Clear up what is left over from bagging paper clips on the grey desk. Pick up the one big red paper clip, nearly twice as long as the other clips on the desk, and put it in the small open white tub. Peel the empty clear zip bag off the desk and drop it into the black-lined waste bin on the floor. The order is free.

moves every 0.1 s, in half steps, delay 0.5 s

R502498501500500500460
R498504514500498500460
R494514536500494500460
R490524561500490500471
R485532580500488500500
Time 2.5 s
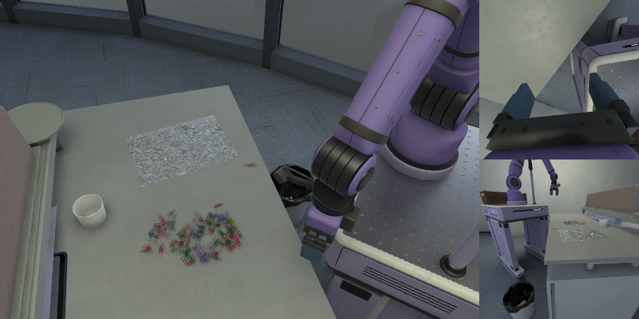C546 R542650344500600500548500587094e589520391

R482536592500486500500
R482538598500484500500
R482538596500484500500
R481540600500484500500
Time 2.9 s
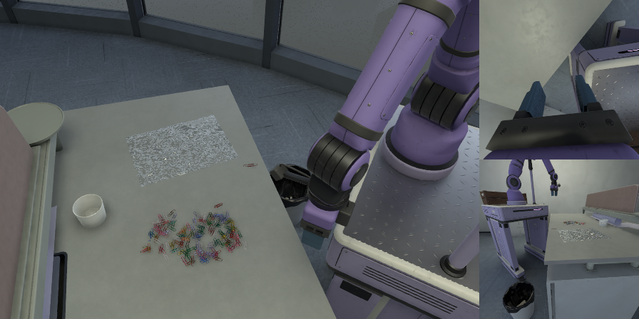C546 R540653351500600500545500589042e587520393

R479540599502484501500
R479538599502482501500
R482538598500480500500
R482538596500480500500
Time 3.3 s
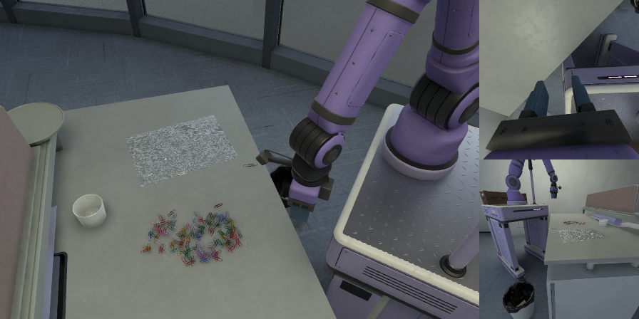C546 R535663374500600499533501594042e579522400

R482538598502482501500
R481538600502482501500
R480538598500482500500
R479540599500482500500
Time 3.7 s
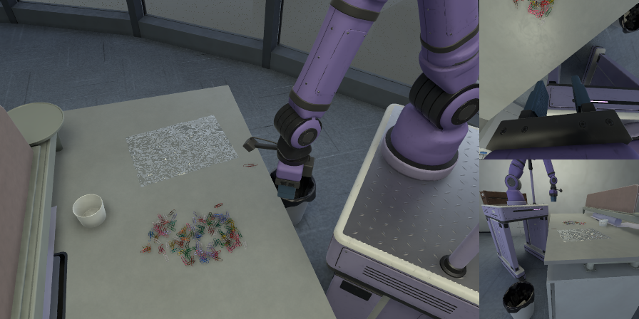C546 R530672396500600499519501598042e568525409

R482538598499482502500
R482538598501482503500
R481540596502484501500
R479544593500484500500
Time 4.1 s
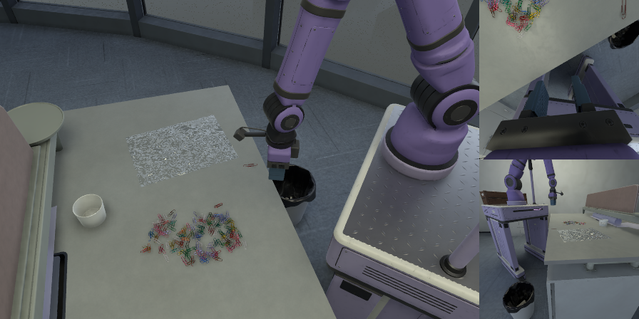C546 R525681418501600500505500600042e557531423

R481552594500486500500
R484562586502488501500
R487572570502490501500
R490578550500492500500
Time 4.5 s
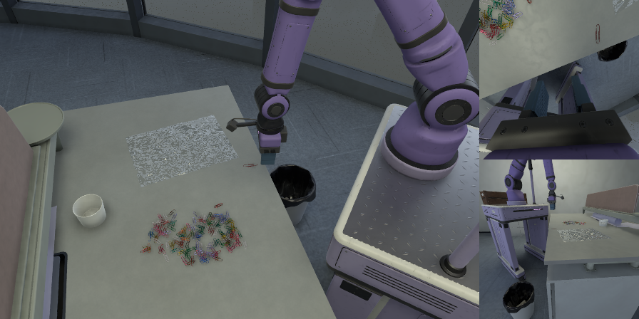C546 R520690439500600500492500600042e548538439

R494570530500494500500
R497552512
R501530503
R502514501
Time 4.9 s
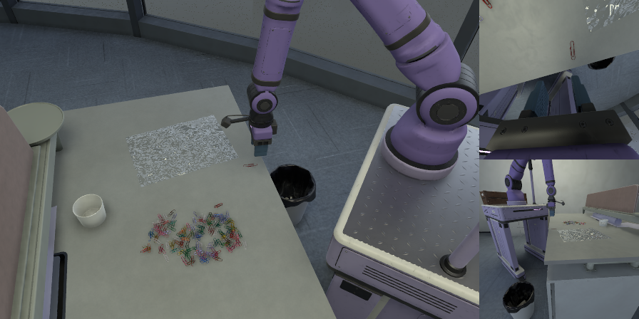C546 R517703455500600500484500599042e539551454

R502504501
R501500498
R501498498
hold
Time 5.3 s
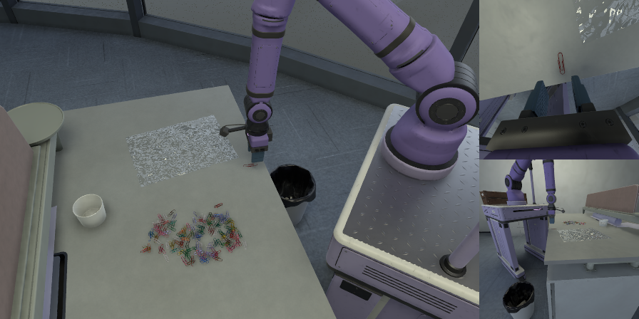C546 R516715459500600500481500598042e532562458

hold
hold
hold
R503496499
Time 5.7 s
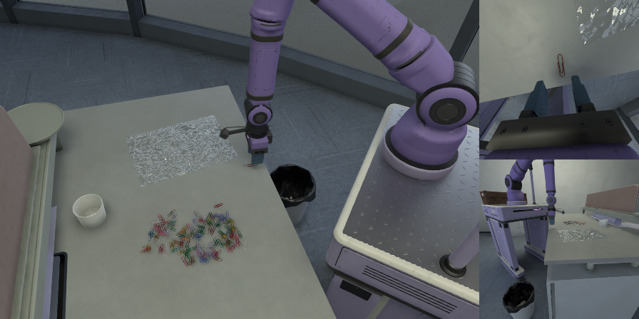C546 R516716459500600500481500598042e531563457

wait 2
R501500498500502500494
R493512501
R483524504500504500500
R483530504
R491532501500504500500
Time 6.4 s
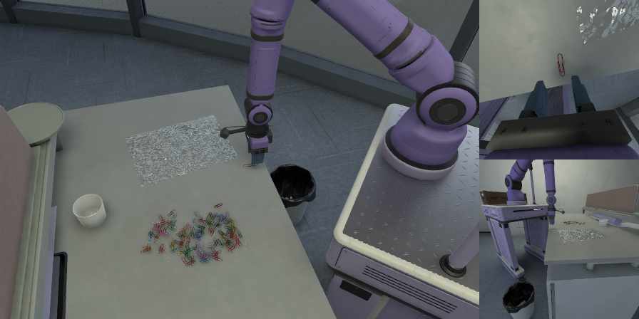C546 R516715459500600500481500598042e531562457

R496528500
R500524500
R502520501
R503516499
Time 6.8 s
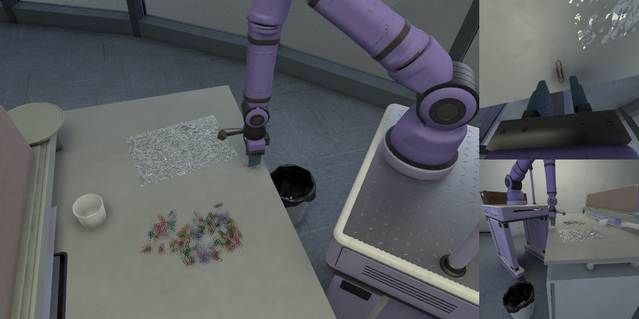C546 R513720460500600500484500599036e528567458

R501506498
hold
R501504498500500500500
hold
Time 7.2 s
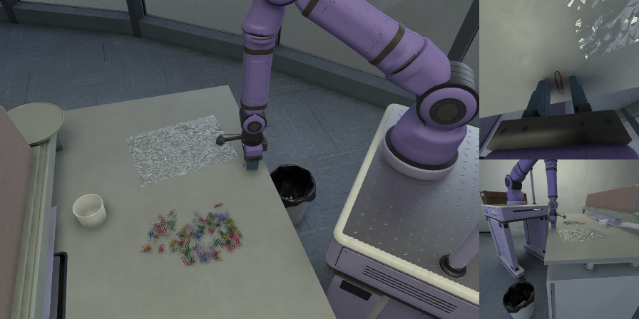C546 R513727460500600500485500599036e525573458

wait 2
R501504498500500500497
hold
R501504498500500500497
hold
R501504498500500500497
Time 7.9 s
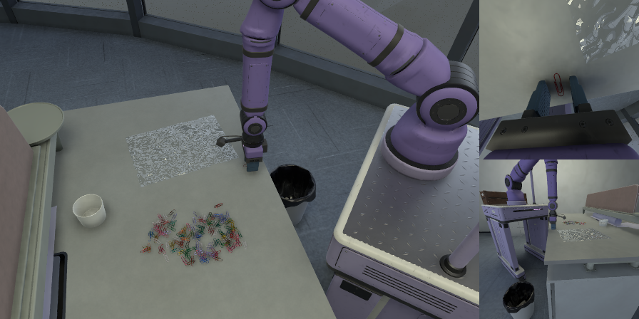C546 R513727460500600500485500599036e525573458

hold
R501504498500500500497
hold
R501500498
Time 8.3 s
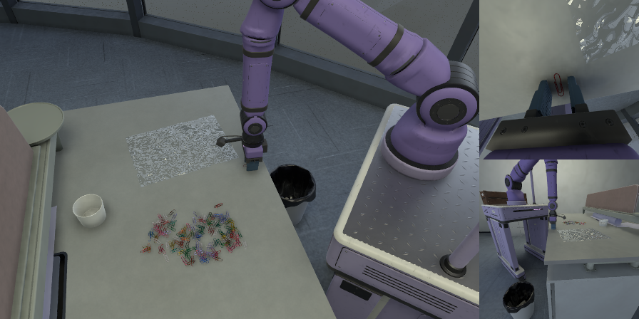C546 R513727460500600500485500599030e525573458

hold
hold
hold
hold
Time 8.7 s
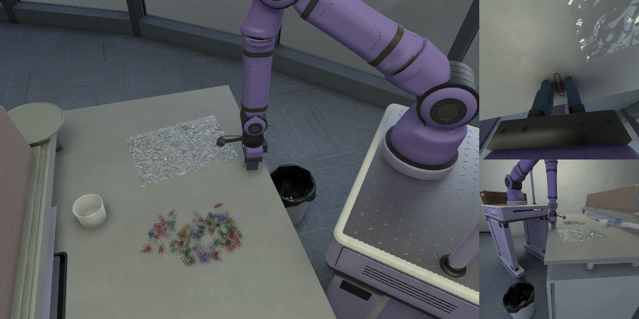C546 R513727460500600500485500599024e525573458

R500502500
R498504499500500500497
hold
R498504499500500500497
hold
R498504499500500500497
hold
R503504499500500500497
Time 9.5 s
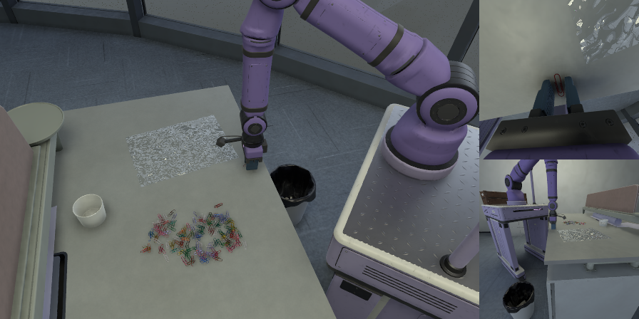C546 R513727460500600500485500599021e525573458

hold
R503504499500500500497
hold
R501504498500500500497
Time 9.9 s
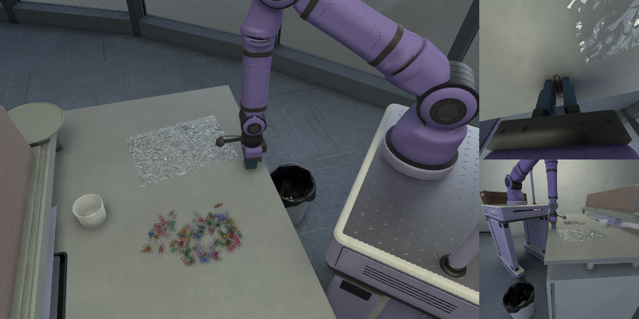C546 R512727460499600500485500599013e525573458

hold
hold
hold
R503498499
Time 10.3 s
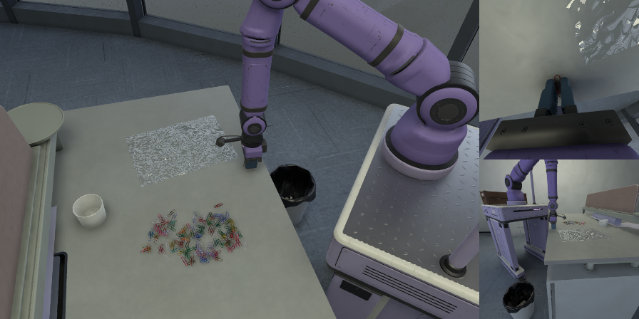C546 R512727460500600500485500599010e525573458

R503492499
R503484499
R501474498
R496458498
R491442496
R480424490498498504500
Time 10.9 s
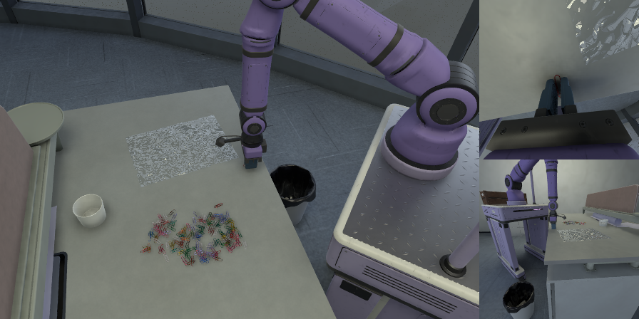C546 R512726460500600500485500599010e525573458

R466414482498498506500
R446420474500498506500
R427432466499496508500
R415454459496496509500
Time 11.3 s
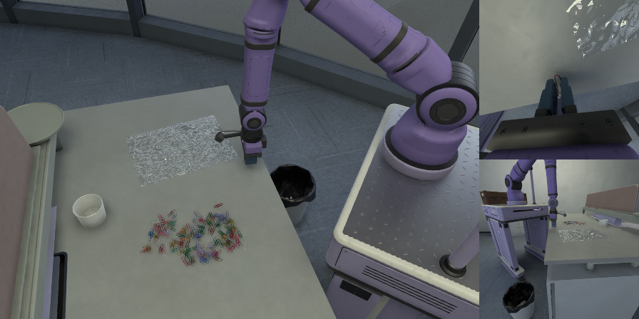C546 R510716460499600500485500599010e529565458

R403474456498496510500
R402490454498496510500
R399496450498496510500
R402496454497498512500
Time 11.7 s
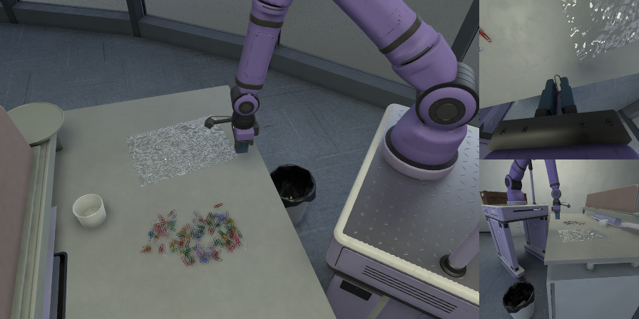C546 R500701454494600499483500599010e538553456

R399498450497496512500
R400498453497496512500
R400498453497496512500
R400498453497496512500
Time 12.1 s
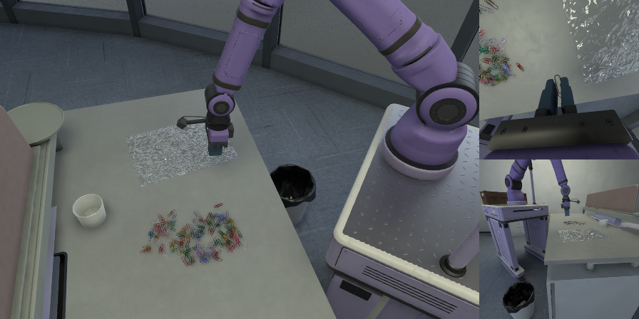C546 R478698445487599497480501598010e534557452

R399498450497496512500
R402498454497498512500
R400496453499498513500
R400496453499496513500
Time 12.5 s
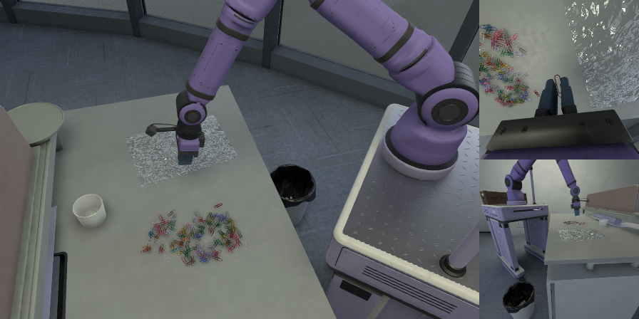C546 R456698434480598494477501597010e527565447

R401498451498496510500
R400500453499498508497
R410502457499498508500
R445500476
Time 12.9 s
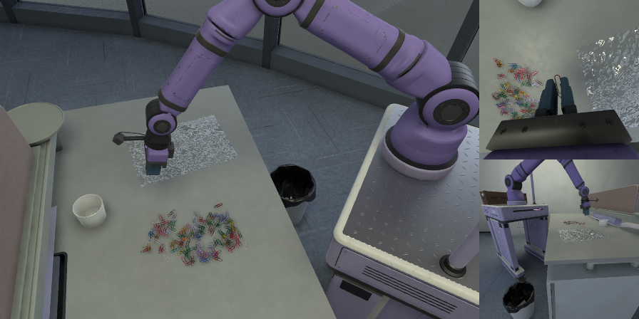C546 R431697422471595492475500597010e520575442

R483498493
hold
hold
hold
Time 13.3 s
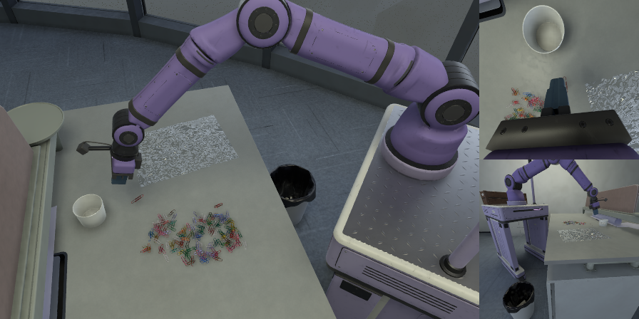C546 R411698413466594490473500596000e513591435

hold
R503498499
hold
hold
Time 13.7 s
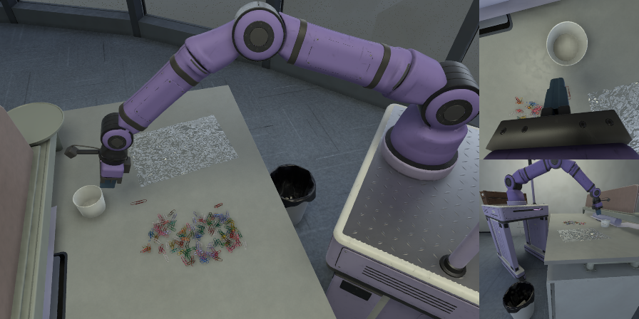C546 R410698412466593490473500596000e512593434

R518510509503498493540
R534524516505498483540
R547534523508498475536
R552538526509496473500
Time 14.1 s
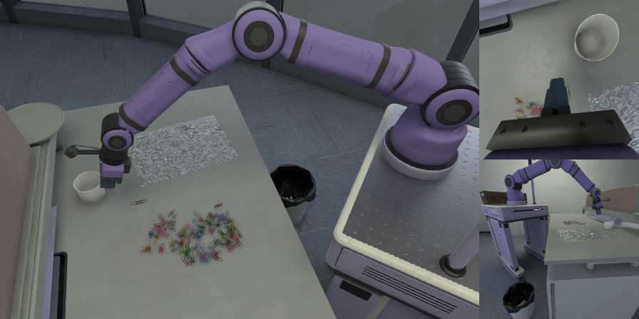C546 R410698412466593490473500596000e512593434

R550546525509496471500
R544550520509496471500
R528542511507498477500
R517532507504498484500
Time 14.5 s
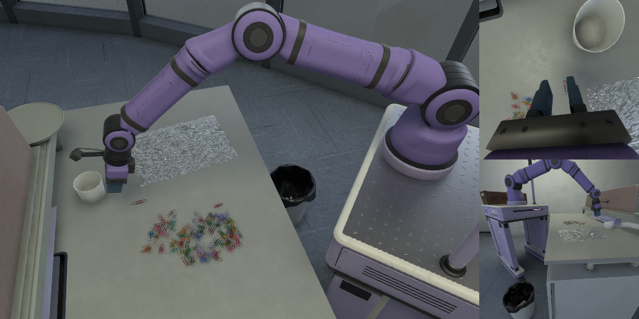C546 R416703415476597493471500596042e512594435

R508516501501498492500
R504508500
hold
hold
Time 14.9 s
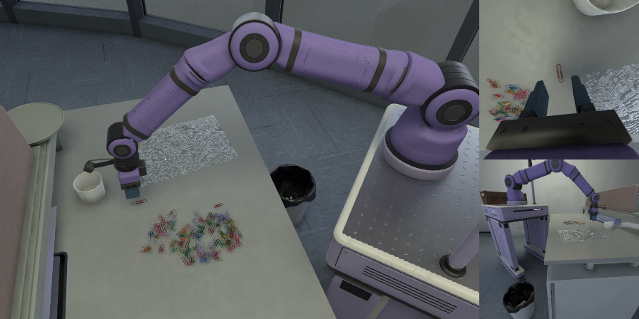C546 R425714420497600499469500595042e510601434

hold
R501512498502502501497
R502528496
R503534497500502500497
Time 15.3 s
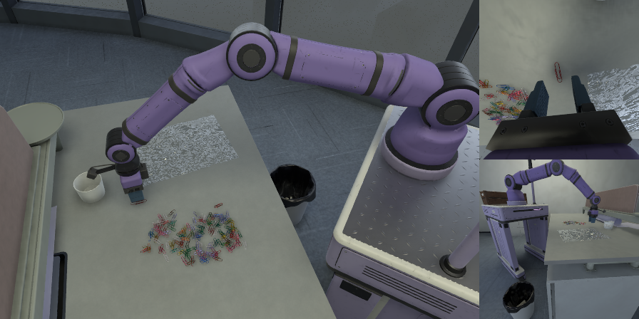C546 R426716420500600499468500595042e509605434

R503530499
R503528499500502500500
R503526499
R500518500
R502512501
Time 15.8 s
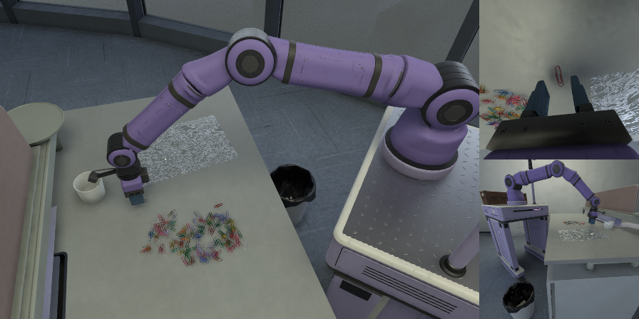C546 R426722420500600500469500595036e508609433

R502512501
hold
hold
R502508501
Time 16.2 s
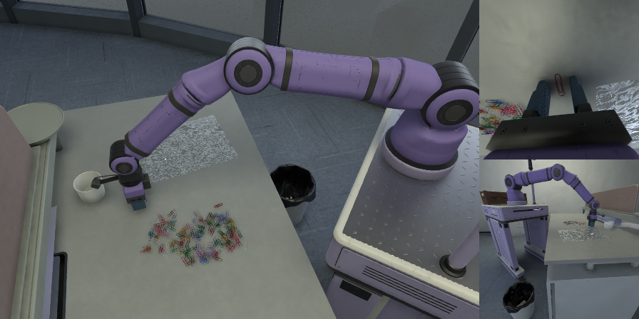C546 R426726420500600500470500595036e508613433

R502506501500500500497
hold
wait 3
R503504499500500500497
hold
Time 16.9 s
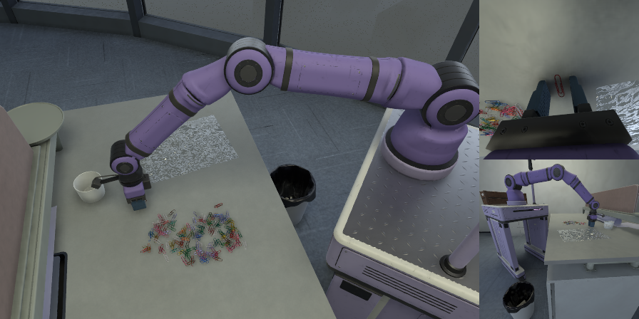C546 R426726420500600500470500595036e508613433

R503504499500500500497
hold
R503504499500500500497
hold
R503504499500500500497
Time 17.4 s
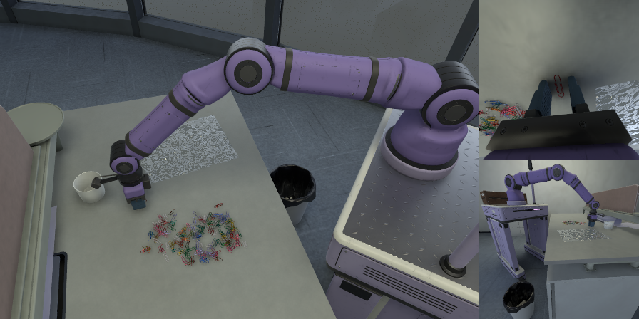C546 R426726420500600500470500595031e508613433

hold
R503504499500500500497
hold
R503504499500500500497
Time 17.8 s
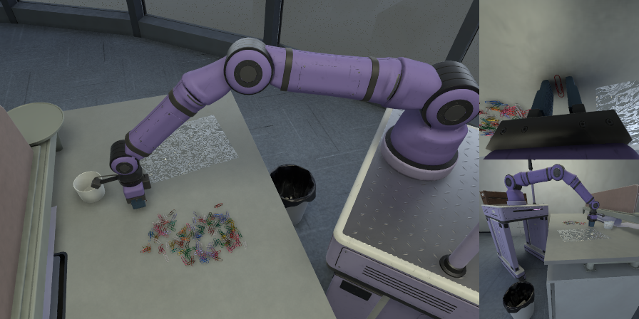C546 R426726420500600500470500595025e508613433

hold
R502504501500500500497
hold
R502504501500500500497
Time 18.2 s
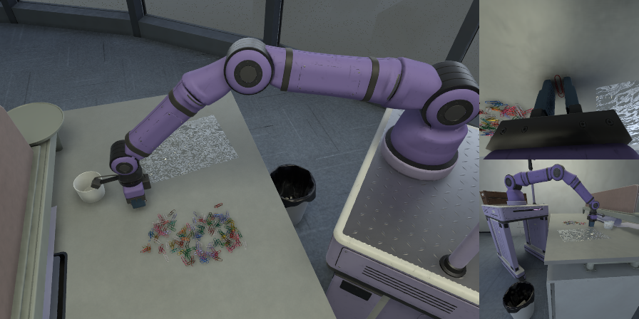C546 R426726420500600500470500595019e508613433

hold
R503504499500500500497
hold
hold
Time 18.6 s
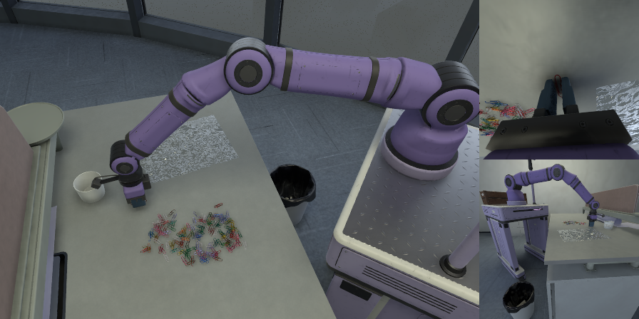C546 R426726420500600500470500595013e508613433

hold
hold
R502500501
R502494501
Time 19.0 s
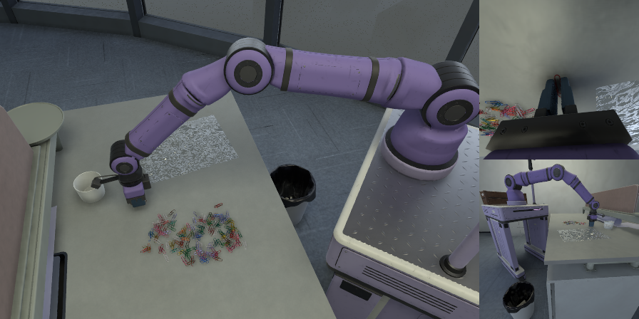C546 R426726420500600500470500595010e508613433

R502484501
R502472501
R497458501500502506500
R491446501497506512500
R484428502497512518500
R476416505497516524500
R460410508497518529500
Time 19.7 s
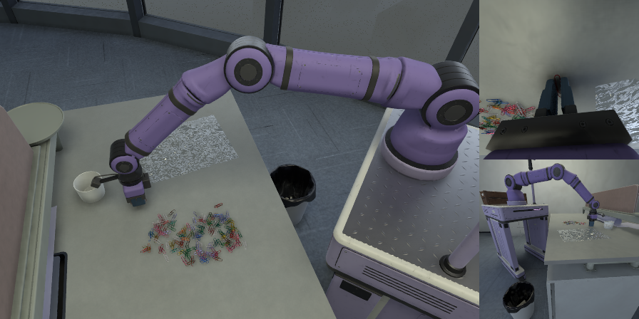C546 R426723420499600500470500595010e508611433

R443416512496518531500
R424446517495518533500
R409474523495518533500
R409500521497518529500
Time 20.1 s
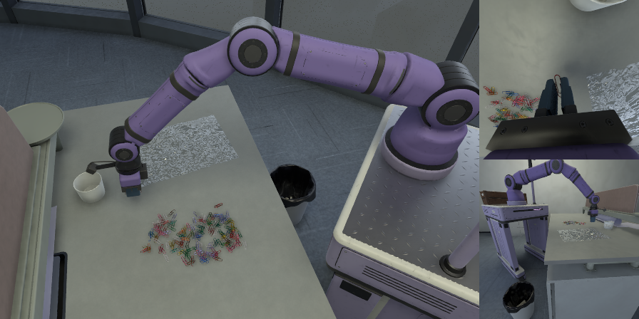C546 R421707421483599498480498598010e511597434

R416508520496516526500
R438512514497510518497
R472506510
R495500502
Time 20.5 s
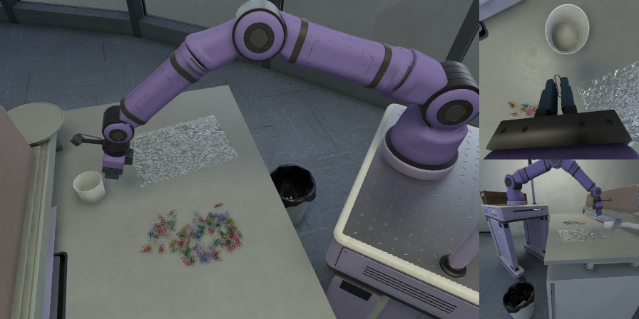C546 R403698425461592499494499600005e511595433

hold
hold
R510498497497510497500
R519498497494522493500
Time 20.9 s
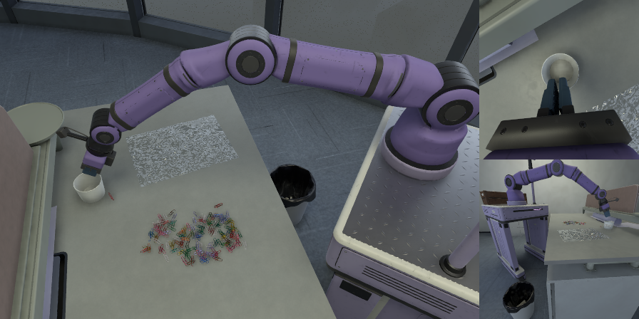C546 R393700427452588500500500600000e509607432

R526498493493530491500
R531500493492534488540
R533500492491538485540
R536500491489542485540
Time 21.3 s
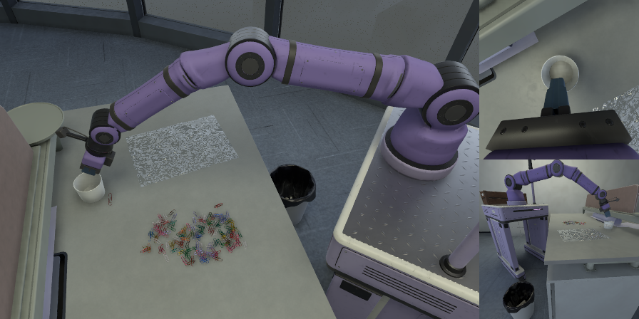C546 R393700427453588501503501600000e509606432

R539500490489544485540
R538502492490546483540
R536504491490546483540
R537508489487546484540
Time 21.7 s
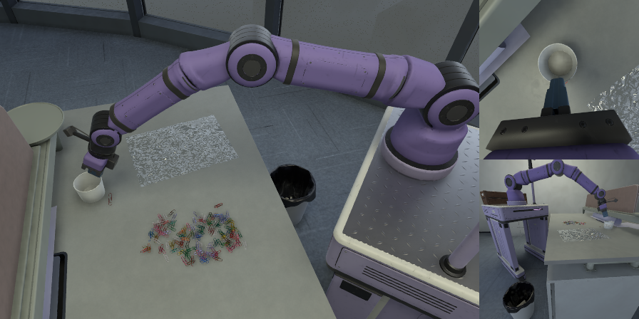C546 R399700426461592506528506596000e509603426

R534512490487546484540
R531518493490544483540
R525524493489542485523
R517528494490540487500
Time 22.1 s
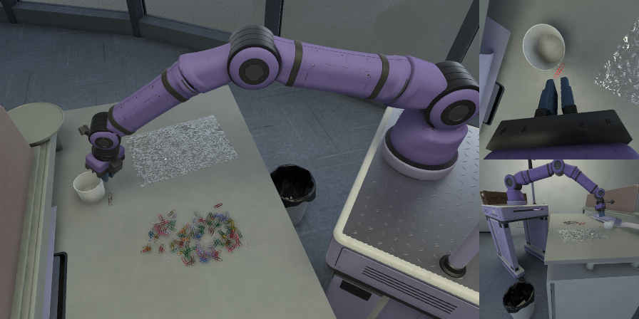C546 R407702424476597509560508580032e510601421

R512528498490536487500
R508528497492530488500
R504524500495522491500
R503520499498512495500
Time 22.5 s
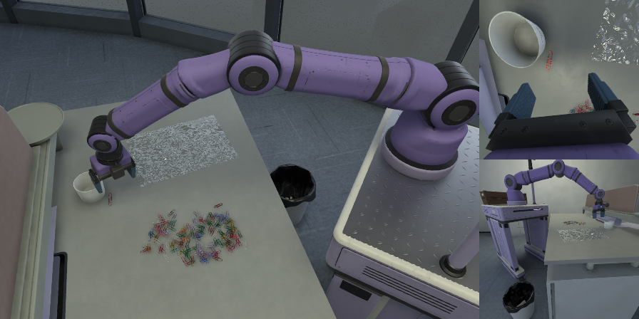C546 R413706422490599505583505555094e509605419

R502514501498506499500
R502508501
R502506501
R503504499
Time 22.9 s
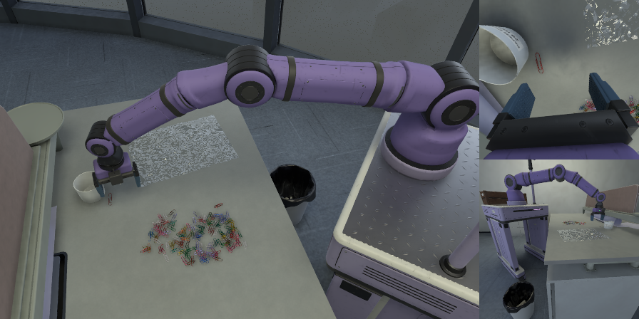C546 R414712421499600501594500534094e507614420

hold
hold
hold
R500510496500502500500
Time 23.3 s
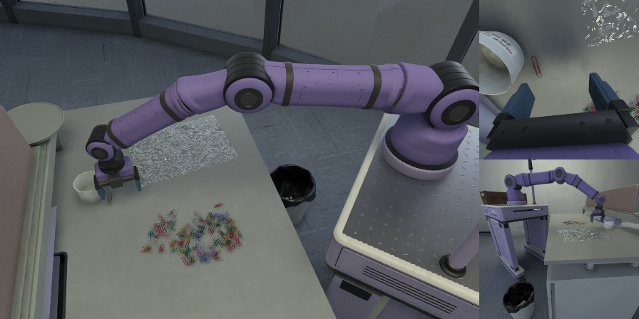C546 R414715421500600500595500532094e507617421

R500522489500504500500
R500530489500506500500
R499526491500506500500
R502526496500506500500
R501520498
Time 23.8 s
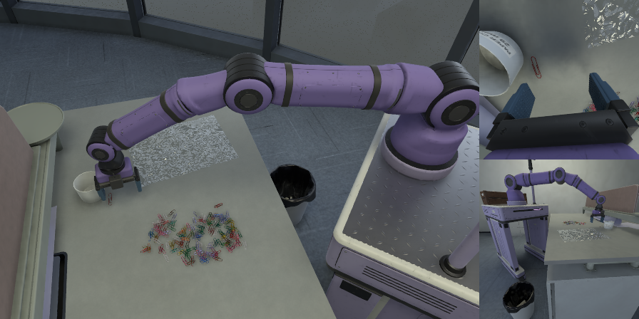C546 R414717421500600500595500531094e507618421

R502512501502504501500
R503504499
hold
hold
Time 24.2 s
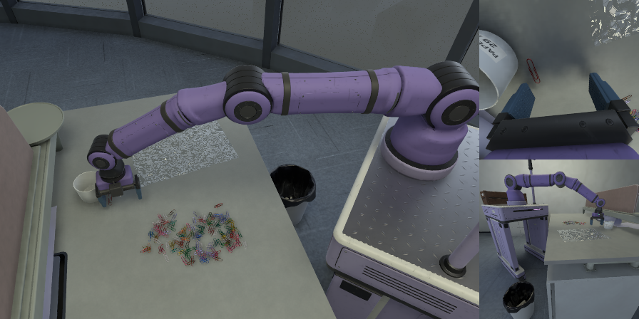C546 R414724419500600500596500526094e507625420

hold
R502504501
R502510501498500499500
R504510502
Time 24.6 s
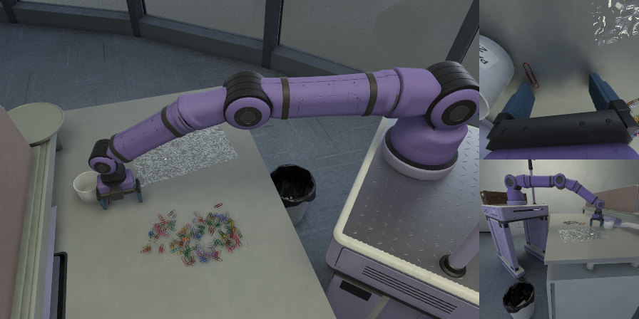C546 R414725419500600501597500525094e507627419

R504506502
R507506505
R509506510
R514506514
R516506519501500498486
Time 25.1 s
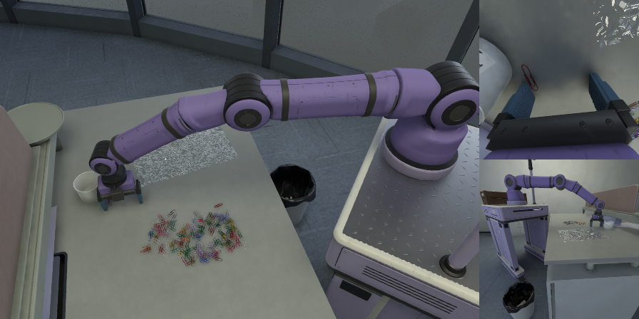C546 R414726419500600500597500525094e507629420

R516506519
R514506514501500498476
R510506513
R508506512501500498484
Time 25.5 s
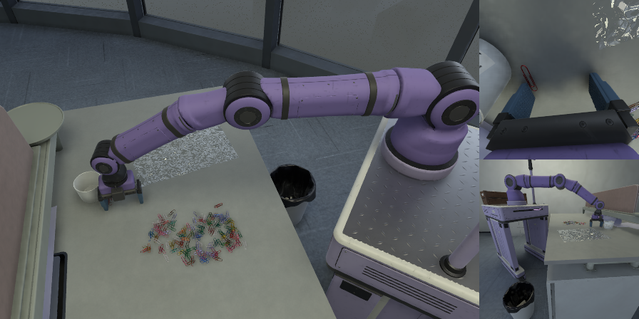C546 R415726421500600500597500525094e507627420

R507506509
R506506507501500498487
hold
R506504502
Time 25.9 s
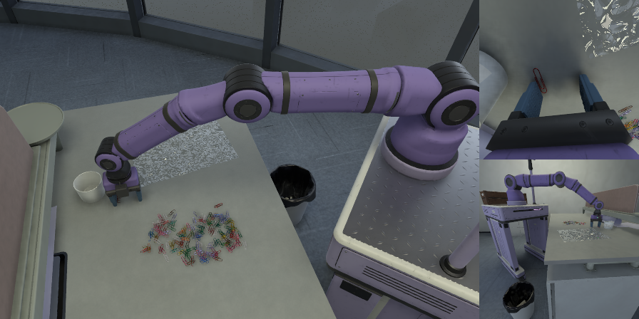C546 R417726423500600500597500525054e507624422

R503498499
R498490499
R489480506
R484476513
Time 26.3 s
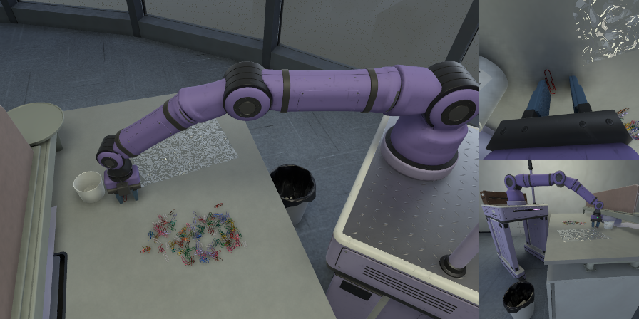C546 R417726425500600500597500525035e507623422

R487482516
R492490514
R496492509
R498494506
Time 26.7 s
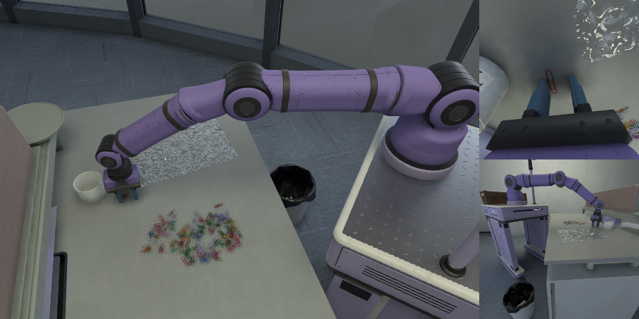C546 R416725425500600500597500525035e507624423

hold
hold
hold
hold
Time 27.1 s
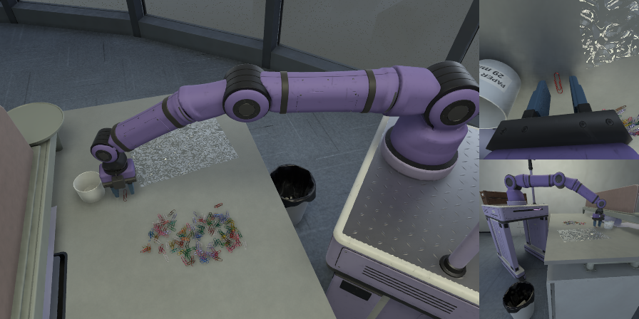C546 R413723428501600500597499526035e507626425

R503502493499502502500
R505508489499504502500
R505512489500504500500
R503516493
R502516496
R503514499
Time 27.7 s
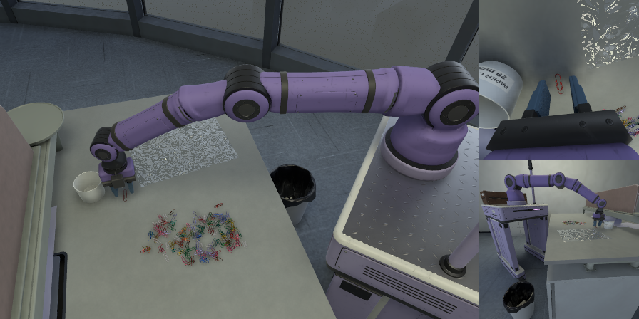C546 R413723428500600500597500525035e507626425

R504508502
hold
hold
R503506499
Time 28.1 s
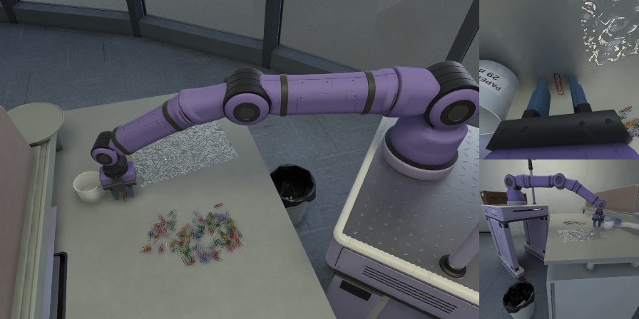C546 R414726426500600500597500523035e507630424

R503504499500500500497
hold
R504504502500500500497
hold
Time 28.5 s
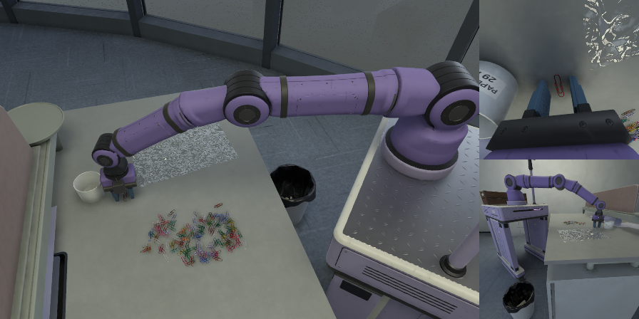C546 R414726426500600500597500523035e507629424

R504504502500500500497
hold
R503504499500500500497
hold
R503504499500500500497
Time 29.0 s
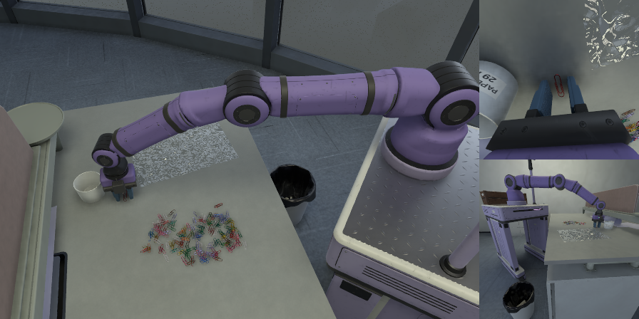C546 R414726426499600500597501523029e507629424

hold
R504504500500500500497
hold
R503504499500500500497
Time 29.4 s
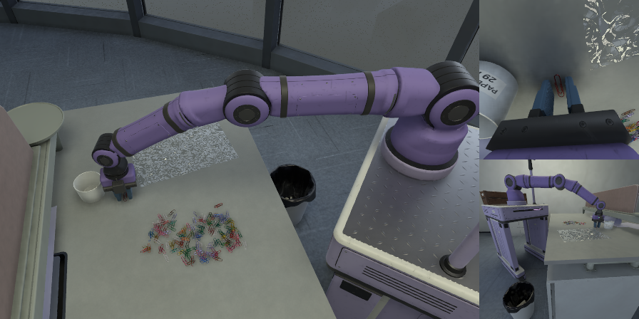C546 R413726426500600500597501523023e507629424

hold
R503504499500500500497
hold
R504504500500500500497
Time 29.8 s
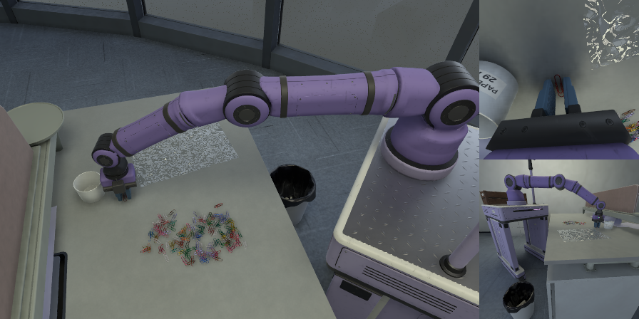C546 R414726426500600500597501523017e507629424

hold
hold
R502504501
hold
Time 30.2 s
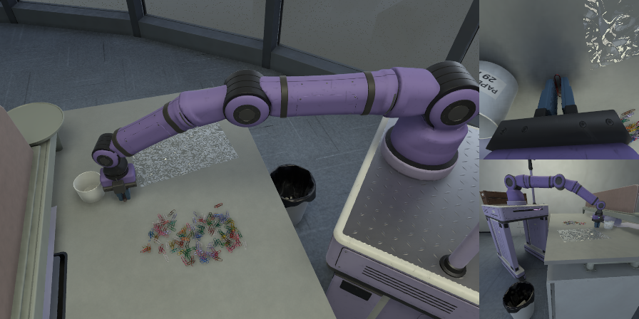C546 R413726426500600500597501523011e507629424

hold
hold
R503500499
R503494499
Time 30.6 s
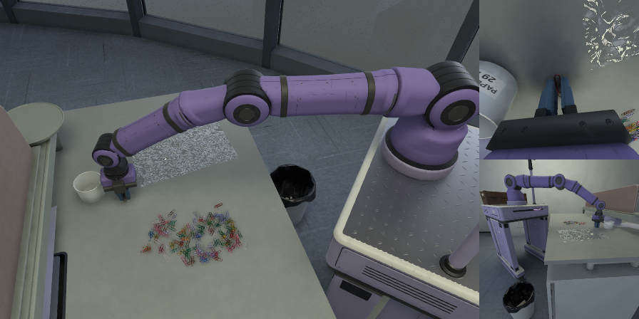C546 R414726426500600500597501523010e507629424

R503486499
R500478500500500504500
R500472500501500509500
R498468499500500511500
R496466498500500511500
R496464500501500513500
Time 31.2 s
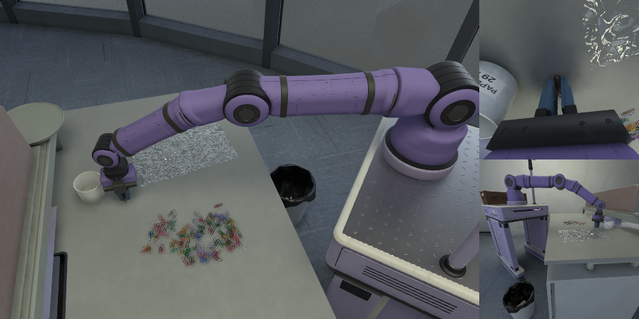C546 R414726426500600500597500523010e507628424

R496464500501500513500
R496464500499500513500
R491466501499500513500
R487466501501500513500
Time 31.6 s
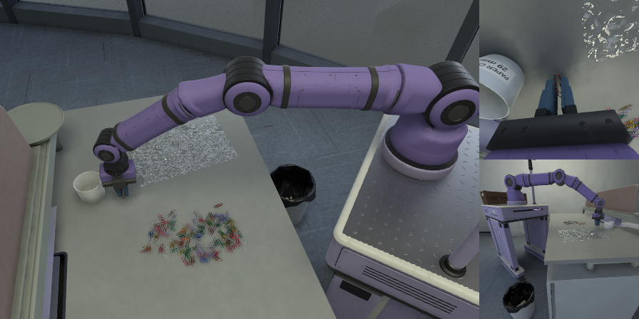C546 R413719426491600500597508523010e507618423

R483470500502500512500
R480472501500500511500
R476478501499500513500
R471482501501500513500
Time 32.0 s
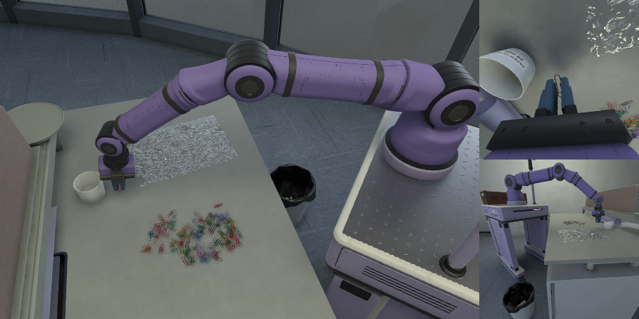C546 R411712426481598500596518523010e508608423

R470486501501500513500
R470490501499500513500
R469494502499500513500
R469496502501500513500
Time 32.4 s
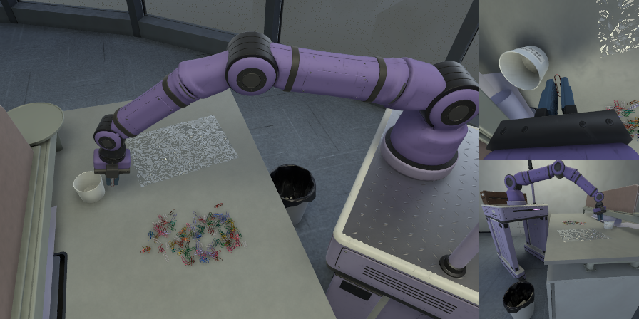C546 R406707426474597500594525523010e509605423

R467496502501500513500
R468498500499500513500
R471500501500500511500
R476498501
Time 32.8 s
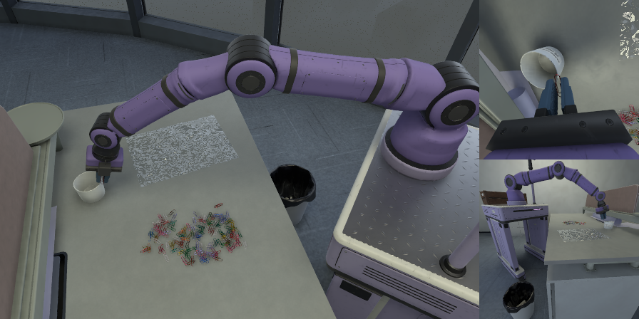C546 R398706427464593500591535523010e508609423

R485498500500500504500
hold
R500496500
hold
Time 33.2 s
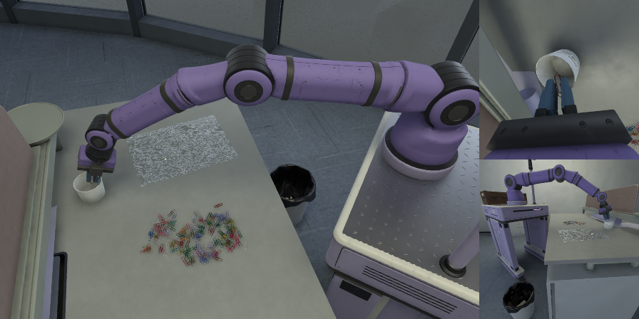C546 R392706427457590500588542523010e507615424

R502498501
hold
R502498501
R498506499
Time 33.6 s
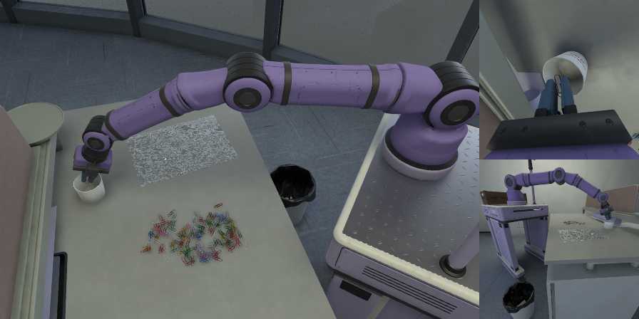C546 R389706427455589500587543523010e507618424

R496516500
R493522501
R493524501
R494524500
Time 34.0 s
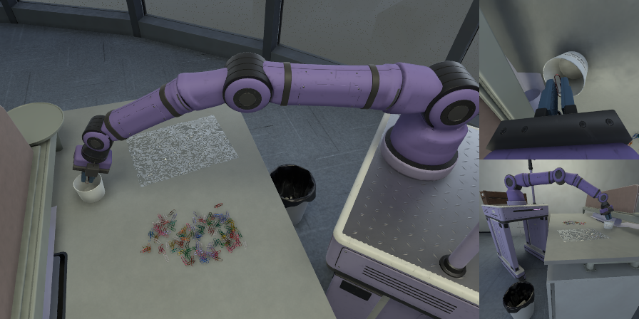C546 R389706427455589500587543523010e507618424

R494524500
R496522500
R499518502500500500505
R500508500
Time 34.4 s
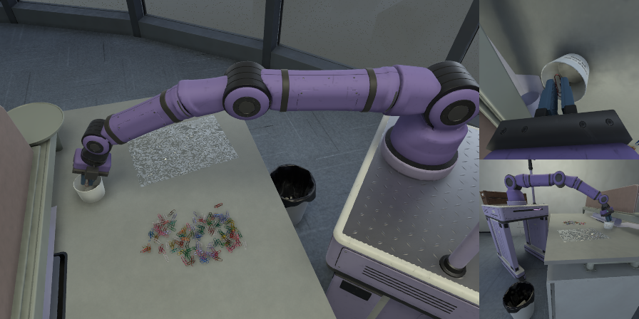C546 R388711427456590501587543523010e507627424

hold
hold
hold
hold
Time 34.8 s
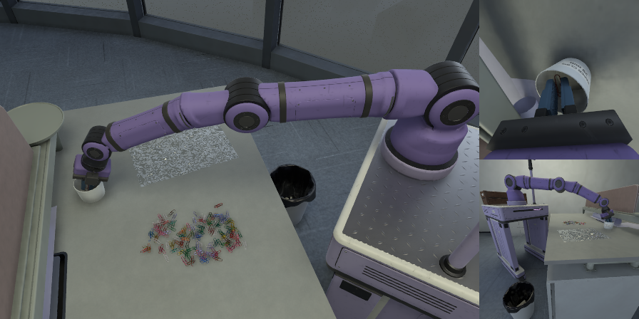C546 R386716427456590501587543523015e507637425

R509470499
R519440501
R527414502
R539414509501498498500
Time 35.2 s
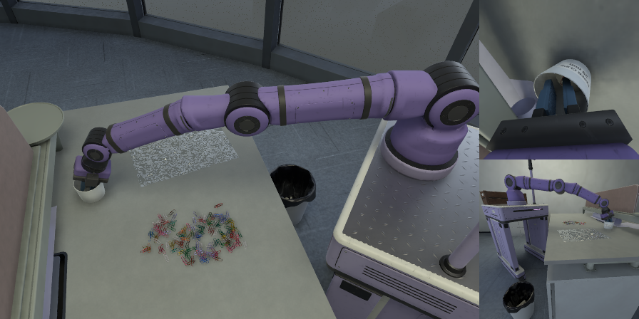C546 R386717427456590501587543523015e507638425

R557424525502488496500
R573446543504478495500
R583476555507470494500
R586498559507464492540
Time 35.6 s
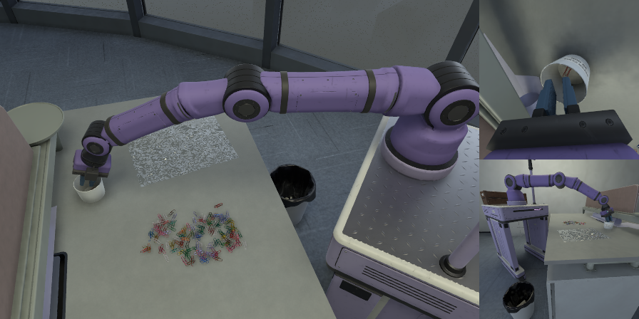C546 R390704428455589500587543523015e507618424

R588508566508458490540
R586508565511456489540
R590510567511452489521
R588510564511450489500e534476592
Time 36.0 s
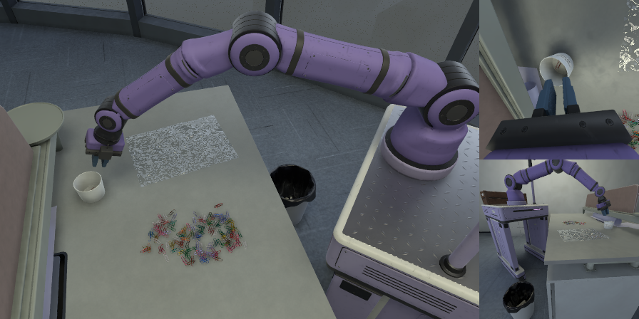C546 R404695435458591497584540537015e512592432

R589510568512446487500
R588510566512444487500
R588510566512446487500
R588510566513446488500
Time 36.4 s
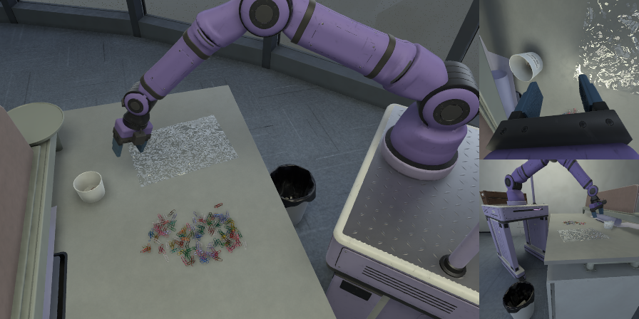C546 R422697449466594492569531565066e518582450

R589510568513446488500
R585508567511448489500
R587510568511450489500
R588512566511450489500
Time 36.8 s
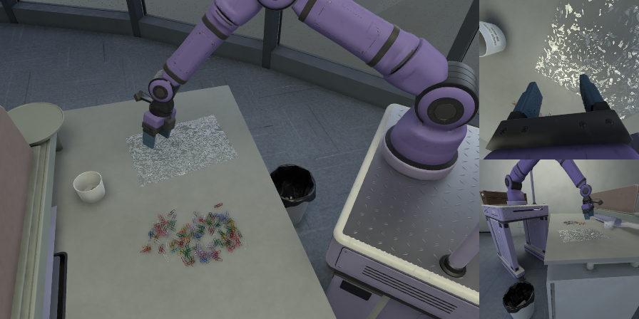C546 R441699464477597489539519590066e526577467

R584520564511454489500
R582530564511458489500
R566542550510464491500
R550548537507470494500
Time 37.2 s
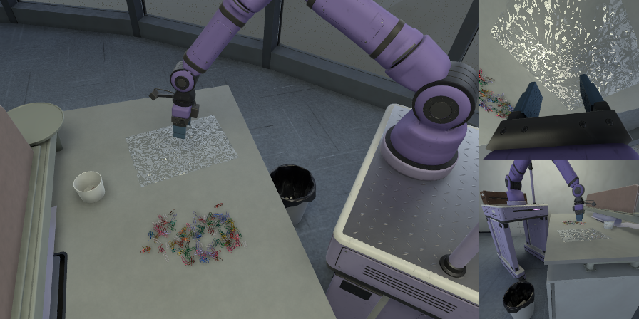C546 R462702480490599492498507600066e535574480

R529544518504480495500
R514534508503488497500
R504518502
R502504501
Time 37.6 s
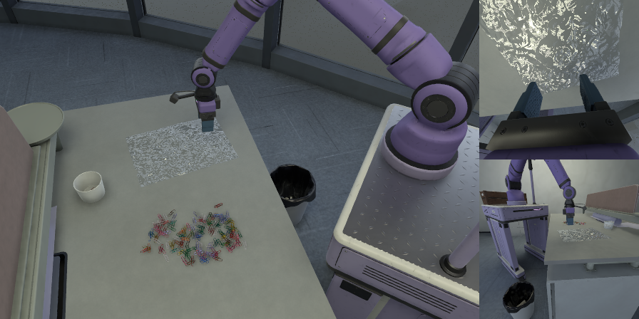C546 R477708492498600498470502595066e539574487

hold
hold
hold
hold
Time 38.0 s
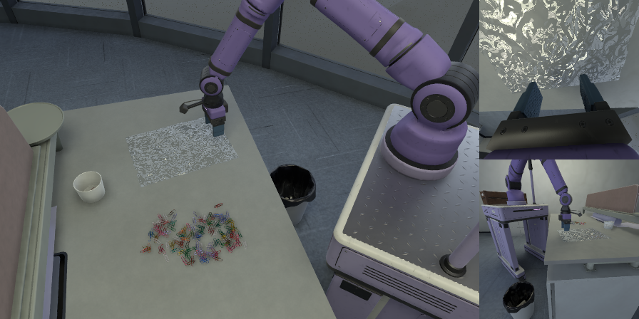C546 R480716495500600500460500592066e538579489

hold
R500498496
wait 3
R500510500
R501524498
R503530499
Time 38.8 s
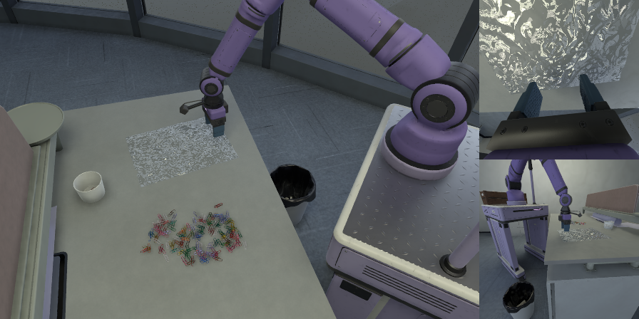C546 R480716494500600500460500592066e538579489

R501528498
R500526500
R503524499
R503518499
R501512498
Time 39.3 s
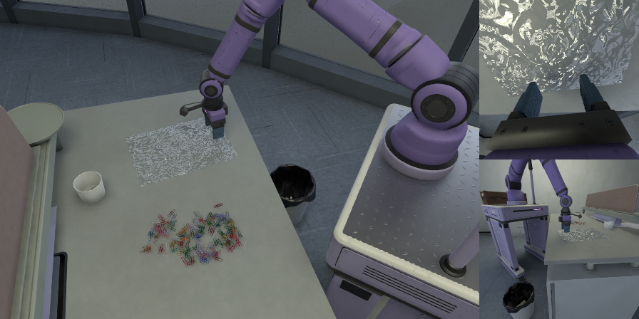C546 R480721494500600500460501592066e536583489

R503508499
R503508499
hold
hold
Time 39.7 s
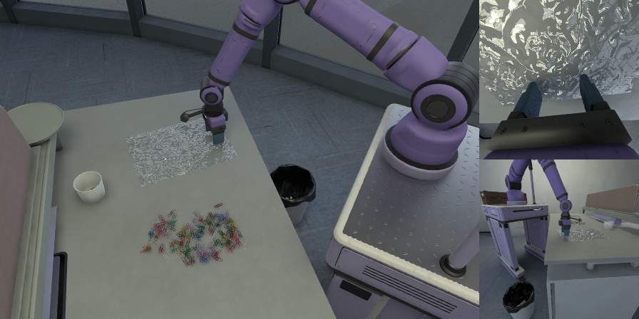C546 R480726494500600500460500592066e534587489

R503506499500500500490
R503502499500500500490
R503502499500500500490
R503502499500500500490
R501502498500500500490
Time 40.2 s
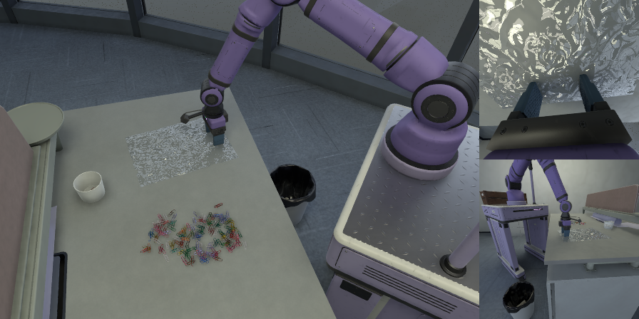C546 R480726495500600500460500592064e534587489

R501502498500500500490
R503502499500500500490
R503502499500500500490
R503502499500500500490
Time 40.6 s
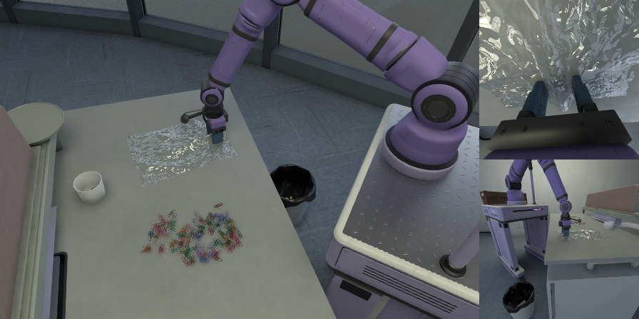C546 R480726495500600500460500592046e534587489

R503502499500500500490
R503502499500500500490
R503502499500500500492
R501502498500500500494
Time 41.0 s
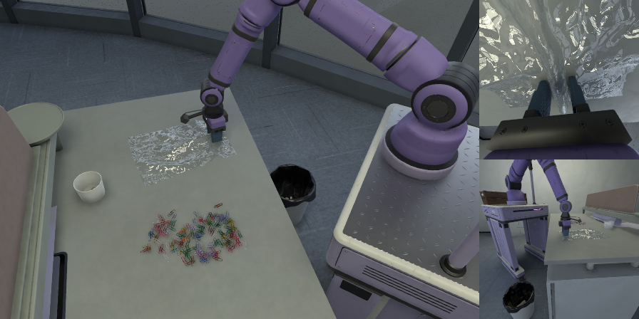C546 R480726495500600500460500592023e534587489

hold
R503502499500500500495
R503502499
hold
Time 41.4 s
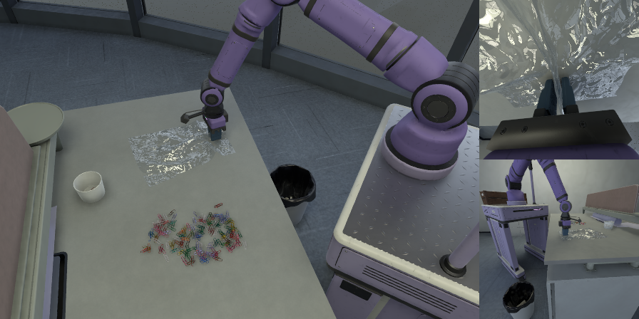C546 R480726495500600500460500592007e534587489

hold
R503482499e509490506
R503458499e517472505
R502430501
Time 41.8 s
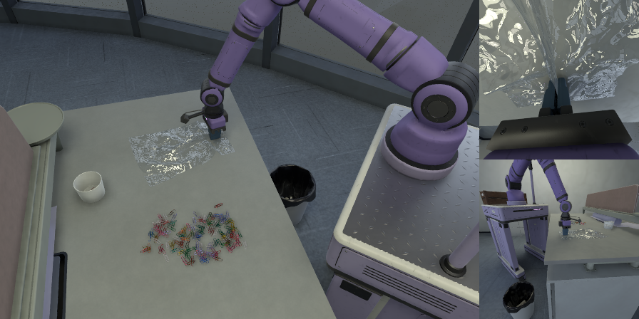C546 R480726495500600500460500592002e534587489

R504410500
R511396505
R521392511
R531396515
R539400520
R551406527
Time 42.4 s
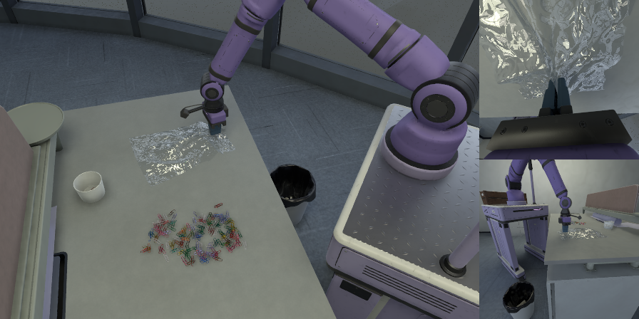C546 R481713495500600500460500592002e539577489

R566416535
R577432540
R583446545
R591460548
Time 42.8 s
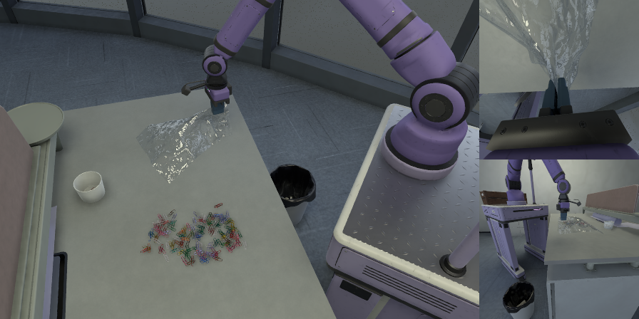C546 R487690498500600500460500592002e552559489

R596472550
R597484553
R597492553e568486523
R599502553
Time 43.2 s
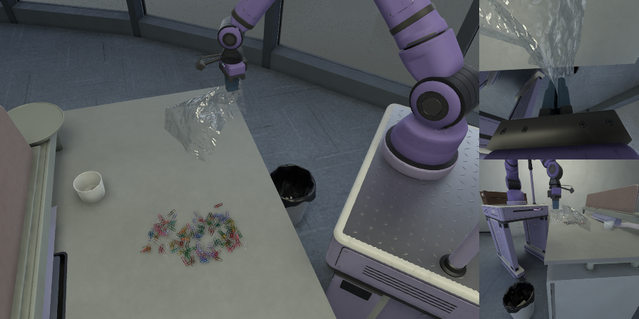C546 R502675507499600500460500592002e569546490

R597508553
R596518552
R594528549
R590540545
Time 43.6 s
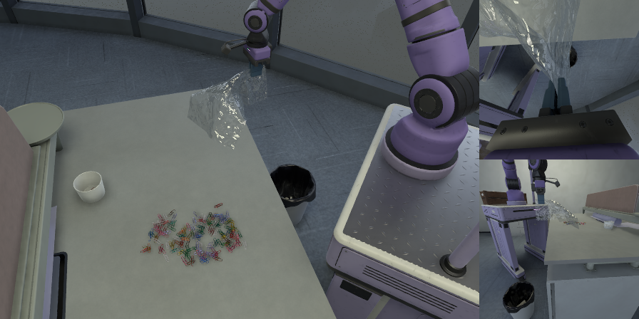C546 R521671517500600500460500592002e584540494

R585548545
R578560542
R573570538
R564582533
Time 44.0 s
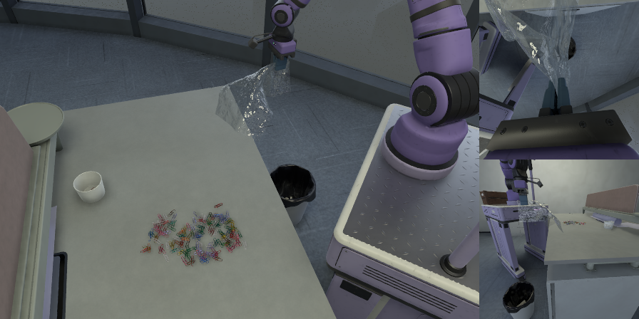C546 R541675529500600500460500592002e596541500

R556588527
R545594523
R540600518
R533602515
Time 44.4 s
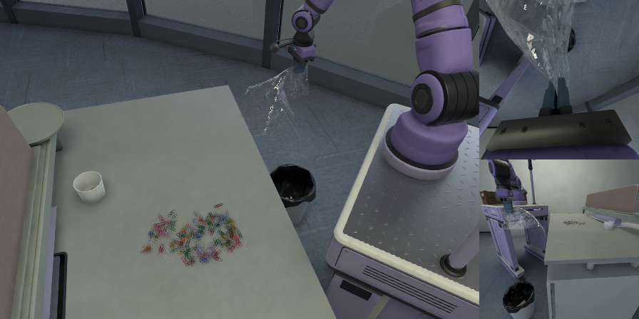C546 R559687539500600500460500592002e602548510

R527600513
R526604511
R524604510
R522604509
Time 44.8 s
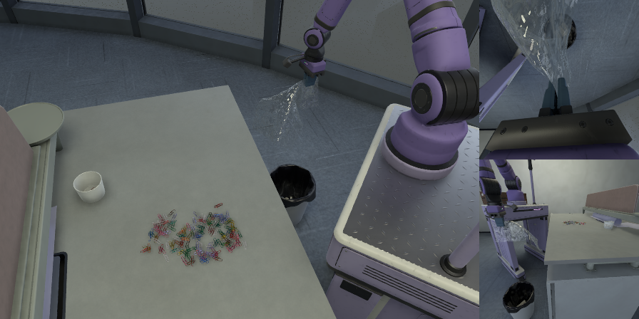C546 R571711546500600500460500592002e601564521

R520606508
R520606508
R518606509
R517604507
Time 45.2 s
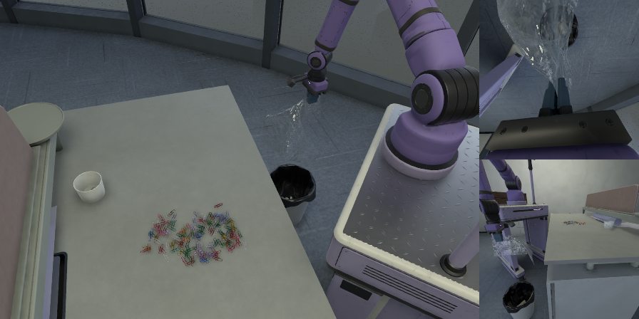C546 R576731549500600500460500592002e596583530

R513598505
R507582503
R504560500
R503532499
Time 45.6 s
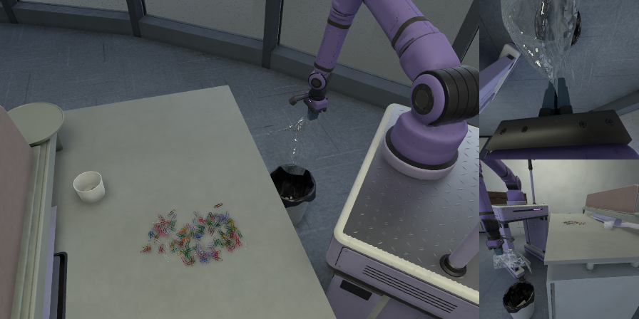C546 R581754551500600500460500592002e594605536

hold
R501498498
hold
hold
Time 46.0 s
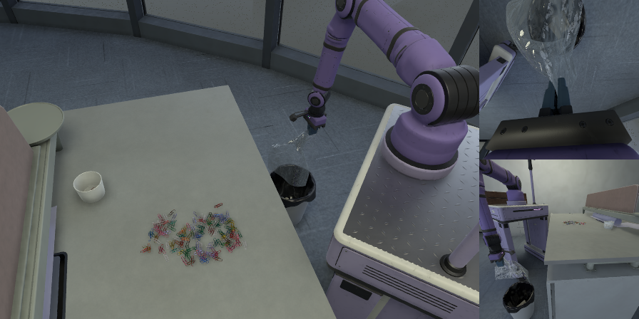C546 R583775552500600500460500592002e593623538

hold
hold
hold
hold
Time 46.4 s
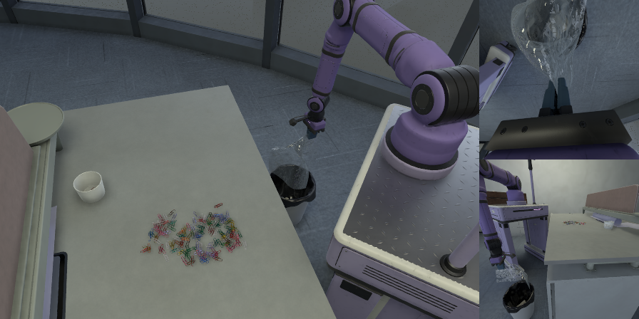C546 R583778552500600500460500592002e593625538

hold
hold
hold
hold
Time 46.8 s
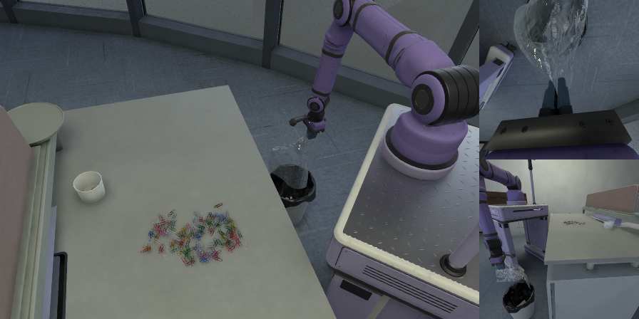C546 R583778552500600500460500592002e593625538

hold
hold
hold
hold
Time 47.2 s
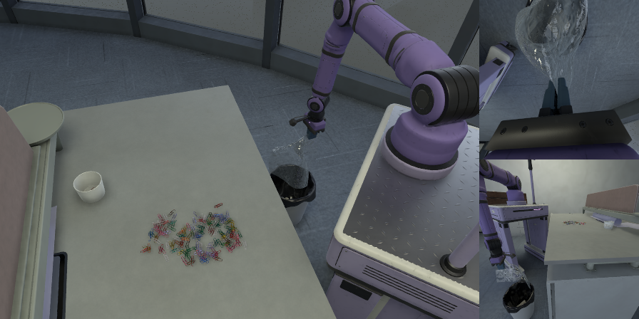C546 R583778552500600500460500592002e593625538

hold
hold
hold
hold
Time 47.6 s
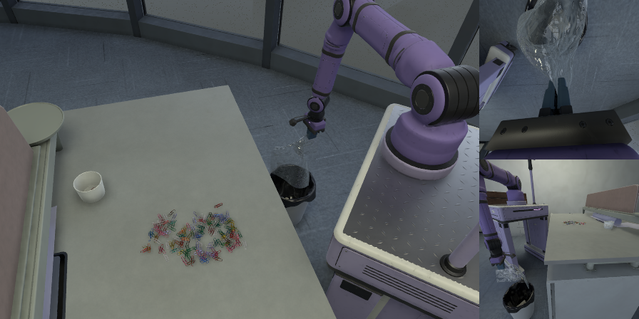C546 R583778552500600500460500592002e593625538

hold
hold
hold
hold
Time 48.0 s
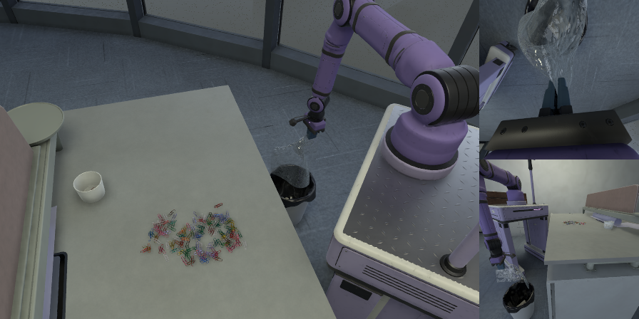C546 R583778552500600500460500592002e593625538

hold
hold
hold
hold
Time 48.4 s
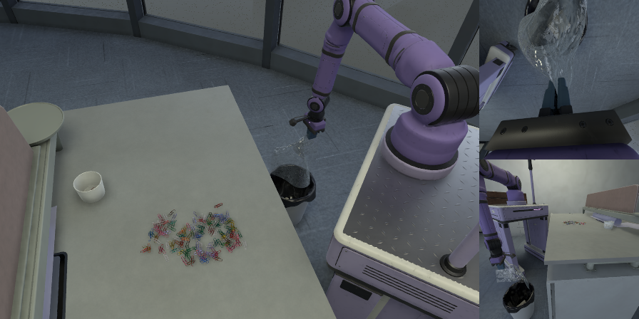C546 R583778552500600500460500592002e593625538

hold
hold
hold
hold
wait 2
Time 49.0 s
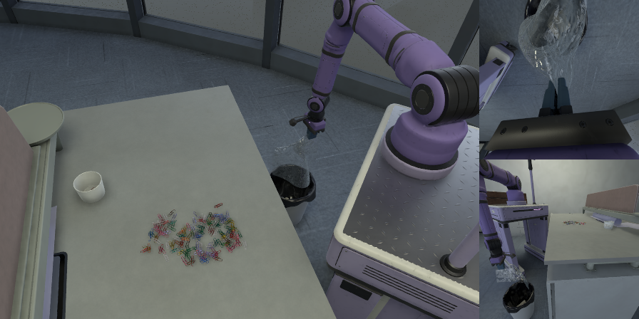C546 R583778552500600500460500592002e593625538

hold
hold
hold
hold
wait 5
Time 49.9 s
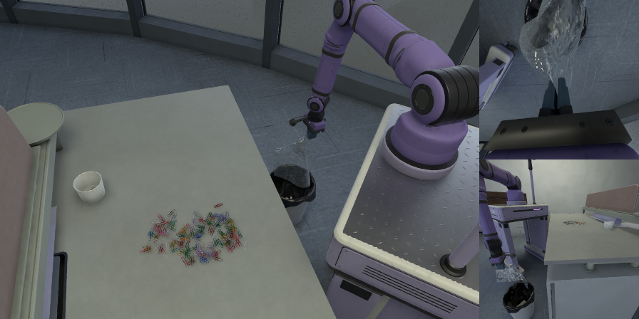C546 R583778552500600500460500592002e593625538

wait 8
R502508520
R506522543
R509538553
R508552549
R504562532
R503572514
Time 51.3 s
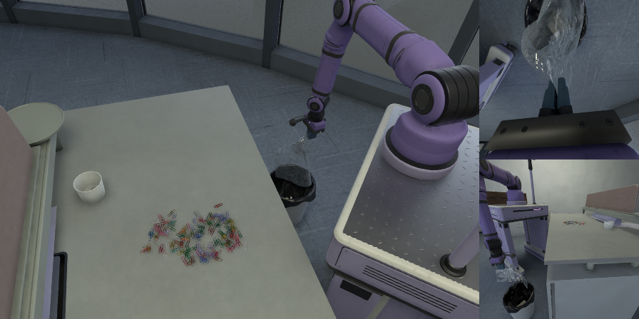C546 R583778554500600500460500592002e595626539

R499576502
R496576494500498500500
R489576485
R483574478
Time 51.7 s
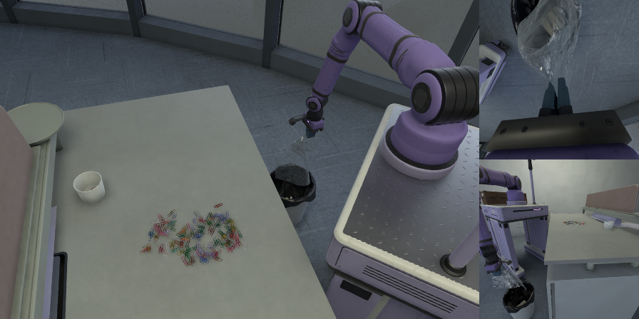C546 R585788564500600500460500592002e605640540

R475568471
R472564467
R468560463
R465558458
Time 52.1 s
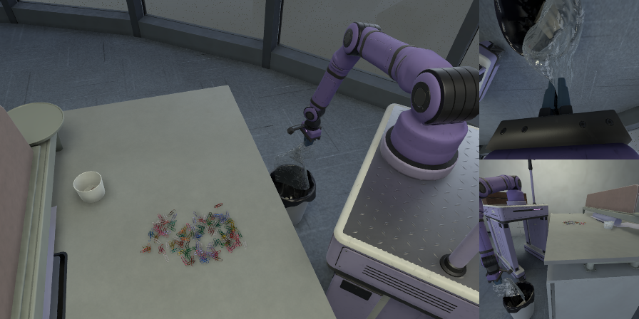C546 R584805564500600499460501592002e607659537

R463556457
R466554460
R468550463
R474540468
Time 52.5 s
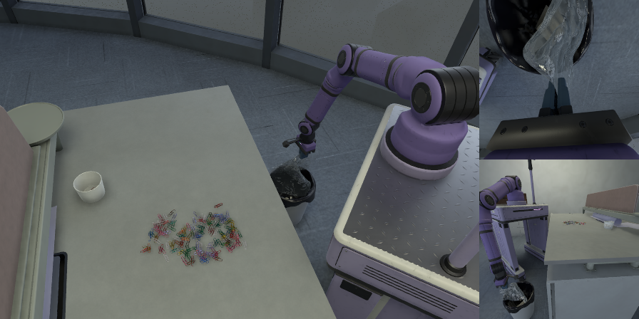C546 R578822557500600499460501592002e601674530

R484522481
hold
hold
hold
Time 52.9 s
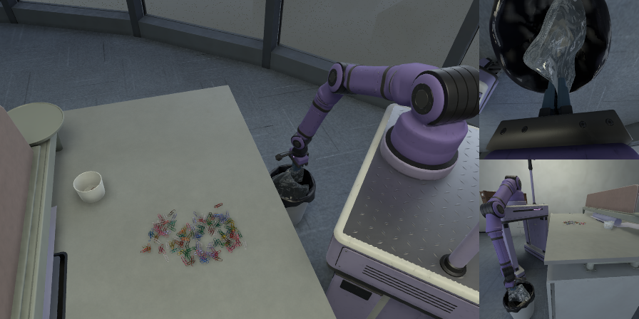C546 R570834548500600499460501592002e595687522

hold
hold
hold
hold
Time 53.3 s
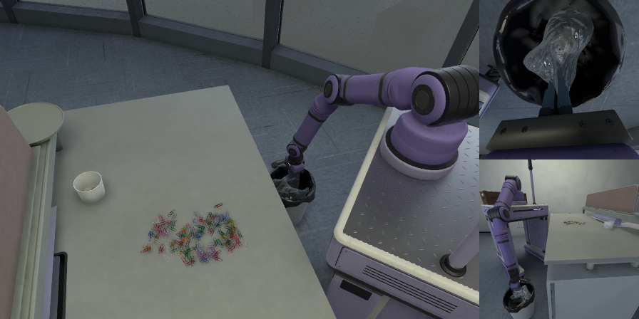C546 R568838546500600500460500592002e594690519

hold
hold
hold
hold
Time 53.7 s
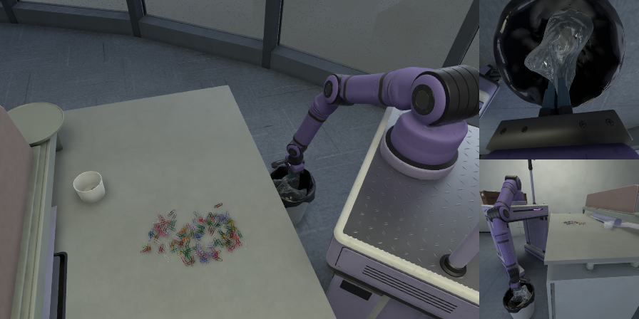C546 R568837546500600500460500592002e594690519

hold
hold
hold
R501498498500500500540
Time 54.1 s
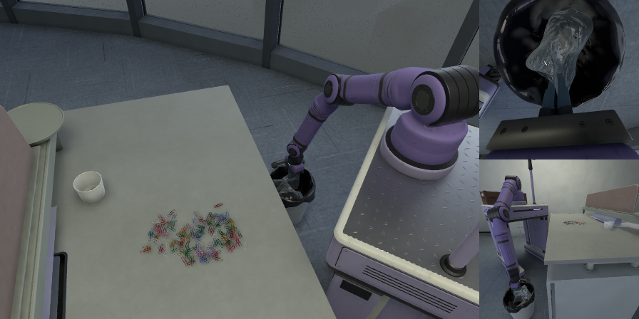C546 R568837546500600500460500592002e594690519

R501498498500500500540
R500496500502500501540
R500496500502500501531
hold
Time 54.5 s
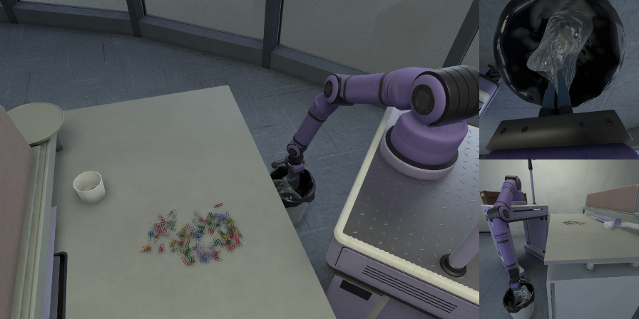C546 R568837546500600500460500592002e594690519

hold
R500492500500500500537
R500472500
R500450500
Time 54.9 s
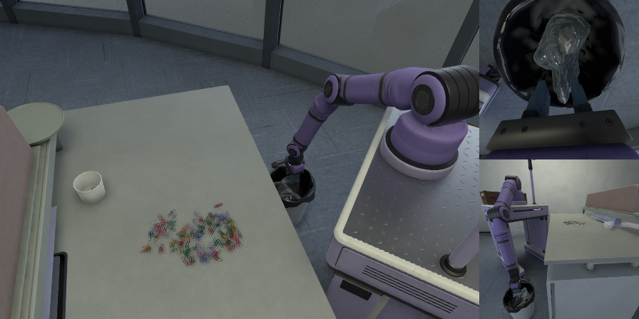C546 R568837546500600500460500592057e593690519

R500430500
R500416500
R500406500
R501404498
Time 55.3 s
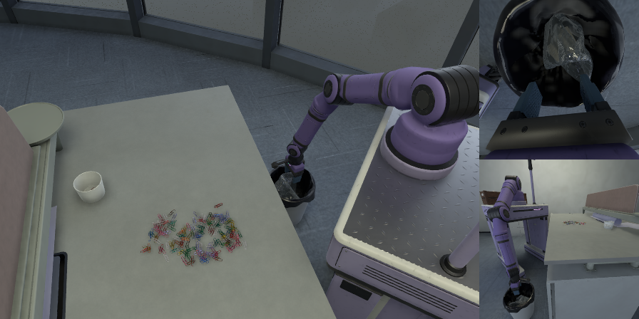C546 R568835546500600500460500592094e592687521

R501406498
R500412500
R498428499
R499450497
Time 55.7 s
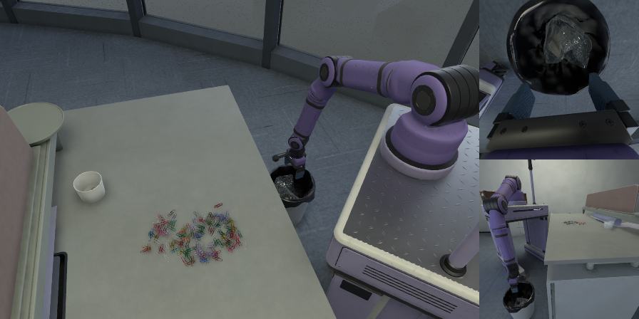C546 R568818546500600500460499592094e585667528

R501474498
hold
hold
hold
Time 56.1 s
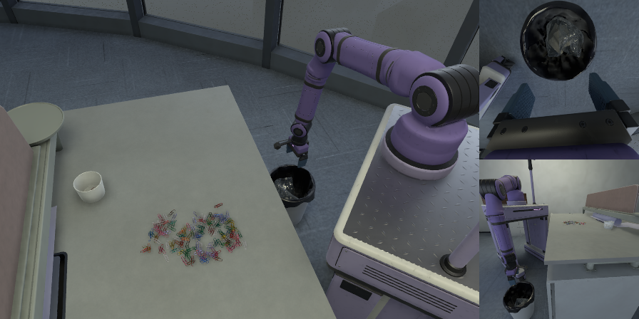C546 R568802546500600500460499592094e580648532

hold
hold
R500498500
hold
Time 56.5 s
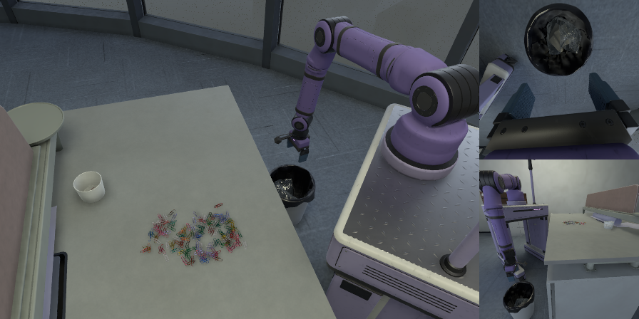C546 R568797546500600500460500592094e580645533

hold
R500496500
hold
hold
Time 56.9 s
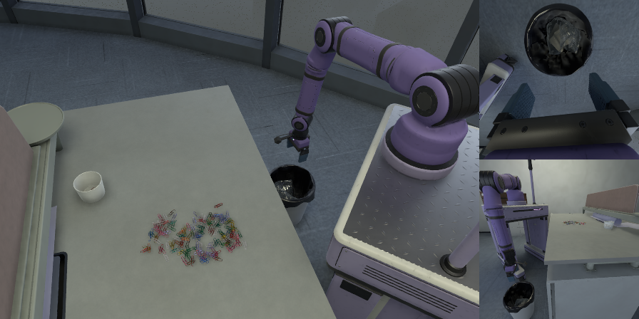C546 R568798546500600500460500592094e580645533

hold
hold
hold
hold
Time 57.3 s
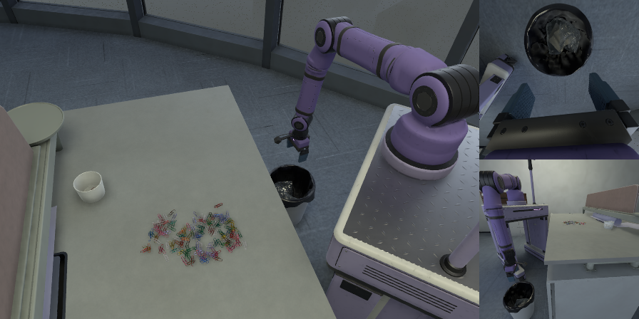C546 R568797546500600500460500592094e580645533

hold
hold
hold
hold
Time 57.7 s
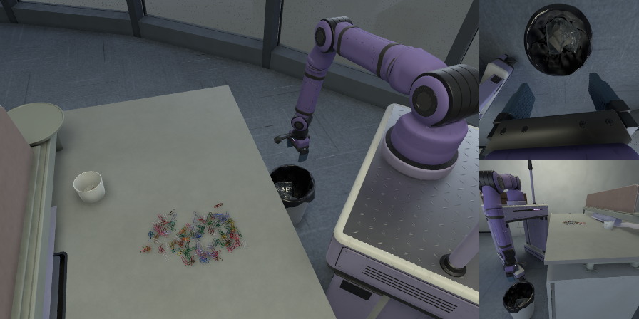C546 R568797546500600500460500592094e580645533

hold
hold
hold
hold
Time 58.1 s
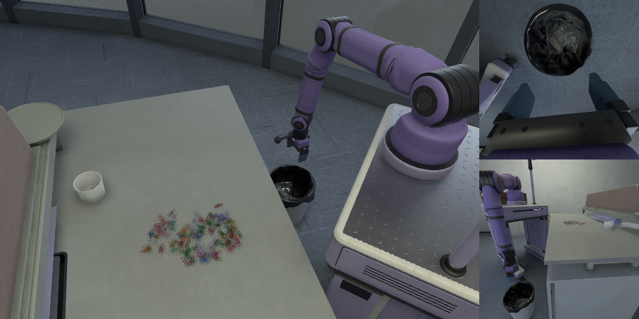C546 R568797546500600500460500592094e580645533

hold
hold
hold
hold
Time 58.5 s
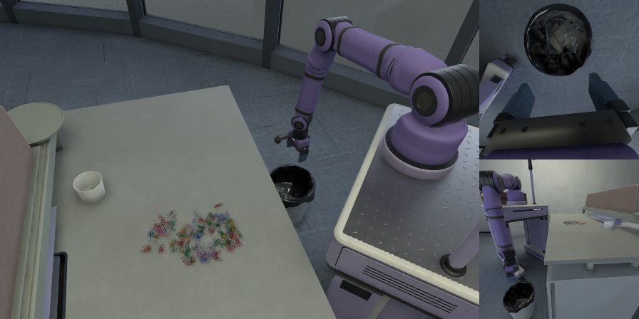C546 R568797546500600500460500592094e580645533

hold
hold
hold
hold
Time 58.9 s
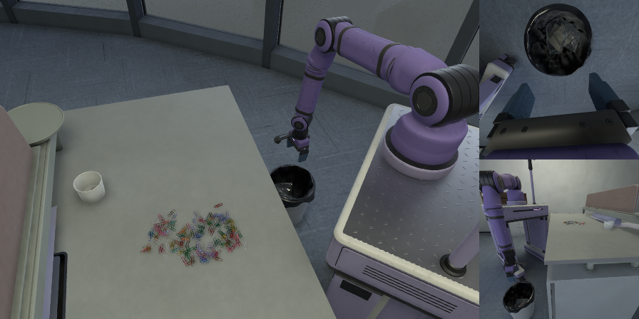C546 R568797546500600500460500592094e580645533

hold
hold
hold
hold
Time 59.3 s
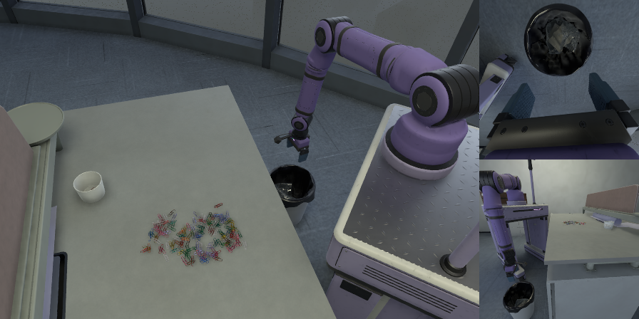C546 R568797546500600500460500592094e580645533

done
